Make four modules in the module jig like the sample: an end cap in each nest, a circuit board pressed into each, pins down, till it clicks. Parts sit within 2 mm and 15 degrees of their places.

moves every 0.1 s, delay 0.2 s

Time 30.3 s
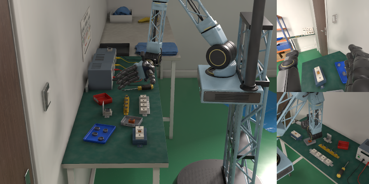C524 R500679693466510406408515535152t500408676i530590678m500590678r470590678e547560775

hold
B495500500
B482500500
B465500500
B455500500
B455500500
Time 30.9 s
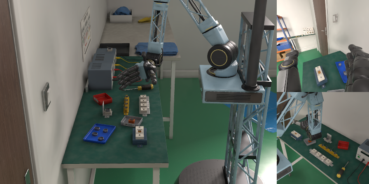C524 R506679693466510406408516535152t500408676i530590678m500590678r470590678e553560774

B466500500
B483500500
hold
hold
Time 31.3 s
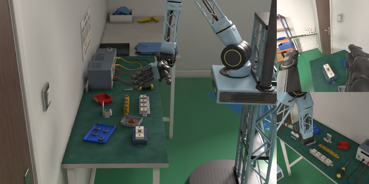C524 R521679691466510407408515535152t500408676i530590678m500590678r470590678e567560773

hold
hold
hold
hold
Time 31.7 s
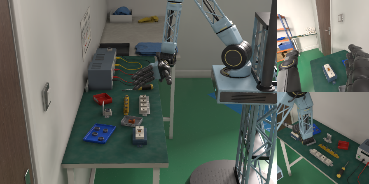C524 R520679691466510406408515535152t500408676i530590678m500590678r470590678e567560773

hold
hold
Ri500506497r500506497
Ri500517492r500517492
Ri500522488r500522488
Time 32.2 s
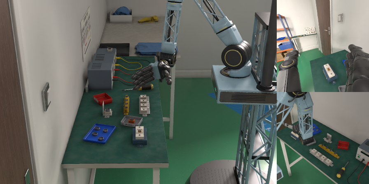C524 R520679691466510406408516535152t500408676i530591678m500590678r470591678e567560773

Ri500522487r500522487
Ri500518488r500518488
Ri500514489r500514489
hold
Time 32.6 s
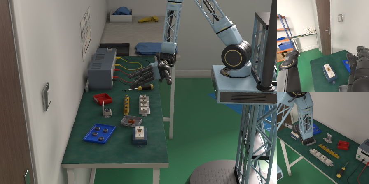C524 R520679691466510406408516535152t500407676i530616664m500590678r470616664e567560773

hold
R496506497503499498500t500502500m500499500
R492513493507498497500t500505500m500495500
R487521489511498495500t500508500m500492500
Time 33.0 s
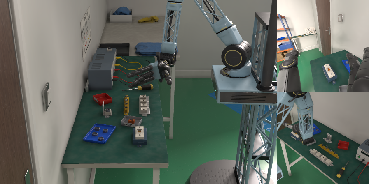C524 R519680691467512406408516535152t500408676i530624657m500590678r470624657e567560773

R483526488514498494500t500510500m500490500
R480529488517498493500t500511500m500490500
R477530488518498493500t500509500m500489500
R476528489519500493500t500507499m500490499
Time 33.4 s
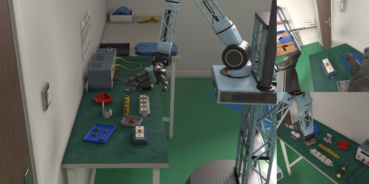C524 R513690687472530409408517534137t500418676i530625657m500579679r470625657e564559766

R475527490519502493500t500506499m500490499
R474524491519503494500t500506499m500490499
R474522492518504494500t500507500m500489500
R478519493518504493500t500508500m500489500
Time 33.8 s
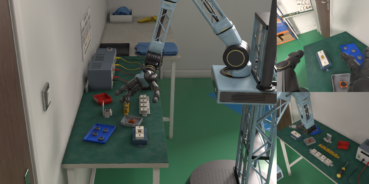C524 R504702683475554419410518539116t500427676i530625657m500566678r470625657e563558756

R484518494518504492500t500509500m500488500
R490517496518504491500t500509500m500488500
R493517499518504490500t500509500m500488497
R494514502517505491500t500509500m500488491
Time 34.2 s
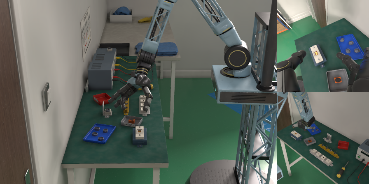C524 R497710681479573435414517548094t500435676i530625657m500552678r470625657e562558746

R494511504516506492500t500509500m500488487
R492509506516508494500t500509500m500490486e505497465
R490507507516509495500t500509499m500490490e505498465
R487505508514510497500t500510495m500490495e506499466
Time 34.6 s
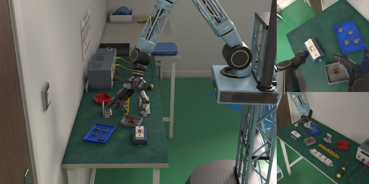C524 R494716682484588454420516558068t500445676i530625657m500536665r470625657e563557733

R485503507513510499500t500511490m500490498e507500465
R484501505511510501500t500511486m500495500e508501465
R484499503509510502500t500511486m500495500e508502463
R486499501507511502500t500510490
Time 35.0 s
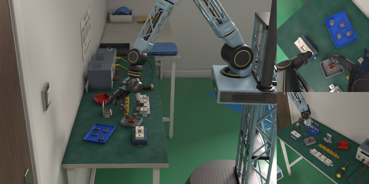C524 R488717685481594472429506570044t500458668i530625657m500526660r470625657e565557720

R487498499506511502500t500508495m500498500
R487498498505512503500t500507499
R486498497504512503500t500506501
R485499495501514504500t500506501
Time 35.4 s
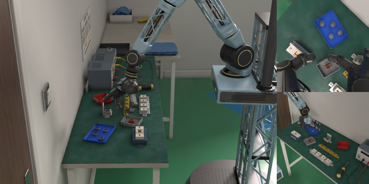C524 R482717686475595483441499580031t500469657i530625657m500523660r470625657e568558707

R484500493499515504500t500503500i500499501m500497499r500499501
R485501493497515504500t500501500i500501500m500500499r500501500
R489501492495513504500m500499500
R493502495496509503500t500501500m500501501
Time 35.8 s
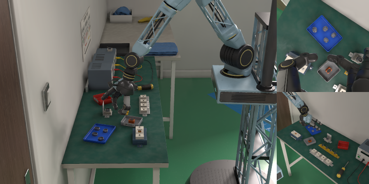C524 R475716683468594488458497591025t500473658i530625657m500522660r470625657e569560698

R496502498497506501500i500499501r500499501
Ri500501499m500501500r500501499
Ri500501499r500501499
hold
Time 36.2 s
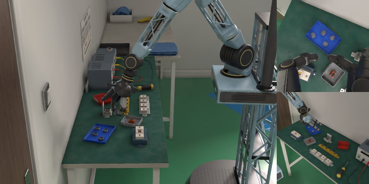C524 R473717682465593488467500594025t500474658i530624658m500523660r470624658e568561698

hold
hold
R498502497500506500500
R495504493500512500500r500502498
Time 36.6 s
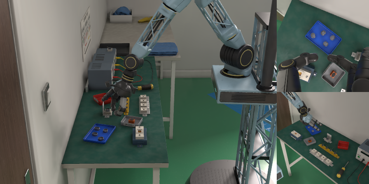C524 R473717682465593488467500594026t500474658i530623658m500523660r470623658e568561699

R492506488500518500500e509516455
R490507487500521500500e511520449
R490507487500524500500e512525446
R489508485501525500500e513529445
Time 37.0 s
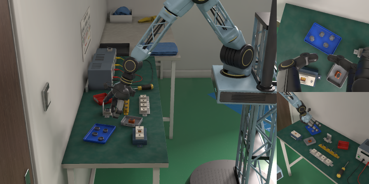C524 R470719679463593495488501599026t500474658i530623658m500523660r470623659e570566684

R488508485501526500500e514534444
R487508484501527500500e515542440
R487509483501529500500
R487509482501530500500
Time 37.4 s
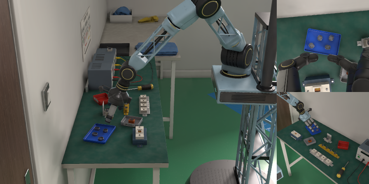C524 R466723673465593508524500597026t500474658i530623658m500523660r470623659e575579662

R487511483500530501500
R486512484500530501500
R487514486500531500500
R487516487500531500500
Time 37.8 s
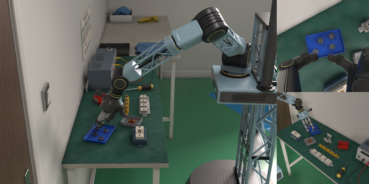C524 R461727667471593522561500579026t500474658i530623658m500523660r470623659e579601642

R491516490500527500500e491551482
R494515494500521500500e492541488
R497513497499512500500
R499511500499506500500
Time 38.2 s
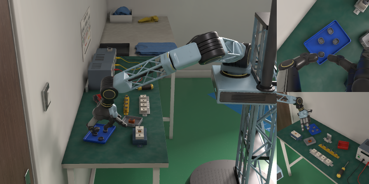C524 R457733662482593532586499551026t500474658i530623658m500523660r470623659e575622634

R500507501
hold
hold
hold
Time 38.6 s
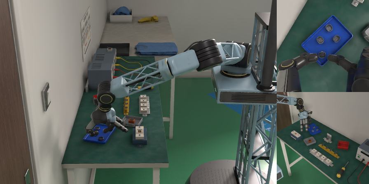C524 R457736662484593532589500546026t500474658i530623658m500523660r470623659e574625634

hold
hold
R500505502
R499510502500499500500
R499513502
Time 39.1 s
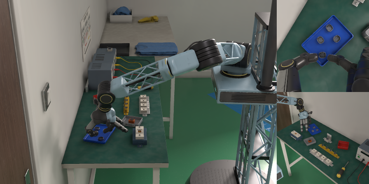C524 R457736662484593532589500546026t500474658i530623658m500523660r470623659e574625634

R499511501
R500508501
R500506500
R500503500
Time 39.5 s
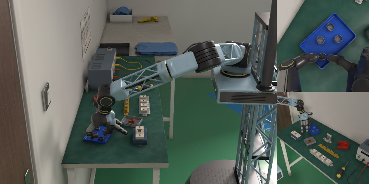C524 R456741663484593532588500547026t500474658i530623658m500523660r470623659e572628634

R500502500
hold
hold
hold
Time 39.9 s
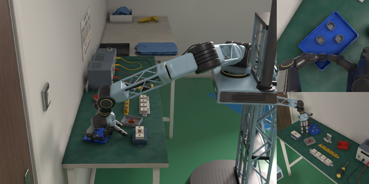C524 R456742663484593532588500547026t500474658i530623658m500523660r470623659e572628634

Rt500502500m500498500r500502498
Rt500505500m500495500
hold
Rt500504500m500495500
Rt500499499m500499499
Rt500500499i500499501m500497498r500501499
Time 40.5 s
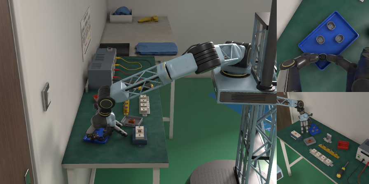C524 R456742663484593532588500547020t500477658i530623658m500520660r470622660e572628634

Ri500497503r500498501
Rt500502499i500496504m500497499r500497502
Ri500496504r500498502
hold
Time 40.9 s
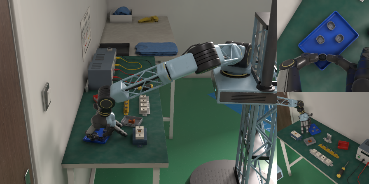C524 R456742663484593532588500547020t500476658i530622660m500520660r470619662e572628634

Ri500498502r500501499
Ri500498502
R500498500i500497502
R500496500i500499501r500501499
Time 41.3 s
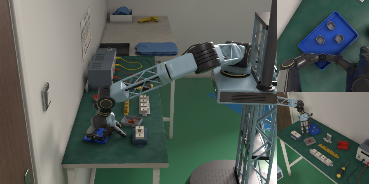C524 R456742663484593532588499547019t500477658i530618663m500520660r470616665e572628634

R500493500500500501500
R500489501
R500483501
R500476501
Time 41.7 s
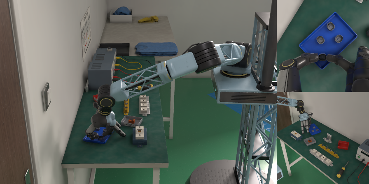C524 R456740663483593532588500547019t500477658i530616665m500520660r470613667e573627634

R502467504500498500500
R505458511500494500500e512469505
R512460526500490500500
R520470545500488500500
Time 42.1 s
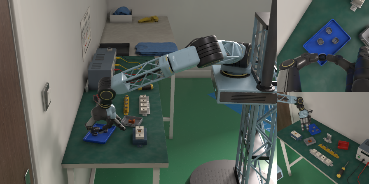C524 R457728664482593531587500550019t500477658i530616664m500520660r470613667e576618635

R526484559500487499500
R528493565500486499500
R529499566500486500500
R530500566501486500500
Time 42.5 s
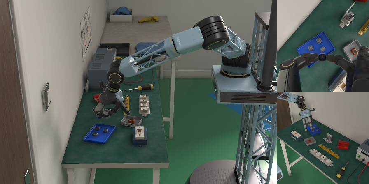C524 R466719685477594527576500565019t500477658i530616664m500520660r470613667e580597644

R530500565501487500500
R528500562501487499500
R526500559500488499500
R524500555500488499500e487464557
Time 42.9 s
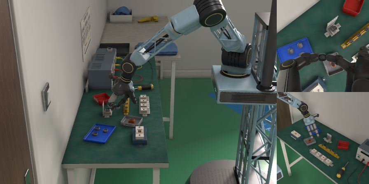C524 R478719710472593522562500578019t500477658i530616664m500520660r470613667e577577663

R522500551500489500500e490471551
R520500544500491500500e491478546
R517500539500492500500e492481544
R515500535500493499500e494483542
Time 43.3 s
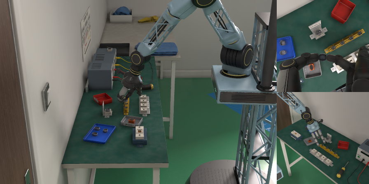C524 R487719731468593517549500587019t500477658i530616664m500520660r470613667e573564686

R514500533500493499500e495485544
R514500532500493500500e496485545
R514500531500493500500e497487545
R513500529500494500500e498488544
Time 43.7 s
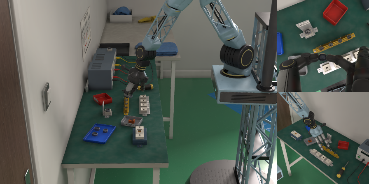C524 R492719744467593514540500591019t500477658i530616664m500520660r470613667e571557704

R512500529500494500500e500491540
R513500530500493500500e500494530
R515500532500492500500e498498515
R516500534500492500500e496501507
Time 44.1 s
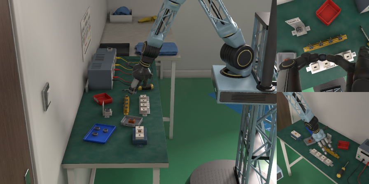C524 R497719756466593511532500595019t500477658i530616664m500520660r470613667e570553720

R515500535500492500500
R518503540500492499500
R521509548501490499500
R520518546501489500500
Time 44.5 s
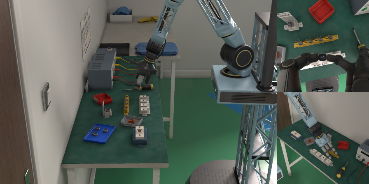C524 R504719770465593507522500598019t500477658i530616664m500520660r470613667e569554724

R514526533500490500500
R507528516500493500500e464527503
R502523505
R500514500
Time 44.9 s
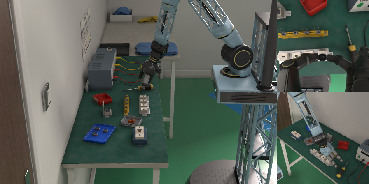C524 R510728783465593503508500600019t500477658i530616664m500520660r470613667e556562730

R500506500
hold
hold
hold
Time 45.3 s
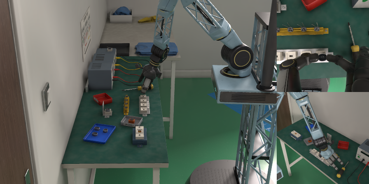C524 R510732784464593503508500600019t500477658i530616664m500520660r470613667e552566729

R500507497
R499513495500499500500
R499514495
R500510498500499500500
R500506499
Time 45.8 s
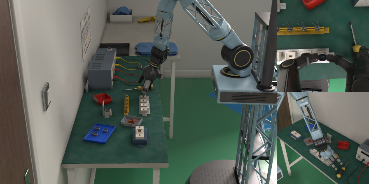C524 R510735782464593503507500600019t500477658i530616664m500520660r470613667e548569728

R500504500
R500502500
R500501500
R500501500
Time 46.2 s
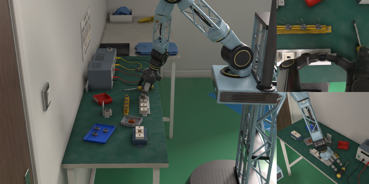C524 R510738782464593502506500600019t500477658i530616664m500520660r470613667e546571727

hold
hold
hold
Rt500501499m500498499r500502499
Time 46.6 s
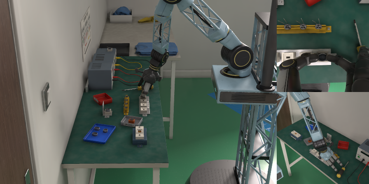C524 R510738782464593502507500600019t500477658i530616664m500520660r470613667e546571727

R500501500t500499500m500499500r500501500
Rm500501500
R500501500t500499500
R500501500t500498500m500502500
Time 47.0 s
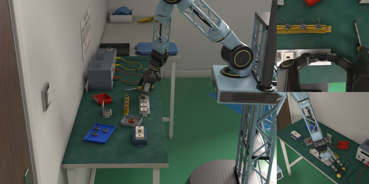C524 R510738782464593502507500600020t500476658i530616664m500520660r470614666e546571727

Rt500498500i500502498m500503500r500503498
Ri500505496r500507494
Ri500506495
Ri500508493r500508493
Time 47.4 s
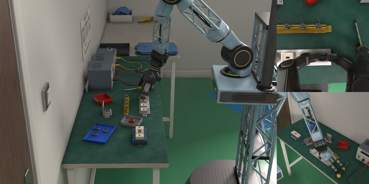C524 R510739782464593502507500600024t500475658i530616664m500522660r470615665e546572727

R500498500t500502500m500498499r500507494
R500496500t500503499i500501499m500496498r500500499
R500492500t500501500i500503497m500499500r500503498
R500489500t500502499i500501499m500498499r500498502
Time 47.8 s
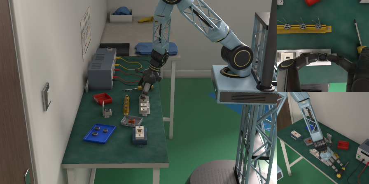C524 R510738782464593502507500600022t500476658i530621660m500521660r470622659e546571727

R500483500t500500501i500505496m500501501r500503497
R501477500r500501499
R497470495500501500500i500504496r500505496
R492464485500502500500r500503497
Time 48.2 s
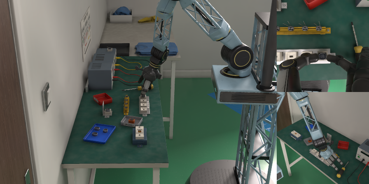C524 R510732782464593503507500600021t500476658i530623658m500521660r470620661e553565729

R483468470501504500500r500503497
R475478455501505500500
R469491445501505499500r500501499e514495474
R467497444501504499500e505502471
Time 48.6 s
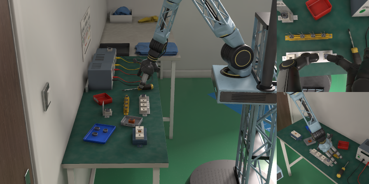C524 R504720772464593505511499599022t500476658i530625657m500521660r470624657e567554726

R469500447501504500500e501506468
R472500451500504501500e499509464
R475500455500504500500e499510462
R476499456500504500500e500511463
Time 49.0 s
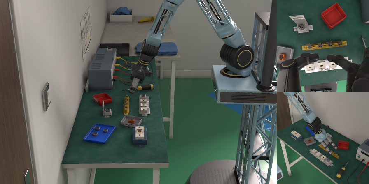C524 R491719751465593508517498598022t500476658i530625657m500521660r470624657e568556713

R475499457500504500500e501513463
R474499456500504500500e501515461
R473499453501504500500e502518458
R471499449501505501500e502520457
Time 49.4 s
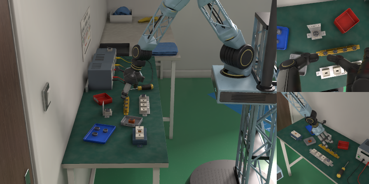C524 R482719733466594510522497597022t500476658i530625657m500521660r470624657e568562696

R469500445501505501500e502523457
R467500443501505500500e502528452
R466500442501505500500e503535447
R466500440501505500500e505540446
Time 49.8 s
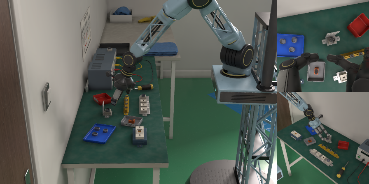C524 R469719712467593514528496596022t500476658i530625657m500521660r470624657e569571678

R466500440500505501500e504542451
R466501441500505501500e502543457
R468509445500505501500
R473521452501504500500
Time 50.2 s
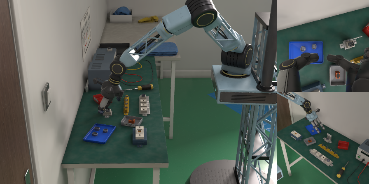C524 R456719688469593517536495593022t500476658i530625657m500521660r470624657e570588658

R480531467501504500500
R489535483
R497530495499501501500
R500521500
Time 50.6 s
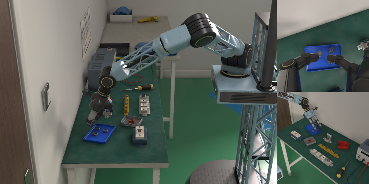C524 R447730674470593521541493591022t500476658i530625657m500521660r470624657e566606648

R500511501
hold
R500501501500500500500
hold
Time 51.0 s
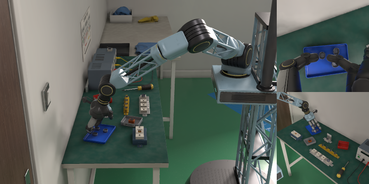C524 R447736673470593520541494591022t500476658i530625657m500521660r470624657e565608648

hold
R500501500
R500505500500501500500
R500510500500502500500
R500512501
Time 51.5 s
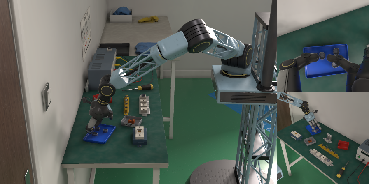C524 R447736673470593520541494591022t500476658i530625657m500521660r470624657e564609648

R500511501
R500508501
R500506500
R500503499
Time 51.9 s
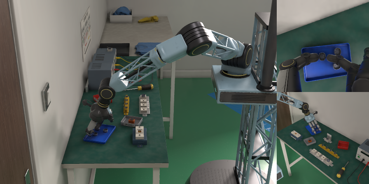C524 R447741674470593521543494590022t500476658i530625657m500521660r470624657e563612647

R500502500
hold
hold
hold
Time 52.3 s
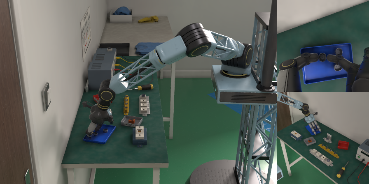C524 R447742674470593521543494590022t500476658i530625657m500521660r470624657e563613647

Rt500502499m500498500
Rt500505499m500495500
hold
Rt500504500m500495500
Rt500499500m500499499
Rt500500499i500495504m500496497r500496504
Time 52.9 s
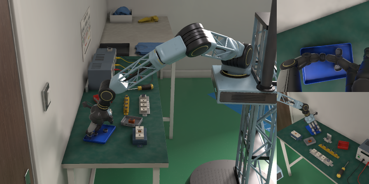C524 R447742674470593521543494590016t500479658i530625657m500519661r470624657e563612647

Ri500493506r500493506
Rt500502499i500493506m500496499r500493506
Ri500494505
Ri500493505r500495504
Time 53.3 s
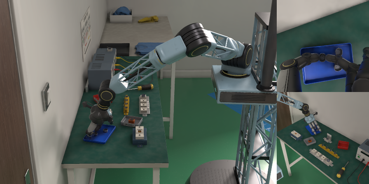C524 R447742674470593521543494590016t500478658i530620661m500517659r470620661e563612647

Ri500493505r500495504
hold
R500499500
R500496499r500498501
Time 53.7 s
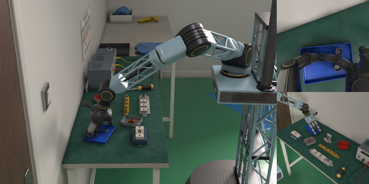C524 R447742674470593521543494590016t500478658i530613666m500517661r470616664e563612647

R500493500
R500489500
R500483501r500497502
R500477500
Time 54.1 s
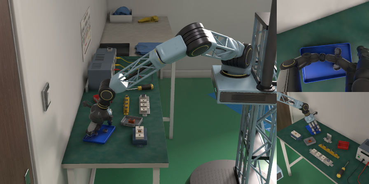C524 R447740674470593521542494590016t500478658i530611668m500517661r470614666e564611647

R502468504500503500500
R506459510500507500500
R515459523500512500500
R526470538500515500500e519480499
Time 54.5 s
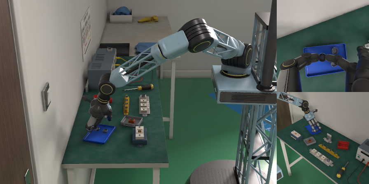C524 R447730674470593521545494589016t500478658i530611668m500517661r470611667e567605648

R534484552500516499500e516483500
R538494557500517499500e511486502
R539498558500517499500
R539500558501517500500
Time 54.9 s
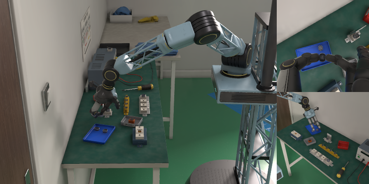C524 R458719690475593526561495579016t500478658i530611668m500517661r470611667e574597648

R539501559501517500500
R538501559501518499500
R538501559501518499500
R538501558501517499500
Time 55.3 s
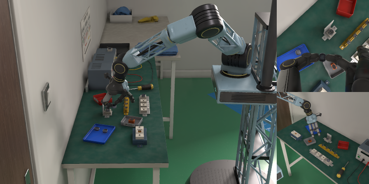C524 R474719713481593531578495562016t500478658i530611668m500517661r470611667e575591651

R539500558500517499500
R539500559500517499500
R538500559501517499500
R538501558501517499500
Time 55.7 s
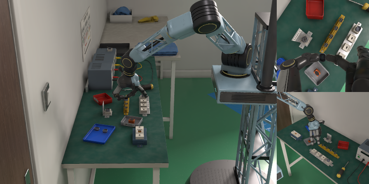C524 R489719736490593534591495542016t500478658i530611668m500517661r470611667e572588657

R537504556501517500500e480502515
R535511553500516500500e475505517
R527521541500514499500e472512515
R516529525500511499500
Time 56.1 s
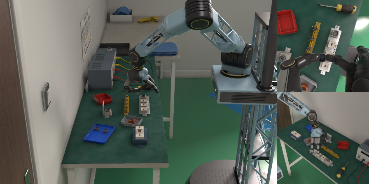C524 R505720759498593536598494520016t500478658i530611668m500517661r470611667e564587664

R506529511501507500500
R502522503501503500500
R500513500
R500506500
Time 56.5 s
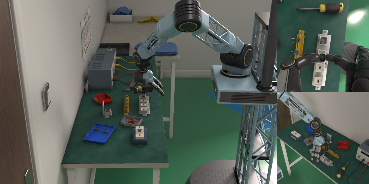C524 R511730768503593536600494507016t500478658i530611668m500517661r470611667e555593667

hold
hold
hold
R499505500
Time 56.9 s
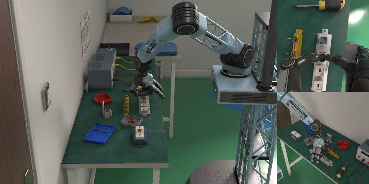C524 R511733769503593536600494507016t500478658i530611668m500517661r470611667e554594667

R499510500
R499512501
R500509501
R500505500
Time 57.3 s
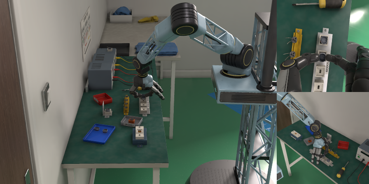C524 R511736769503593536600494507016t500478658i530611668m500517661r470611667e553596668

R500504499
hold
hold
R500500501
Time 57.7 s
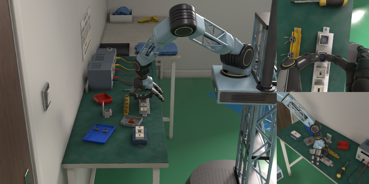C524 R511738768503593536600494507016t500478658i530611668m500517661r470611667e552596668

hold
hold
R500500500
hold
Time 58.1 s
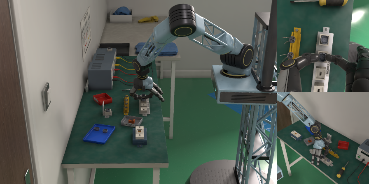C524 R511738769503593536600494507016t500478658i530611668m500518661r470611667e552596669

Rt500501500m500498499
R500501500t500499500m500499500
Rm500501500
R500502500
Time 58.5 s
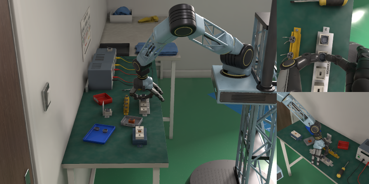C524 R511738769503593536600494507016t500478658i530611668m500517661r470611667e552596669

Rt500498500m500502500
Rt500498500m500502500
Ri500502498m500504500r500502498
Ri500508494m500503500r500508494
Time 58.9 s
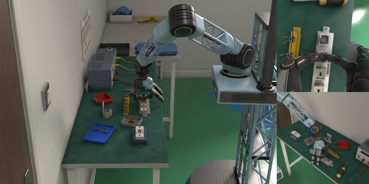C524 R511739769503593536600494507019t500477658i530611668m500519661r470611667e551597669

Ri500511492m500501500r500510492
Rt500501500r500510493
R500497500i500507495r500507495
R500494500i500504497
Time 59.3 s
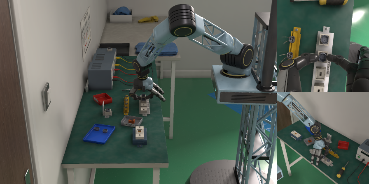C524 R511739769503593536600494507022t500476658i530620661m500521661r470620661e551597669

R500490500r500501499
R501487500i500501499r500501499
R501480500
R499473499500499500500r500503497
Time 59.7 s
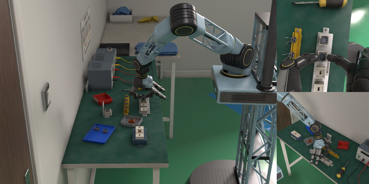C524 R511735768503593536600494507021t500477658i530624658m500521661r470622659e553595668

R492466490500494500500i500502498
R484465479500488500500
R473474463500483500500r500503497
R464486452500481500500i500503497
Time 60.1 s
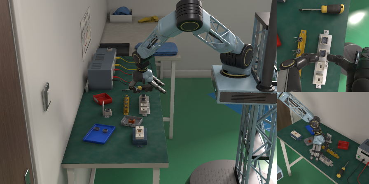C524 R508723765500593536599494515021t500477658i530623659m500521661r470622659e562588666

R458496445501481500500
R457499444501481500500
R458500444500480500500
R458500444499480500500
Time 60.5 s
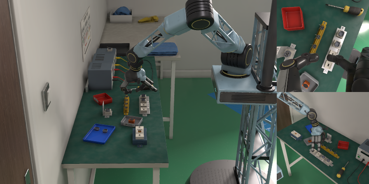C524 R492719744491593536592493539021t500477658i530622659m500521661r470622659e570588658

R458500445499480500500
R458500444500480501500
R458500445500480501500
R458500445499480501500e497507496
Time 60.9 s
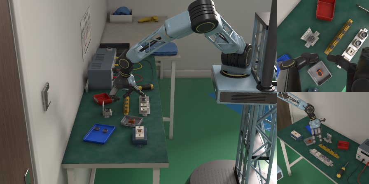C524 R475719722483593532577493563021t500477658i530622659m500521661r470622659e572590655

R457500445499480500500
R458502446499480501500
R462512451499481501500
R468524459499482501500
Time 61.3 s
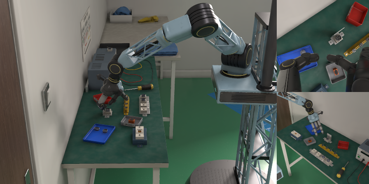C524 R458720700475593526557493582021t500477658i530622659m500521661r470622659e570594653

R479533474499486501500
R490535488499490501500
R498528499499495501500r500504496
R500519502
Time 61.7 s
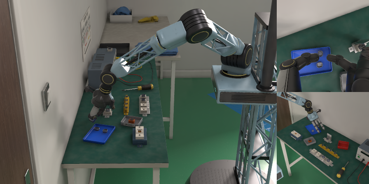C524 R448731687470593520540493591021t500477658i530622659m500521661r470622659e563600654

R501510501
R501503501
hold
hold
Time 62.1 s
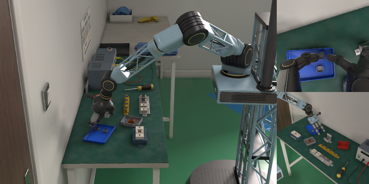C524 R449736687469593519538494592021t500477658i530622659m500521661r470622659e561602655

hold
R499505500
R499510499500501500500
R499513499
R499511499500501500500
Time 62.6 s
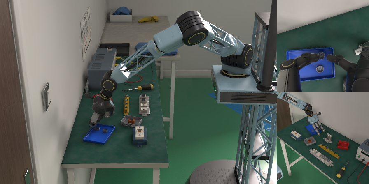C524 R448737688469593519538494592021t500477658i530622659m500521661r470622659e560603655

R500508500
R500506500
R500503500
hold
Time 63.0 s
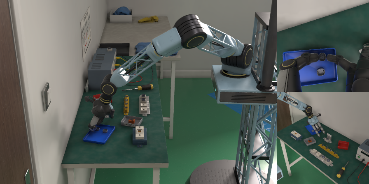C524 R448741687469593520540494592021t500477658i530622659m500521661r470622659e559606654

hold
hold
Rt500503500i500502498m500496500r500503498
Rt500505500m500494500
hold
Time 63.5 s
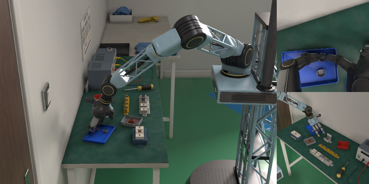C524 R448742687469593520540494592020t500477658i530622659m500521661r470623659e558606654

Rt500501500i500503497m500498500
Rt500500499i500502498m500496497r500498501
Ri500499500r500493506
Rt500502498i500498501m500495497
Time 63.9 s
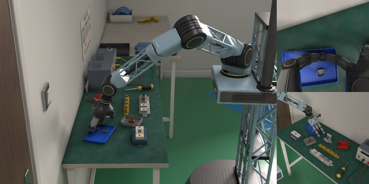C524 R448742687469593520540494592016t500479659i530621661m500518661r470624657e558606654

Ri500499501r500495505
Ri500501499r500493505
hold
Ri500501499r500498501
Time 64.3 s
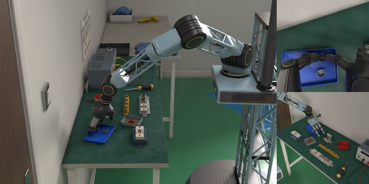C524 R448742687469593520540494592016t500478658i530616664m500517660r470617663e558606654

Ri500498502r500497502
R500498500i500496503
R500495500
R500490501i500499500
R500487501i500499500
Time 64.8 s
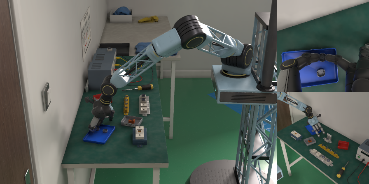C524 R448741687469593520540494592016t500478658i530614666m500517660r470611667e559605654

R500481500i500498501m500496499
R501475500500501500500
R505465504500505500500
R510459511500510500500
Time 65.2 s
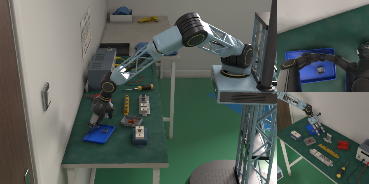C524 R448735687469593520540494592016t500478658i530612666m500518661r470611668e561601655

R522464524500515499500
R533475535500518499500
R541488545500520500500e519490493
R544496547500520500500
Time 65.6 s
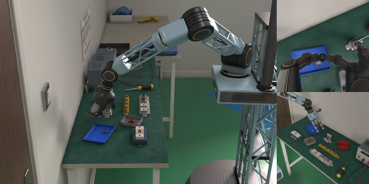C524 R454721693473593524553494585016t500479658i530611667m500518661r470611668e569594653

R545500547501520499500
R544501548501520499500
R544501548501520499500
R544501549500521499500
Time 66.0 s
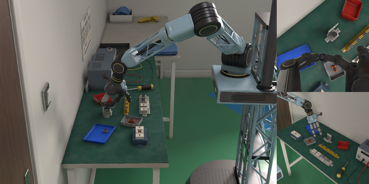C524 R471719712480593530574494567016t500479658i530611667m500518661r470611668e575591652

R544501549500521499500
R544501549501520500500
R544501548501520499500
R544502547501520499500
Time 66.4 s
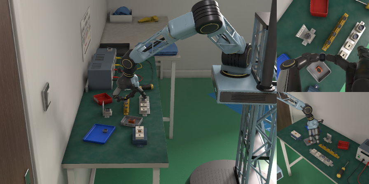C524 R489719731489593534589495544016t500479658i530611667m500518661r470611668e575588654

R540509545500519499500
R535518539500517499500
R523526526501514499500
R512530513501511499500
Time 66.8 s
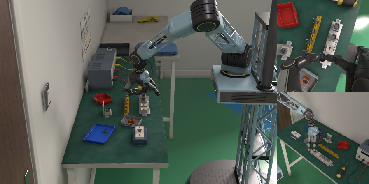C524 R506721749498593536598495519016t500479658i530611667m500518661r470611668e570588657

R504525504
R501517502500502500500
R500507501
R500502499
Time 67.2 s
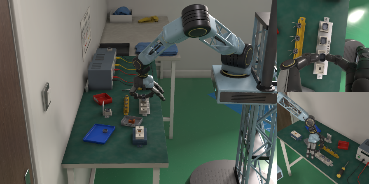C524 R511732754504593536600494507016t500479658i530611667m500518661r470611668e563595657

hold
R500500500
hold
hold
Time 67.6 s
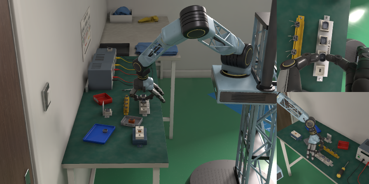C524 R511733754503593536600494507016t500479658i530611667m500518661r470611668e563596657

hold
R500505500
R500510500
R499511500e494509498
R499508500
R500506500
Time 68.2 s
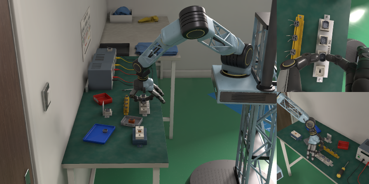C524 R511735754503593536600494507016t500479658i530611667m500518661r470611668e561597657

R501504500
R500503500
R500501500
hold
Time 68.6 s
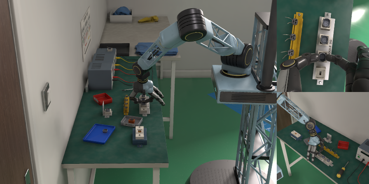C524 R511738754503593536600494507016t500479658i530611667m500518661r470611668e560599657

hold
hold
R500501500t500501500m500498499
Rt500499500m500499500
R500501500m500501500
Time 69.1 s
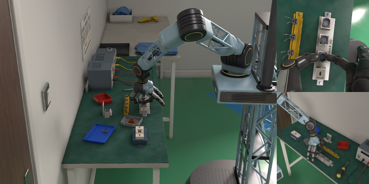C524 R511738754503593536600494507016t500479658i530611667m500518661r470611668e560599657

R500501500
Rt500498500i500502499m500503500r500502499
Rt500498500i500507495m500504500r500508495
Rt500499500i500510493m500503499r500510492
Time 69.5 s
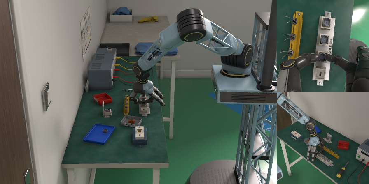C524 R511738754503593536600494507017t500478658i530611667m500518661r470611668e560599657

Ri500509493r500509492
Ri500507494r500507494
R500499500t500498500m500502500
R500496500m500502500r500503498
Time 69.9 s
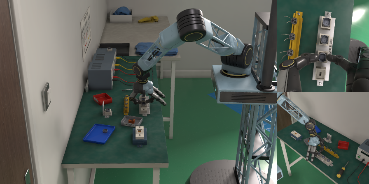C524 R511738754503593536600494507021t500476658i530621660m500521660r470620660e560599657

R500492500
R500489501i500501499
R500483501
R500477500
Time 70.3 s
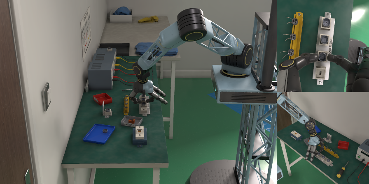C524 R511736754503593536600494507025t500475658i530624658m500523660r470625657e562598657

R497469494500496500500
R490464484500489500500
R479468470500482500500
R469480455500478500500
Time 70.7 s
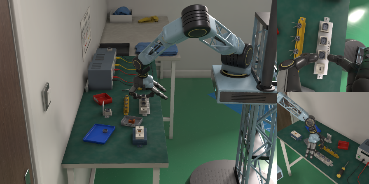C524 R510726753502593536599494510025t500475658i530624657m500523660r470625657e569591656

R462493445501476500500
R460499442501476500500
R460500442500476500500
R460500443500476500500
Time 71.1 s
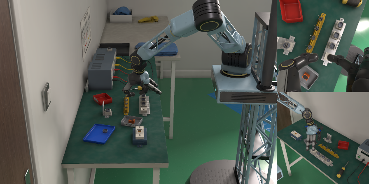C524 R497719735491593535592494540025t500475658i530624657m500523660r470625657e578587652

R459500443499476500500
R460500442499475501500
R459499443499475501500
R460500443499475501500
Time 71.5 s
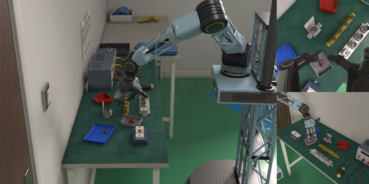C524 R481719712481593531574493567025t500475658i530624657m500523660r470625657e580588651

R461507446499476501500
R465518452499477501500
R474529465499481501500
R486535481499485500500e478511508
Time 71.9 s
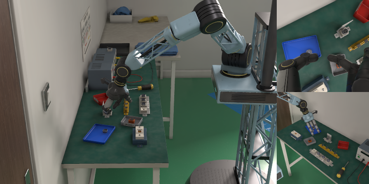C524 R465721689472593523547493588025t500475658i530624657m500523660r470625657e575590652

R495533494499491500500e481508508
R499524500499496501500e487505506
R500514502499499501500e492502504
hold
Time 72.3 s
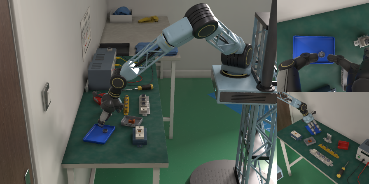C524 R459734681468593517530493595025t500475658i530624657m500523660r470625657e568594654

hold
hold
hold
R500505500
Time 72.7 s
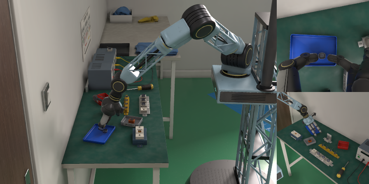C524 R459736682468593516530494595025t500475658i530624657m500523660r470625657e567594655

R500510500
R500513500
R500511500
R501508500
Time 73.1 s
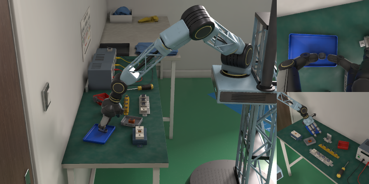C524 R459739682468593516530494595025t500475658i530624657m500523660r470625657e566596655

R501506500
R500504500
hold
hold
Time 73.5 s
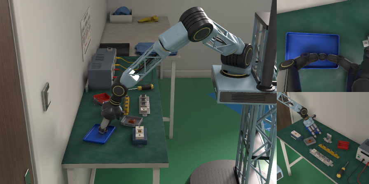C524 R459742682468593516530494595025t500475658i530624657m500523660r470625657e565598654

hold
Rt500502500m500498500
Rt500505500m500495500
Rm500495500
Rt500504500m500495500
Rt500499500m500498499
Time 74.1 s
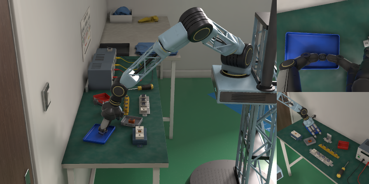C524 R459742682468593516530494595020t500478658i530624657m500521661r470625657e564598654

Rt500500498i500496504m500496497r500498502
Ri500493506r500495504
Rt500502498i500493506m500496498r500494505
Rt500503499r500495504
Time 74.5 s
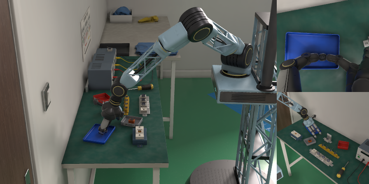C524 R459742682468593516530494595020t500476658i530622659m500520660r470623659e564598654

Ri500495504m500497499r500494504
Ri500495504r500494504
Rr500494504
R500499500
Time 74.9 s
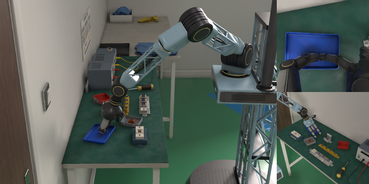C524 R459742682468593516530494595019t500477658i530615665m500520660r470615665e564598654

R500497500
R500493501i500500499r500498502
R501489501
R501484500i500499500
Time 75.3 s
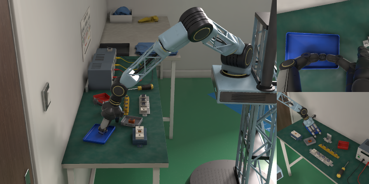C524 R459741682468593516530494595019t500477658i530613667m500520660r470612667e565597655

R500478500500499500500i500498501
R502470502500498500500
R505462508500498500500r500501499
R514461517500497500500
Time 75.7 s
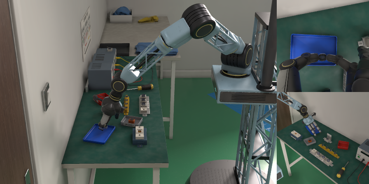C524 R460733682467593516529494596019t500477658i530611667m500520660r470611668e568592656

R526468530500496500500
R535480542500496499500r500499500
R540491547500496499500
R541498548500496499500
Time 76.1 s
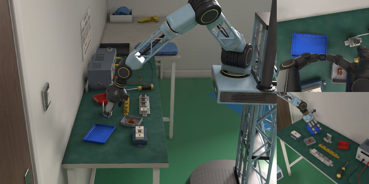C524 R469720692466593514524494597019t500477658i530611667m500520660r470611667e575576666

R542501548500496500500
R540500547500497500500
R536500542500497500500
R532500537500497499500
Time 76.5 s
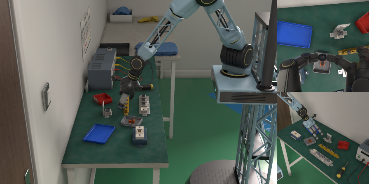C524 R485719711465593512518494598019t500477658i530611667m500520660r470610668e576561686

R529501533
R525501529500498499500
R522501526
R520501525500498499500
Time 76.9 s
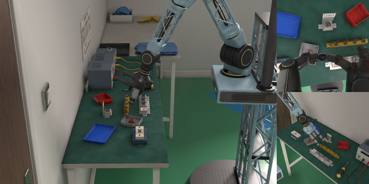C524 R497719724465593511515494599019t500477658i530611667m500520660r470610668e576553705

R519505522500498499500
R517509519500498500500
R514510517
R514510517500499500500e493501525
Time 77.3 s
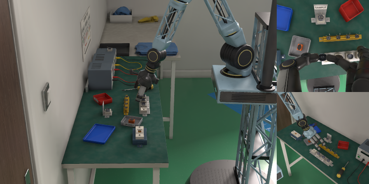C524 R504721733465593510512494599019t500477658i530611667m500520660r470610668e575550719

R512514514500498499500
R509524509500498500500
R504526505500498500500
R502522502
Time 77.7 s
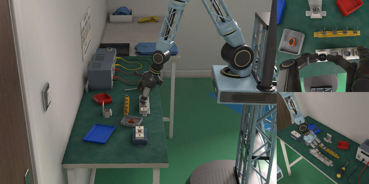C524 R509727738465593509510494599019t500477658i530611667m500520660r470610668e570552729

R500511500
R501505500
hold
hold
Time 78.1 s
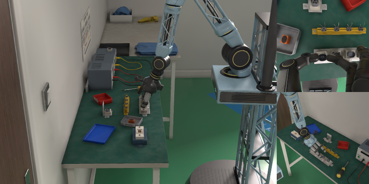C524 R509733739465593509509494599019t500477658i530611667m500520660r470610668e563556732

hold
R501504500
R501509499
R501511499
R500509499500499500500
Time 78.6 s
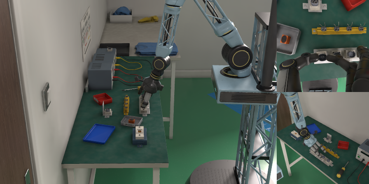C524 R510735739465593509509494599019t500477658i530611667m500520660r470610668e562557733

R500506500
R500504500
R500502500
R500501500
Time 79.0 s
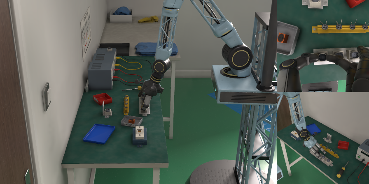C524 R510737739465593509508494599019t500477658i530611667m500520660r470610668e559560734

hold
hold
hold
Rt500502499m500497499
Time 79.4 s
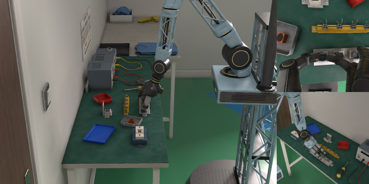C524 R510738739465593509508494599019t500477658i530611667m500520660r470610668e558560734

R500501500t500501500m500499500
Rt500499500m500501500
R500502500
Rt500498500m500502500
Rt500498500i500506496m500503500r500506496
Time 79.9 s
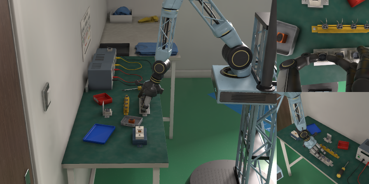C524 R510738739465593509508494599020t500477658i530611667m500520660r470610668e558560734

Ri500507496r500507495
Ri500509494r500509493
Ri500507494r500508494
R500499500t500501500i500505495m500499500r500507495
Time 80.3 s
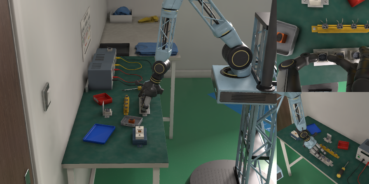C524 R510739739465593509508494599024t500475658i530619662m500523660r470616663e558560734

R501497500i500505496
R501493500i500508493r500503498
R500489500
R500486500i500504496r500501499
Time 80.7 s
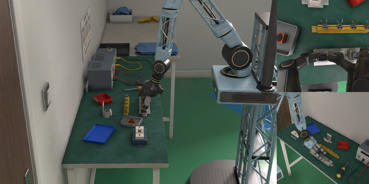C524 R510737739465593509508494599023t500476658i530621660m500522660r470624658e559559734

R500485500
R495484501499500498500
R487484502499499494500r500502498
R475488504498498489500
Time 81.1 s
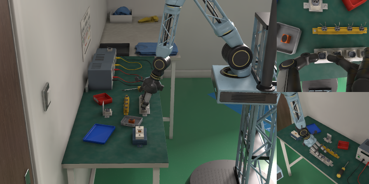C524 R510732739465593508508494600023t500476658i530625657m500522660r470623659e565555733

R463492503497497485500
R456497505496497483500r500503497e476518486
R456501507497497482500e468524494
R462506508498497484500
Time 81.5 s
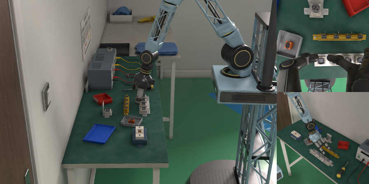C524 R497728740482598503504498600023t500476658i530625657m500522660r470623659e562558725

R475510505498498488500
R488511501499499494500
R497507500
R500502499500500500500
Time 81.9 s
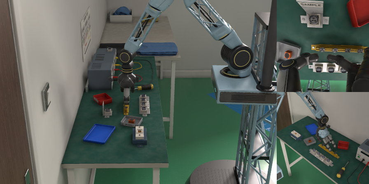C524 R486732742500600500500500600023t500476658i530625657m500522660r470622659e551567725

hold
hold
hold
R499507499
R499514499
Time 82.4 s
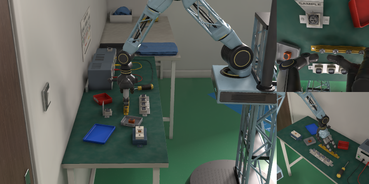C524 R486732742500600500500500600023t500476658i530625657m500522660r470622659e550568725

R499516499
R500513500
R500508500
R500506500
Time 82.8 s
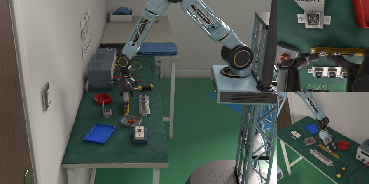C524 R486737741500600500500500600023t500476658i530625657m500522660r470622659e547571725

R500504500
R501503500
R500502500
hold
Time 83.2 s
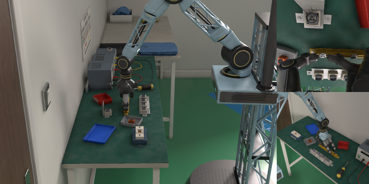C524 R486739741500600500500500600022t500476658i530625657m500522660r470622659e546572725

hold
Rt500503500m500497500r500502498
Rt500505500m500495500
hold
Rm500495500r500503497
Rt500503500m500495500
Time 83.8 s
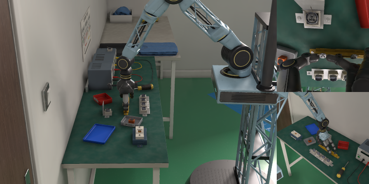C524 R486739741500600500500500600015t500479657i530625657m500518660r470621660e546572725

Rt500499500i500499501m500498499r500503497
Rt500501498i500494505m500496497r500500499
Ri500493506m500495497r500496503
Rt500503499i500492506m500494498r500494505
Ri500492506r500495504
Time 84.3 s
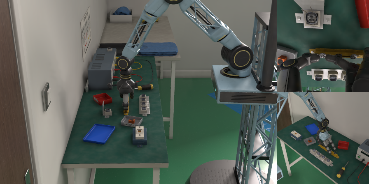C524 R486739741500600500500500600014t500479657i530621660m500517659r470617664e546572725

Ri500492506r500497502
Ri500492505r500497502
Ri500492505
Ri500492505r500497502
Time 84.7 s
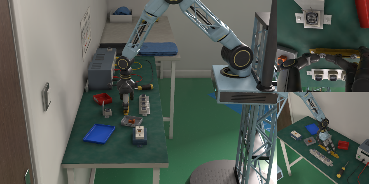C524 R486739741500600500500500600014t500479658i530612667m500517660r470611668e546572725

R501498500i500493504
R501495500i500493504
R500490500i500493504r500498501
R500486500
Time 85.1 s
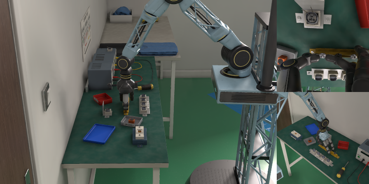C524 R486739741500600500500500600014t500479658i530603672m500517660r470608670e546571725

R501480500
R506476500500499500500i500498501r500497501
R520476499
R534481497500499500500r500496502
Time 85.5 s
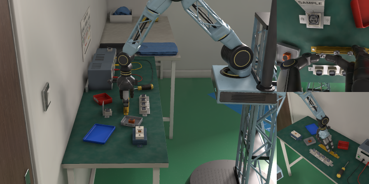C524 R487731741500600500500500600014t500479658i530598675m500516660r470606671e551567725

R546490495500499500500r500495503
R548498495r500494503
R542507496500499499500
R532513497500499499500
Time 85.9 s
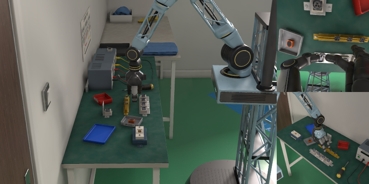C524 R503726740499600500499500600014t500479658i530597675m500516660r470600674e562558725

R518515498500499499500
R507513499
R501507500
R500503500
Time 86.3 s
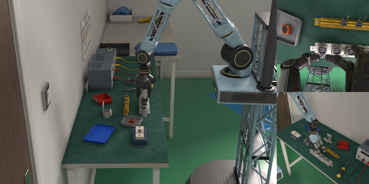C524 R511731739500600500498500600014t500479658i530597675m500516660r470597675e562558726

hold
hold
hold
R499504500500499500500
R499508500
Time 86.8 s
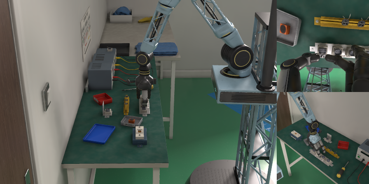C524 R511732739500600500498500600014t500479658i530597675m500516660r470597675e561559726

R499510500500499500500
R499507500
R500505500
R500504500
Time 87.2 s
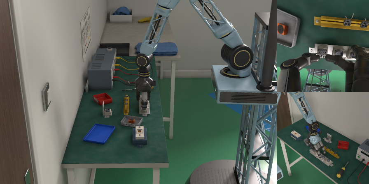C524 R511735739500600500496500600014t500479658i530597675m500516660r470597675e558561726

R500504500
R500503500
hold
hold
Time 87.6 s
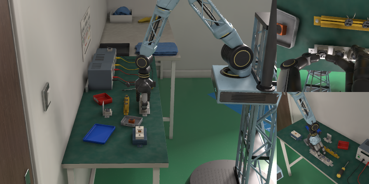C524 R511737739500600500496500600014t500479658i530597675m500516660r470597675e557562726

hold
Rt500502499m500498499
R500501500t500501500m500499500
R501502500t500499500m500501500
hold
R501501501t500498500m500502500
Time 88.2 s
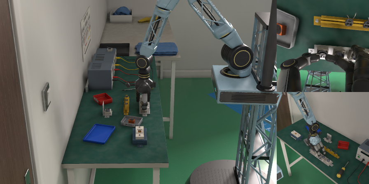C524 R511737738500600500496500600014t500479658i530597675m500517660r470597675e556562727

Rt500496500i500510495m500505500r500510495
Rt500498500i500517490r500517490
Ri500516490r500518489
Ri500513491r500513491
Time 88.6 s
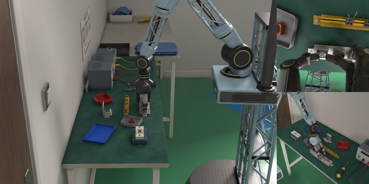C524 R511738739500600500496500600019t500477658i530602673m500520660r470602673e556562727

Ri500510493r500509493
R500498500t500499500i500509493r500507494
R500496500i500506495r500506495
R500492500i500503497r500505496
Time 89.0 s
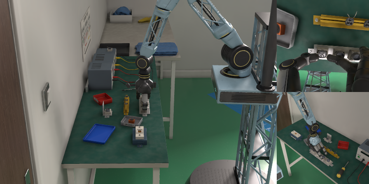C524 R511738739500600500496500600022t500476658i530619662m500522660r470619662e556562727

R500488500i500505496
R500485500
R500484500
R494486503i500501499
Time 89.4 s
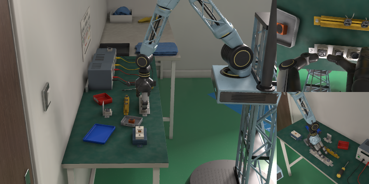C524 R511734739500600500496500600023t500476658i530622659m500522660r470625657e560559726

R487488507
R476493515500501500500
R467496521500502500500
R460499524500502500500
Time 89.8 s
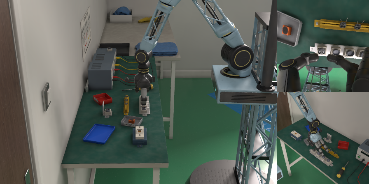C524 R508729740500600500496500600023t500476658i530625657m500522660r470625657e562558727

R459501524
R464503521500501500500
R470506518500502500500
R481509511
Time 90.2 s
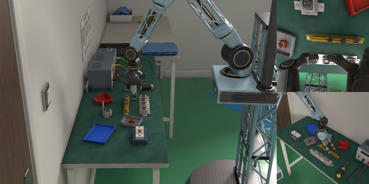C524 R493728750500600500498500600023t500476658i530625657m500522660r470625657e554564730

R491510505
R498506501
R500502500
hold
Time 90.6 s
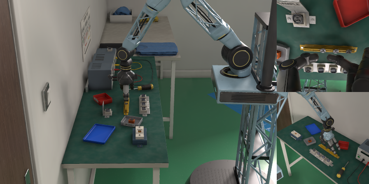C524 R486732754501600500500500600023t500476658i530625657m500522660r470625657e549568731

hold
R501507500
R501513501
R501516501
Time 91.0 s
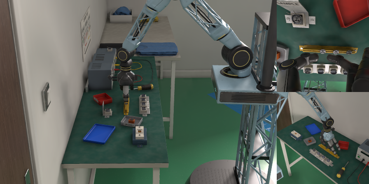C524 R486733753500600500500500600023t500476658i530625657m500522660r470625657e548568732

R500513501
R500509500
R500506500
R500504500
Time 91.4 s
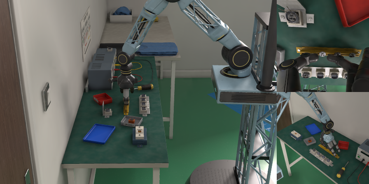C524 R486738754500600500500500600023t500476658i530625657m500522660r470625657e545572732

R500503500
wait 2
Rt500503500m500497500
Rt500505500m500495500
hold
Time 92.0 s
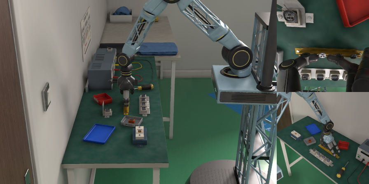C524 R486739754500600500500500600022t500476658i530625657m500521660r470625657e545572733

Rm500495500
Rt500503500m500496500
Rt500499500m500498500
Rt500501499i500496504m500496498r500497503
Ri500493506m500495497r500492506
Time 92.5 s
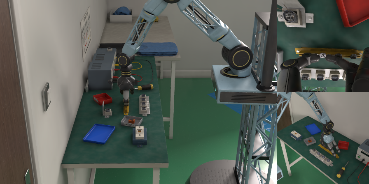C524 R486739754500600500500500600014t500480658i530625657m500517660r470625657e545572733

Rt500503499i500493506m500494498r500492507
Ri500492506r500492506
Ri500492506r500492506
Ri500492506r500492506
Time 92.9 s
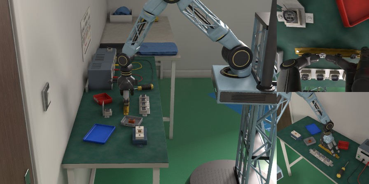C524 R486739754500600500500500600014t500479657i530617663m500517660r470617664e545572733

Ri500492505r500492505
Ri500492505r500493504
hold
Ri500494503r500495503
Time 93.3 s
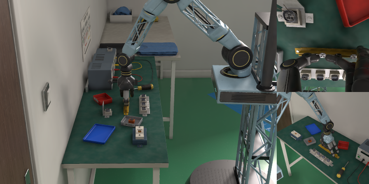C524 R486739754500600500500500600014t500479658i530607670m500517660r470607671e545572733

R500498499i500495503r500494503
R500495499
R500491500i500496502
R501487500i500498501r500497501
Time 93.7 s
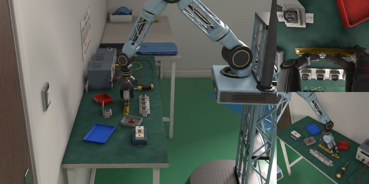C524 R486739754500600500500500600014t500479658i530602673m500516660r470600674e545572732

R502481500
R505476500i500498500
R517476500
R533481499500499500500
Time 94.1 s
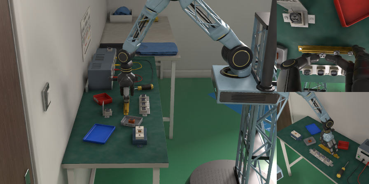C524 R487732754500600500500500600014t500479658i530599675m500516660r470597675e550567731

R545489498
R548497498500499500500
R543507499500499499500
R533513499
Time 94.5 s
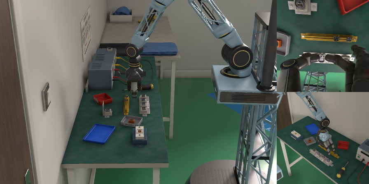C524 R502726753499600500499500600014t500479658i530597675m500516660r470597675e560559732

R519515499
R508513500
R502508500
R500503500
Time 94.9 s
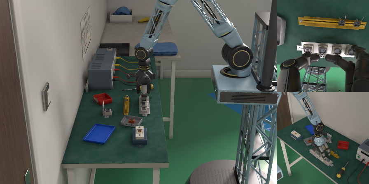C524 R511732753500600500498500600014t500479658i530597675m500516660r470597675e560559734

hold
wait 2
R500504500
R499507501
R499509501
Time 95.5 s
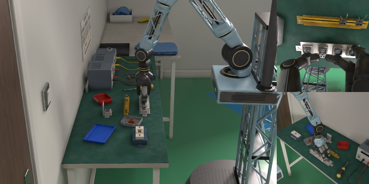C524 R511732753500600500498500600014t500479658i530597675m500516660r470597675e559559734

R499507500
R500505500
R500504500
R500503501
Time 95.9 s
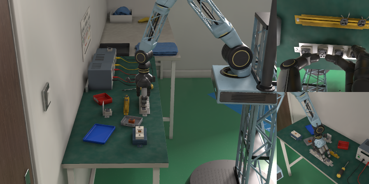C524 R511735753500600500498500600014t500479658i530597675m500516660r470597675e557561734

R501503500
hold
hold
hold
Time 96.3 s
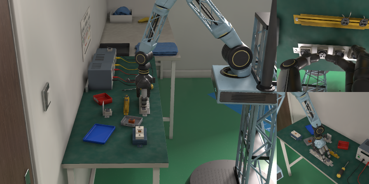C524 R511737753500600500498500600014t500479658i530597675m500516660r470597675e556562735

R500500500t500503499m500496498
R500501500t500501499m500499499
R500502500t500499500m500501500
R501502501
Rt500498500m500501500
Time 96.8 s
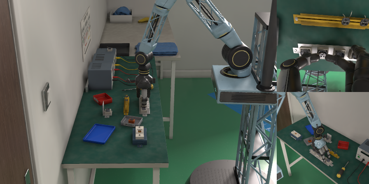C524 R511737753500600500498500600014t500479658i530597675m500517660r470597675e555562735

R501500500t500496500i500510495m500505500r500510495
Rt500497500i500519489r500519489
Rt500499500i500520488r500520488
Ri500517488r500516489
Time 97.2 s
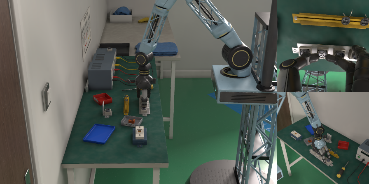C524 R511738753500600500498500600020t500476658i530606671m500520660r470606671e555562735

R500499500i500510492m500501500r500510492
R500497500i500507495r500506494
R500494500r500504496
R500490500i500502498
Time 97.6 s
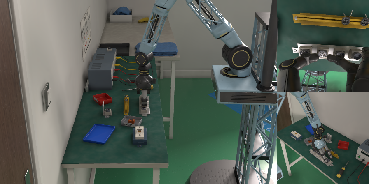C524 R511737753500600500498500600022t500476658i530622659m500522660r470622660e556562735

R500486500
R500484500500499500500r500501499
R497485502
R490487505500500500500i500501500
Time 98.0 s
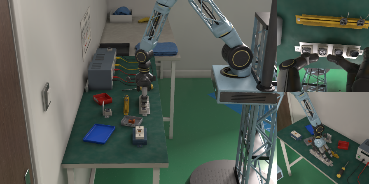C524 R511732753500600500498500600022t500476658i530624657m500522660r470624657e560559734

R480491511500501500500
R469495516
R462498520500501500500e483513510
R458500521
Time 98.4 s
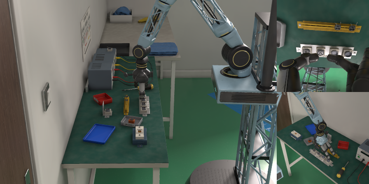C524 R504728757500600500498500600022t500476658i530625657m500522660r470624657e559559734

R462502520500501500500
R467506517
R477509512
R487510507500501501500
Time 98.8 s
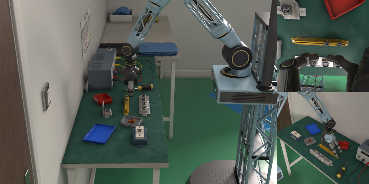C524 R489729764501600500499500600022t500476658i530625657m500522660r470624657e551566738

R496508502
hold
hold
hold
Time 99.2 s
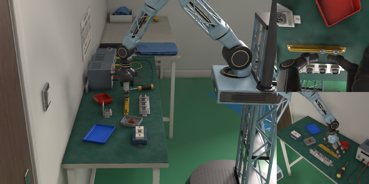C524 R486732766500600500500500600022t500476658i530625657m500522660r470624657e548569739

R500506500
R500513500
R501515500
R500512501
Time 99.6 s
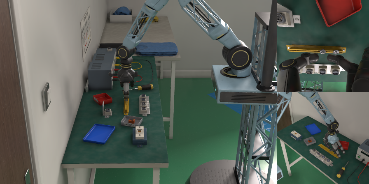C524 R486735766500600500500500600022t500476658i530625657m500522660r470624657e546570740

R500508500
R500507500
R500504499
R501503500
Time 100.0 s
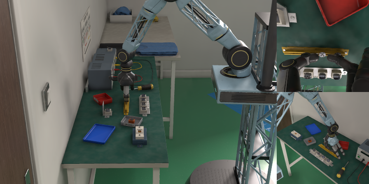C524 R486739766500600500500500600022t500476658i530625657m500522660r470624657e544573740

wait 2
Rt500501500m500498500
Rt500505500m500495500
hold
Rm500495500
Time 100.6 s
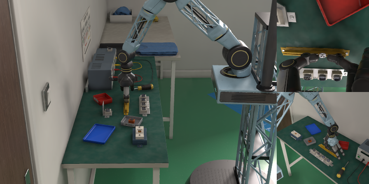C524 R486739766500600500500500600021t500477658i530625657m500521660r470624657e544573741

Rt500503500m500495500
Rt500499499m500498499r500500501
Rt500501499i500497503m500496498r500497503
Rt500502498i500493506m500495497r500493506
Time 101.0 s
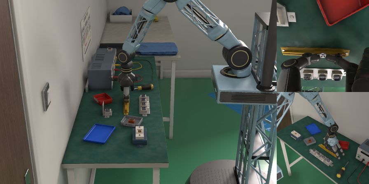C524 R486739766500600500500500600014t500480658i530625657m500517661r470624657e544573741

Rt500503499i500492506m500495498r500493506
Ri500492506r500492506
Ri500492506r500492506
Ri500492505r500492506
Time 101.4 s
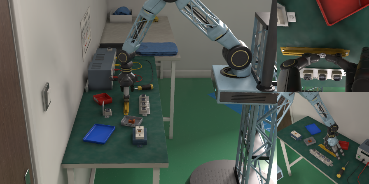C524 R486739766500600500500500600014t500479658i530618663m500517660r470619662e544573741

Ri500492505r500492505
Ri500492505r500492505
R500499500i500492505r500492505
R500496500i500492505r500492505
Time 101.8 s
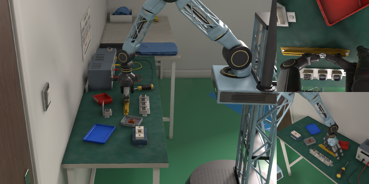C524 R486739766500600500500500600014t500480658i530608669m500517660r470609669e544573741

R500492500
R500488500t500504498i500496502m500494497r500496502
R501483500
R502478500
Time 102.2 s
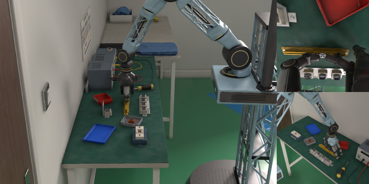C524 R486737766500600500500500600014t500479658i530600674m500517660r470601674e546571740

R511476501i500498500r500498501
R527479502
R541486502500499500500
R548493502
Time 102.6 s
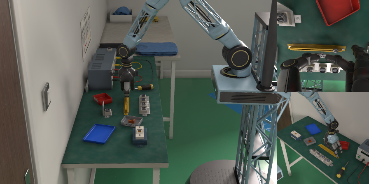C524 R489729766500600500500500600014t500479658i530597675m500517660r470599675e553564739

R545503502
R537511502
R525514501
R512514501500499499500
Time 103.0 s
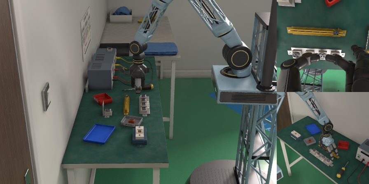C524 R506727767499600500499500600014t500479658i530597675m500517660r470598675e561558742

R504510500
hold
R499501500
hold
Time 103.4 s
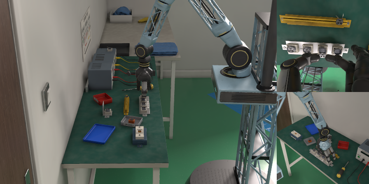C524 R511732767500600500499500600014t500479658i530597675m500517660r470598675e559560743

hold
hold
hold
R500503499
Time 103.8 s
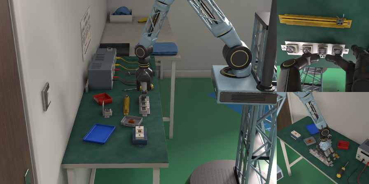C524 R511732767500600500499500600014t500479658i530597675m500517660r470598675e558560743

R501507499
R501509499
R500508500
R500505500
R500504501
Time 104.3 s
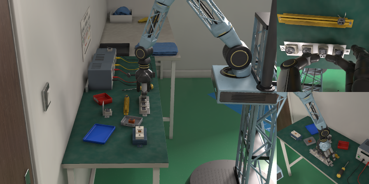C524 R511735767500600500498500600014t500479658i530597675m500517660r470598675e556562744

R500503501
R500503500
hold
hold
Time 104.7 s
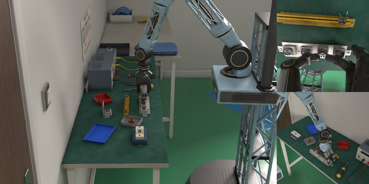C524 R511736767500600500498500600014t500479658i530597675m500517660r470598675e555562744

hold
R500501500t500502499m500497499
Rt500500499m500499500
R501501500t500499500m500501500
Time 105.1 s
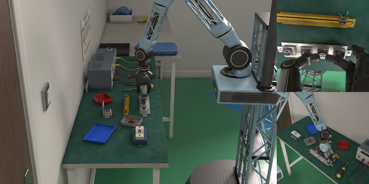C524 R511737767500600500499500600014t500479658i530597675m500517660r470598675e555563744

R501501500
R501501500t500498500m500502500
Rt500497500i500512494m500504500r500512493
Ri500516491r500517490
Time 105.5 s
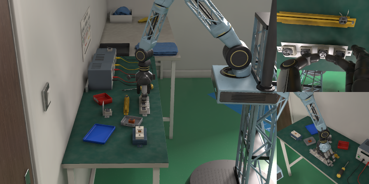C524 R511737767500600500498500600015t500479658i530597675m500517660r470598675e555563745

Ri500521487r500521486
Ri500517488r500515489
R500499500i500512491m500501500r500511492
R500497500i500507495r500506495
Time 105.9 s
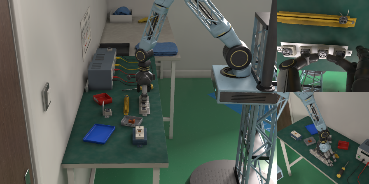C524 R511737767500600500499500600021t500476658i530615665m500521660r470616664e555563745

R500494500r500503497
R500490500i500502499r500501499
R500486500r500504496
R500484500r500505496
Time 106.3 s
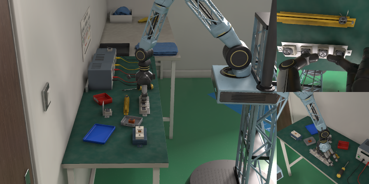C524 R511736767500600500498500600022t500476658i530624657m500522660r470621660e556562744

R497485502i500501499
R490487505
R480491509r500501499
R469495514
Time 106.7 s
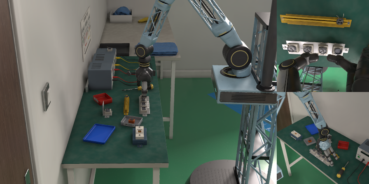C524 R511730767500600500499500600022t500476658i530623659m500522660r470624657e560559742

R461498518
R458500519
R461503517
R466506515
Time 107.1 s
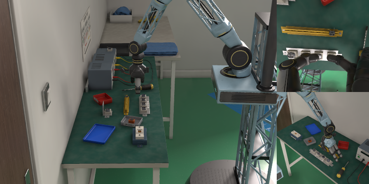C524 R498728773500600500499500600022t500476658i530623658m500522660r470625657e554563744

R476509511
R488510506
R497508501
hold
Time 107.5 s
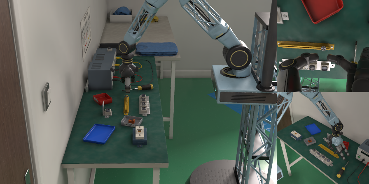C524 R486731779501600500498500600022t500476658i530623658m500522660r470625657e547570746

hold
R500500500500501500500
hold
hold
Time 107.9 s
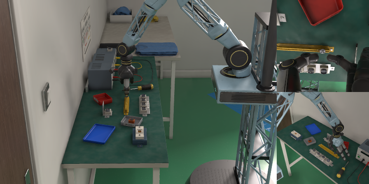C524 R486732779500600500499500600022t500476658i530623658m500522660r470625657e547570746

hold
R500506500
R500512500
R500515500
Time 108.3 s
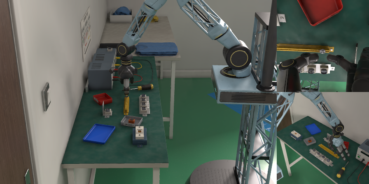C524 R486733779500600500499500600022t500476658i530623658m500522660r470625657e547570746

R501513500
R501509500
R500506500
R500504500
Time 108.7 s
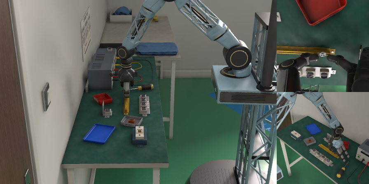C524 R486738778500600500499500600022t500476658i530623658m500522660r470625657e544573747

R500503500
hold
hold
Rt500502500m500498500
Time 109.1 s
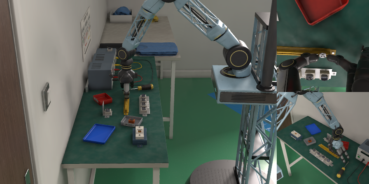C524 R486739778500600500499500600022t500476658i530623658m500521660r470625657e543574747

Rt500505500m500495500
hold
Rm500495500
Rt500503500m500495500
Rt500499500i500501499m500498499r500499501
Rt500501498i500498501m500495497r500496504
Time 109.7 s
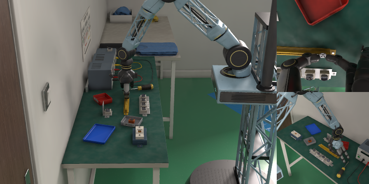C524 R486739779500600500499500600014t500480658i530623658m500517660r470625657e543574747

Rt500502498i500494505r500493506
Rt500504498i500492506m500494497r500492507
Ri500494505m500495498r500490508
Ri500496503r500493505
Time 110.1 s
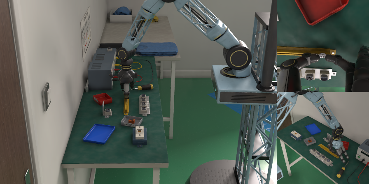C524 R486739778500600500499500600014t500479658i530615665m500517660r470618663e543574748

Ri500499501
hold
Rr500496503
R500499500r500495503
R500496500
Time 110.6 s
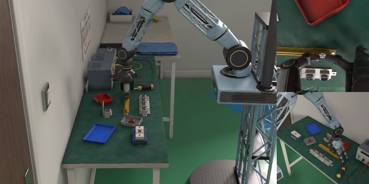C524 R486739778500600500499500600014t500479658i530610669m500517660r470610668e543574747

R500492500i500499500r500499500
R500488500r500498501
R501483500i500499500m500494497r500497502
R502478501i500495503r500495502
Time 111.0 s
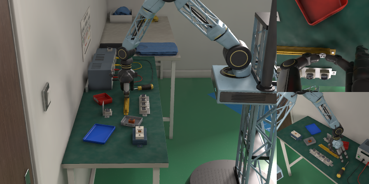C524 R486737778500600500499500600014t500479658i530609670m500517660r470606671e544573747

R512476502i500493504r500497501
R527478504
R541485505i500496502r500496502
R548493506i500497501
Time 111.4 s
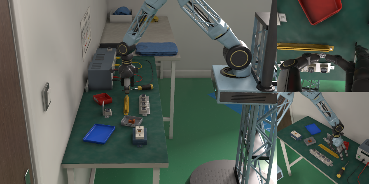C524 R488729779500600500499500600014t500479658i530604672m500517660r470601673e552566746

R545503506
R538510506i500497501
R525514504
R512514501
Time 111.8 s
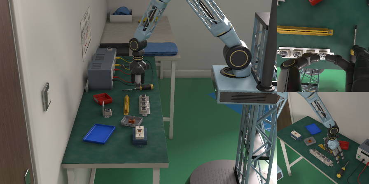C524 R506727781500600500499500600014t500479658i530600674m500517660r470598675e559560749

R503510500
hold
hold
R500500500
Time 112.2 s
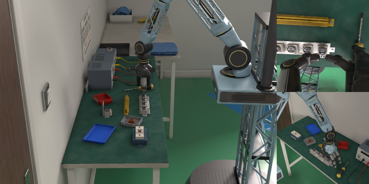C524 R511732782500600500499500600014t500479658i530598674m500517660r470598675e558561751

hold
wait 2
R500504500
R500508499
R500510499
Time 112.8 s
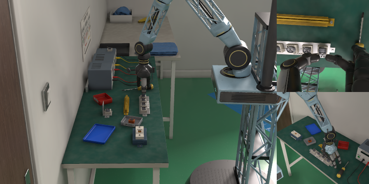C524 R511732782500600500499500600014t500479658i530598674m500517660r470598675e557561751

R500507500
R500505500
R500504500
R500504500
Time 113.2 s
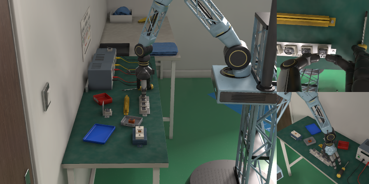C524 R511735782500600500499500600014t500479658i530598674m500517660r470598675e555563752

R500503500
hold
hold
hold
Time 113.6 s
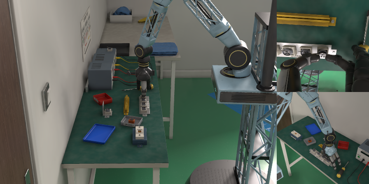C524 R511737782500600500499500600014t500479658i530598674m500517660r470598675e554564753

R500500500t500502499m500497498
R500501500t500501500m500499500
R501502500t500499500m500501500
hold
Rt500498500m500502500
Rt500496500i500510495m500504500r500510494
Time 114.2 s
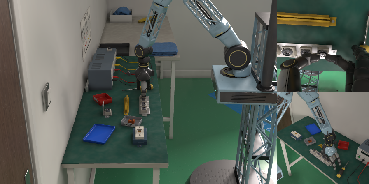C524 R511737782500600500499500600014t500479658i530598674m500517660r470598675e554564753

Rt500497500i500516491m500504500r500517490
Ri500516490r500519488
Ri500516489r500517488
R500499500i500512491r500512491
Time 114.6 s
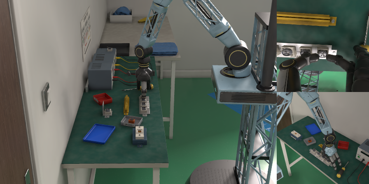C524 R511737782500600500499500600021t500476658i530609669m500521660r470609669e554564753

R500497500i500509493
R500494500r500504497
R501490500i500502498r500501499
R501486500
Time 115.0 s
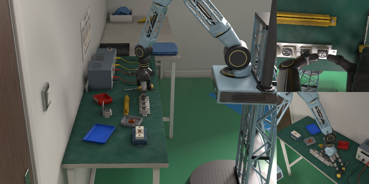C524 R511737782500600500499500600022t500476658i530623658m500522660r470624658e555564752

R500483500r500501499
R500485500500496500500i500502498r500502498
R500490501499488499500i500503497
R500494501498478497500
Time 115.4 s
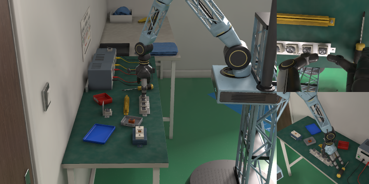C524 R511731782500600500499500600022t500476658i530622659m500522660r470623659e559560751

R499494501496471496500r500503497e504499518
R499494500496466495500e504500520
R499493501496463495500e504500519
R499493500496461495500e503501515
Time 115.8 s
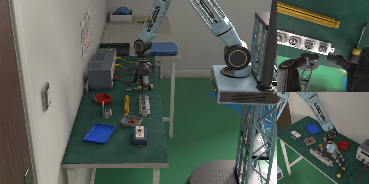C524 R511728782504600497468504595022t500476658i530622659m500522660r470623659e561559756

R499492500495460495500e502501513
R500492500495460495500
R499492500495461495500
R499493500496463495500i500504496
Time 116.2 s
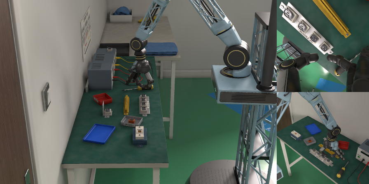C524 R511725782513599496424512563023t500476658i530622659m500522660r470622659e562560762

R499494500496465496500
R500496499497471496500
R500499499497477497500
R500501499498485498500
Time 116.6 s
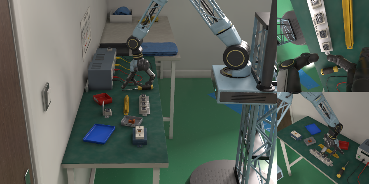C524 R511722782520598498403520517023t500476658i530622659m500522660r470622659e562560764

R500501501499493499500
hold
hold
hold
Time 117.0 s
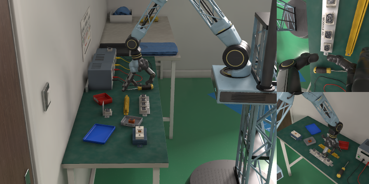C524 R511722782522597500403522499023t500476658i530622659m500522660r470622659e562561765

Rt500504502i500499501m500499502r500499501
Rt500518509i500476517m500496512r500476517
Rt500540511i500437530m500498523r500436531
Rt500558503i500405528m500497525r500405528
Rt500559491i500414515m500490516r500413515
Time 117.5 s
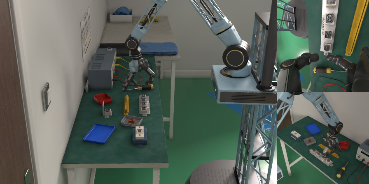C524 R511722782522597500403522499015t500483663i530612668m500521668r470612668e562561765

Ri500444502m500489506r500445502
Rt500528485m500481499r500475498
Rt500513491i500490498m500484499r500490498
Rt500507493i500484488m500469489r500484489
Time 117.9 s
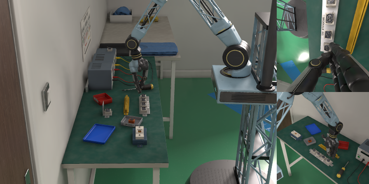C524 R511722782522597500403522499000t500524674i530519690m500540692r470520690e562561765

Rt500490499i500492471m500468470r500492471
Rt500481500i500502451m500476449r500497452
Rt500477502i500511458m500481448r500512455
Rt500477505m500481457
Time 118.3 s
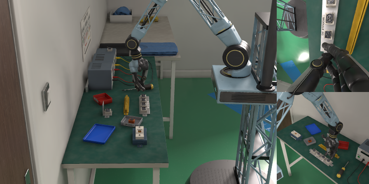C524 R511722782522597500403522499000t500523671i530500670m500535683r470501671e562561765

Rt500486503m500485473r500510489
Rt500490501i500504496m500499493r500504496
Rt500494502i500503496m500499497r500502498
R500503499t500496503r500501499
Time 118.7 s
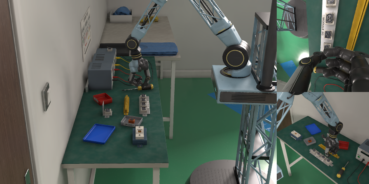C524 R511722782522597500403522499000t500503672i530512636m500518636r470513634e562561765

R500507499m500498498
R501512499
R501514499t500501501
R501515499m500499499
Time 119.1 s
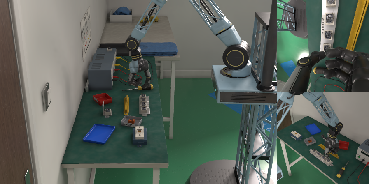C524 R511724781522597500403522499000t500498675i530514632m500517634r470514632e560562766

R500515499m500499499
R500513500t500501500
R500509500t500502500m500499499
R500507501
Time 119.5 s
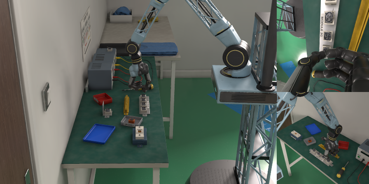C524 R511730781523597500403523499000t500499676i530515632m500516633r470514632e556566767

R500507500t500501500m500499500
R500507500
R500507500
R500508500
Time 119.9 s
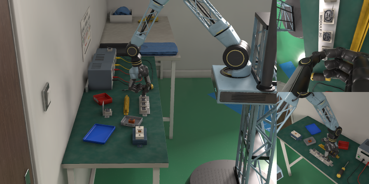C524 R511733781523597500403523499000t500500676i530515632m500515632r470514632e555567767

R499507500t500500501
Rt500499502
hold
R500507500
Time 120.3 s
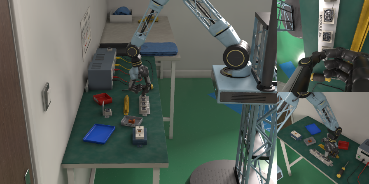C524 R511733781522597500403522499000t500501675i530515632m500514632r470514632e555567767

R500506500t500499502
R500500500t500499503
R500494500t500498503
R501487499
R501483496t500499500
R500485485t500501499
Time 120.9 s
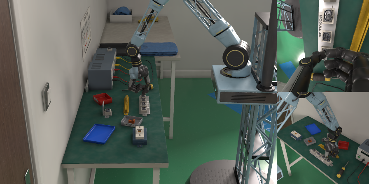C524 R511732781522597500403522499000t500500677i530515632m500514632r470514632e556566766

R499491474
R499498467
R500504468
R500509478
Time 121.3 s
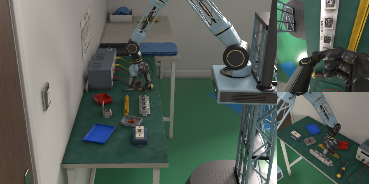C524 R511727774522598500402522499000t500500677i530515632m500514632r470514632e558562762

R500512489
R500512497
R500510500
R500507501
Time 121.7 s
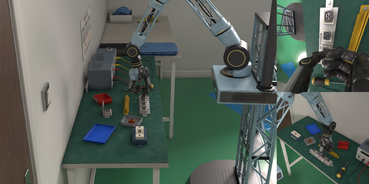C524 R511730766523597500403523499000t500500677i530515632m500514632r470514632e555564759

R500506501
R500507500
R500509500t500499500
R500509500
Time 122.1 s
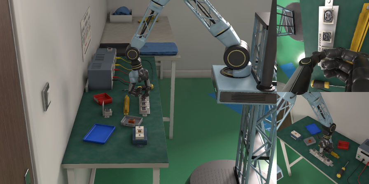C524 R511733767522597500403522499000t500501675i530515632m500514632r470514632e554566759

hold
hold
R500500500t500498502
R500493500t500497503
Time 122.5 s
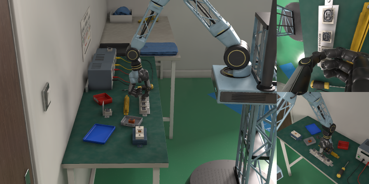C524 R511733767522597500403522499000t500501674i530515632m500514632r470514632e554566760

R501487499
R501483496t500499501
R500485485t500501500
R500491474
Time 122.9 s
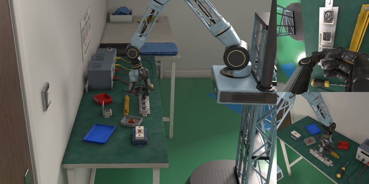C524 R511729766522598500402522499000t500499677i530515632m500514632r470514632e557563759

R500498467t500501499
R500504468
R500509478
R500512490
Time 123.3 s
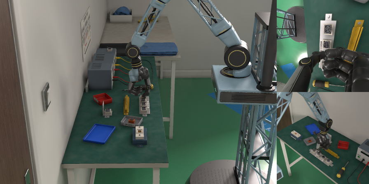C524 R511728755522597500403522499000t500500676i530515632m500514632r470514632e557562753

R500512498
R500510500
R500508500
R500506500
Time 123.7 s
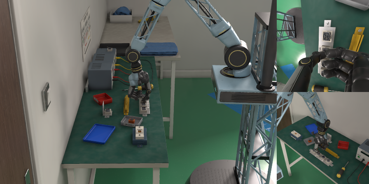C524 R511732752523597500403523499000t500500676i530515632m500514632r470514632e554564752

R500507500
R500509500
Rt500500501
Rt500499502
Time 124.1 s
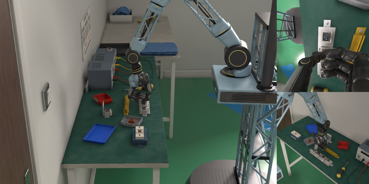C524 R511733752522597500403522499000t500501674i530515632m500514632r470514632e553565752

hold
Rt500498503
hold
R500504500
R500497500t500497504
R501491499
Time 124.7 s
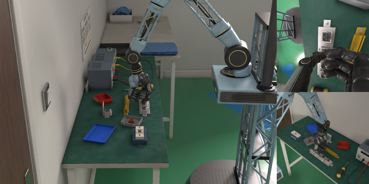C524 R511733752522597500403522499000t500502674i530515632m500514632r470514632e553565752

R501485498t500497503
R500484491t500500499
R500488480t500501498
R500494471
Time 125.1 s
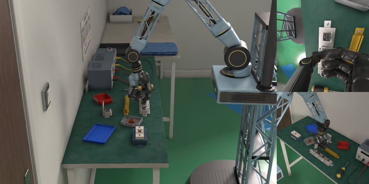C524 R511729751522597500403522499000t500498678i530515632m500514632r470514632e557562751

R501500467t500501499
R500507473
R500512484
R500513495
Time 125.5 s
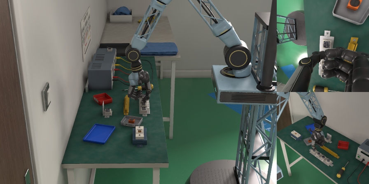C524 R511727740522597500403522499000t500500676i530515632m500514632r470514632e556562745

R500510500
R500508500
R500507500
R500507500
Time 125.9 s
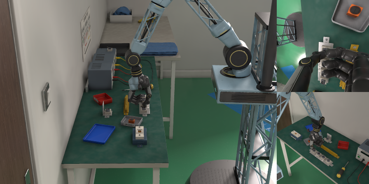C524 R511732738523597500403523499000t500500676i530515632m500514632r470514632e553564744

R500508500
R500509500
hold
Rt500499501
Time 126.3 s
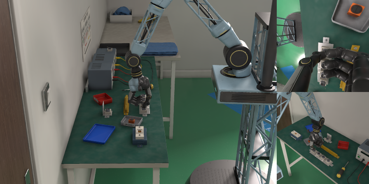C524 R512733738523597500403523499000t500501675i530515632m500514632r470514632e552565744

hold
Rt500499502
R499506500
R500501500e500500504
R501495500
R501490500t500499502
R501484500t500500501
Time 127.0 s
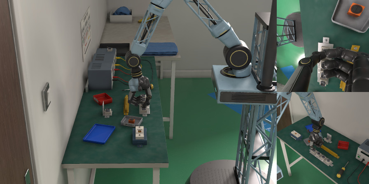C524 R511733738523597500403523499000t500500676i530515632m500514632r470514632e553564745

R501477501t500500499
R503470503t500501499
R507464506
R511463509
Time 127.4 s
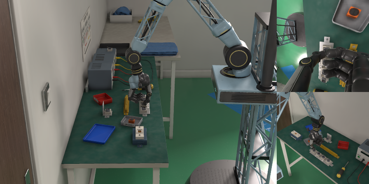C524 R512726738522597500403522499000t500500677i530515632m500514632r470514632e559559745

R514466511
R514472512
R512480510
R509487507
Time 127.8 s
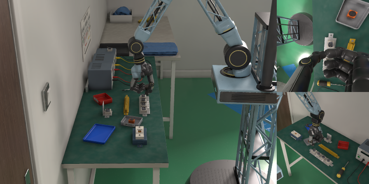C524 R516712741522598500402522499000t500500676i530515632m500514632r470514632e572551746

R504493503
hold
hold
hold
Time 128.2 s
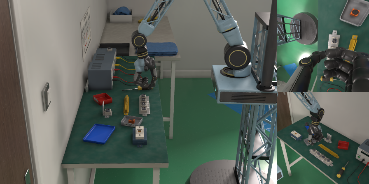C524 R519707744522598500402522499000t500500676i530515632m500514632r470514632e576549747

hold
Rt500496502i500501505m500501505r500501505
Rt500473508i500511525m500511525r500512525
Rt500442508i500540544m500540544r500541544
Rt500423501i500560540m500560540r500561540
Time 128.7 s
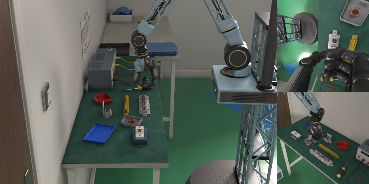C524 R519707744523597500403523499000t500498677i530515635m500515635r470515635e576549747

Rt500435496i500564521m500564521r500563521
Rt500452490i500541503m500541503
Rt500474492r500518498
Ri500505499m500505499r500506499
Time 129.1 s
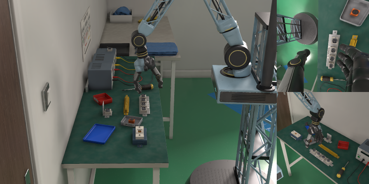C524 R519707744523597500403523499131t500426683i530580680m500580680r470580680e576549747

Rm500502499
Ri500501500
hold
Rm500501500
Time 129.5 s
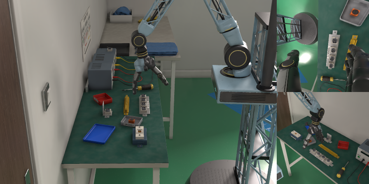C524 R519707744523597500403523499152t500408677i530590678m500590678r470591678e576549747

hold
hold
hold
hold
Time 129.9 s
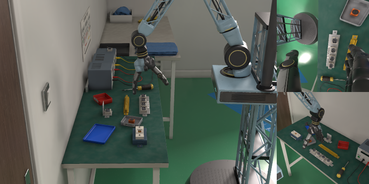C524 R519707744523597500403523499152t500407676i530590678m500591678r470591678e576549747

hold
hold
hold
hold
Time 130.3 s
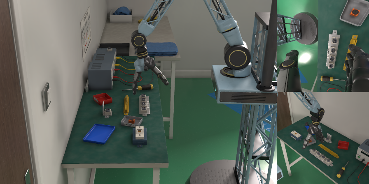C524 R519707744523597500403523499152t500407676i530590678m500591678r470591678e576549747

done
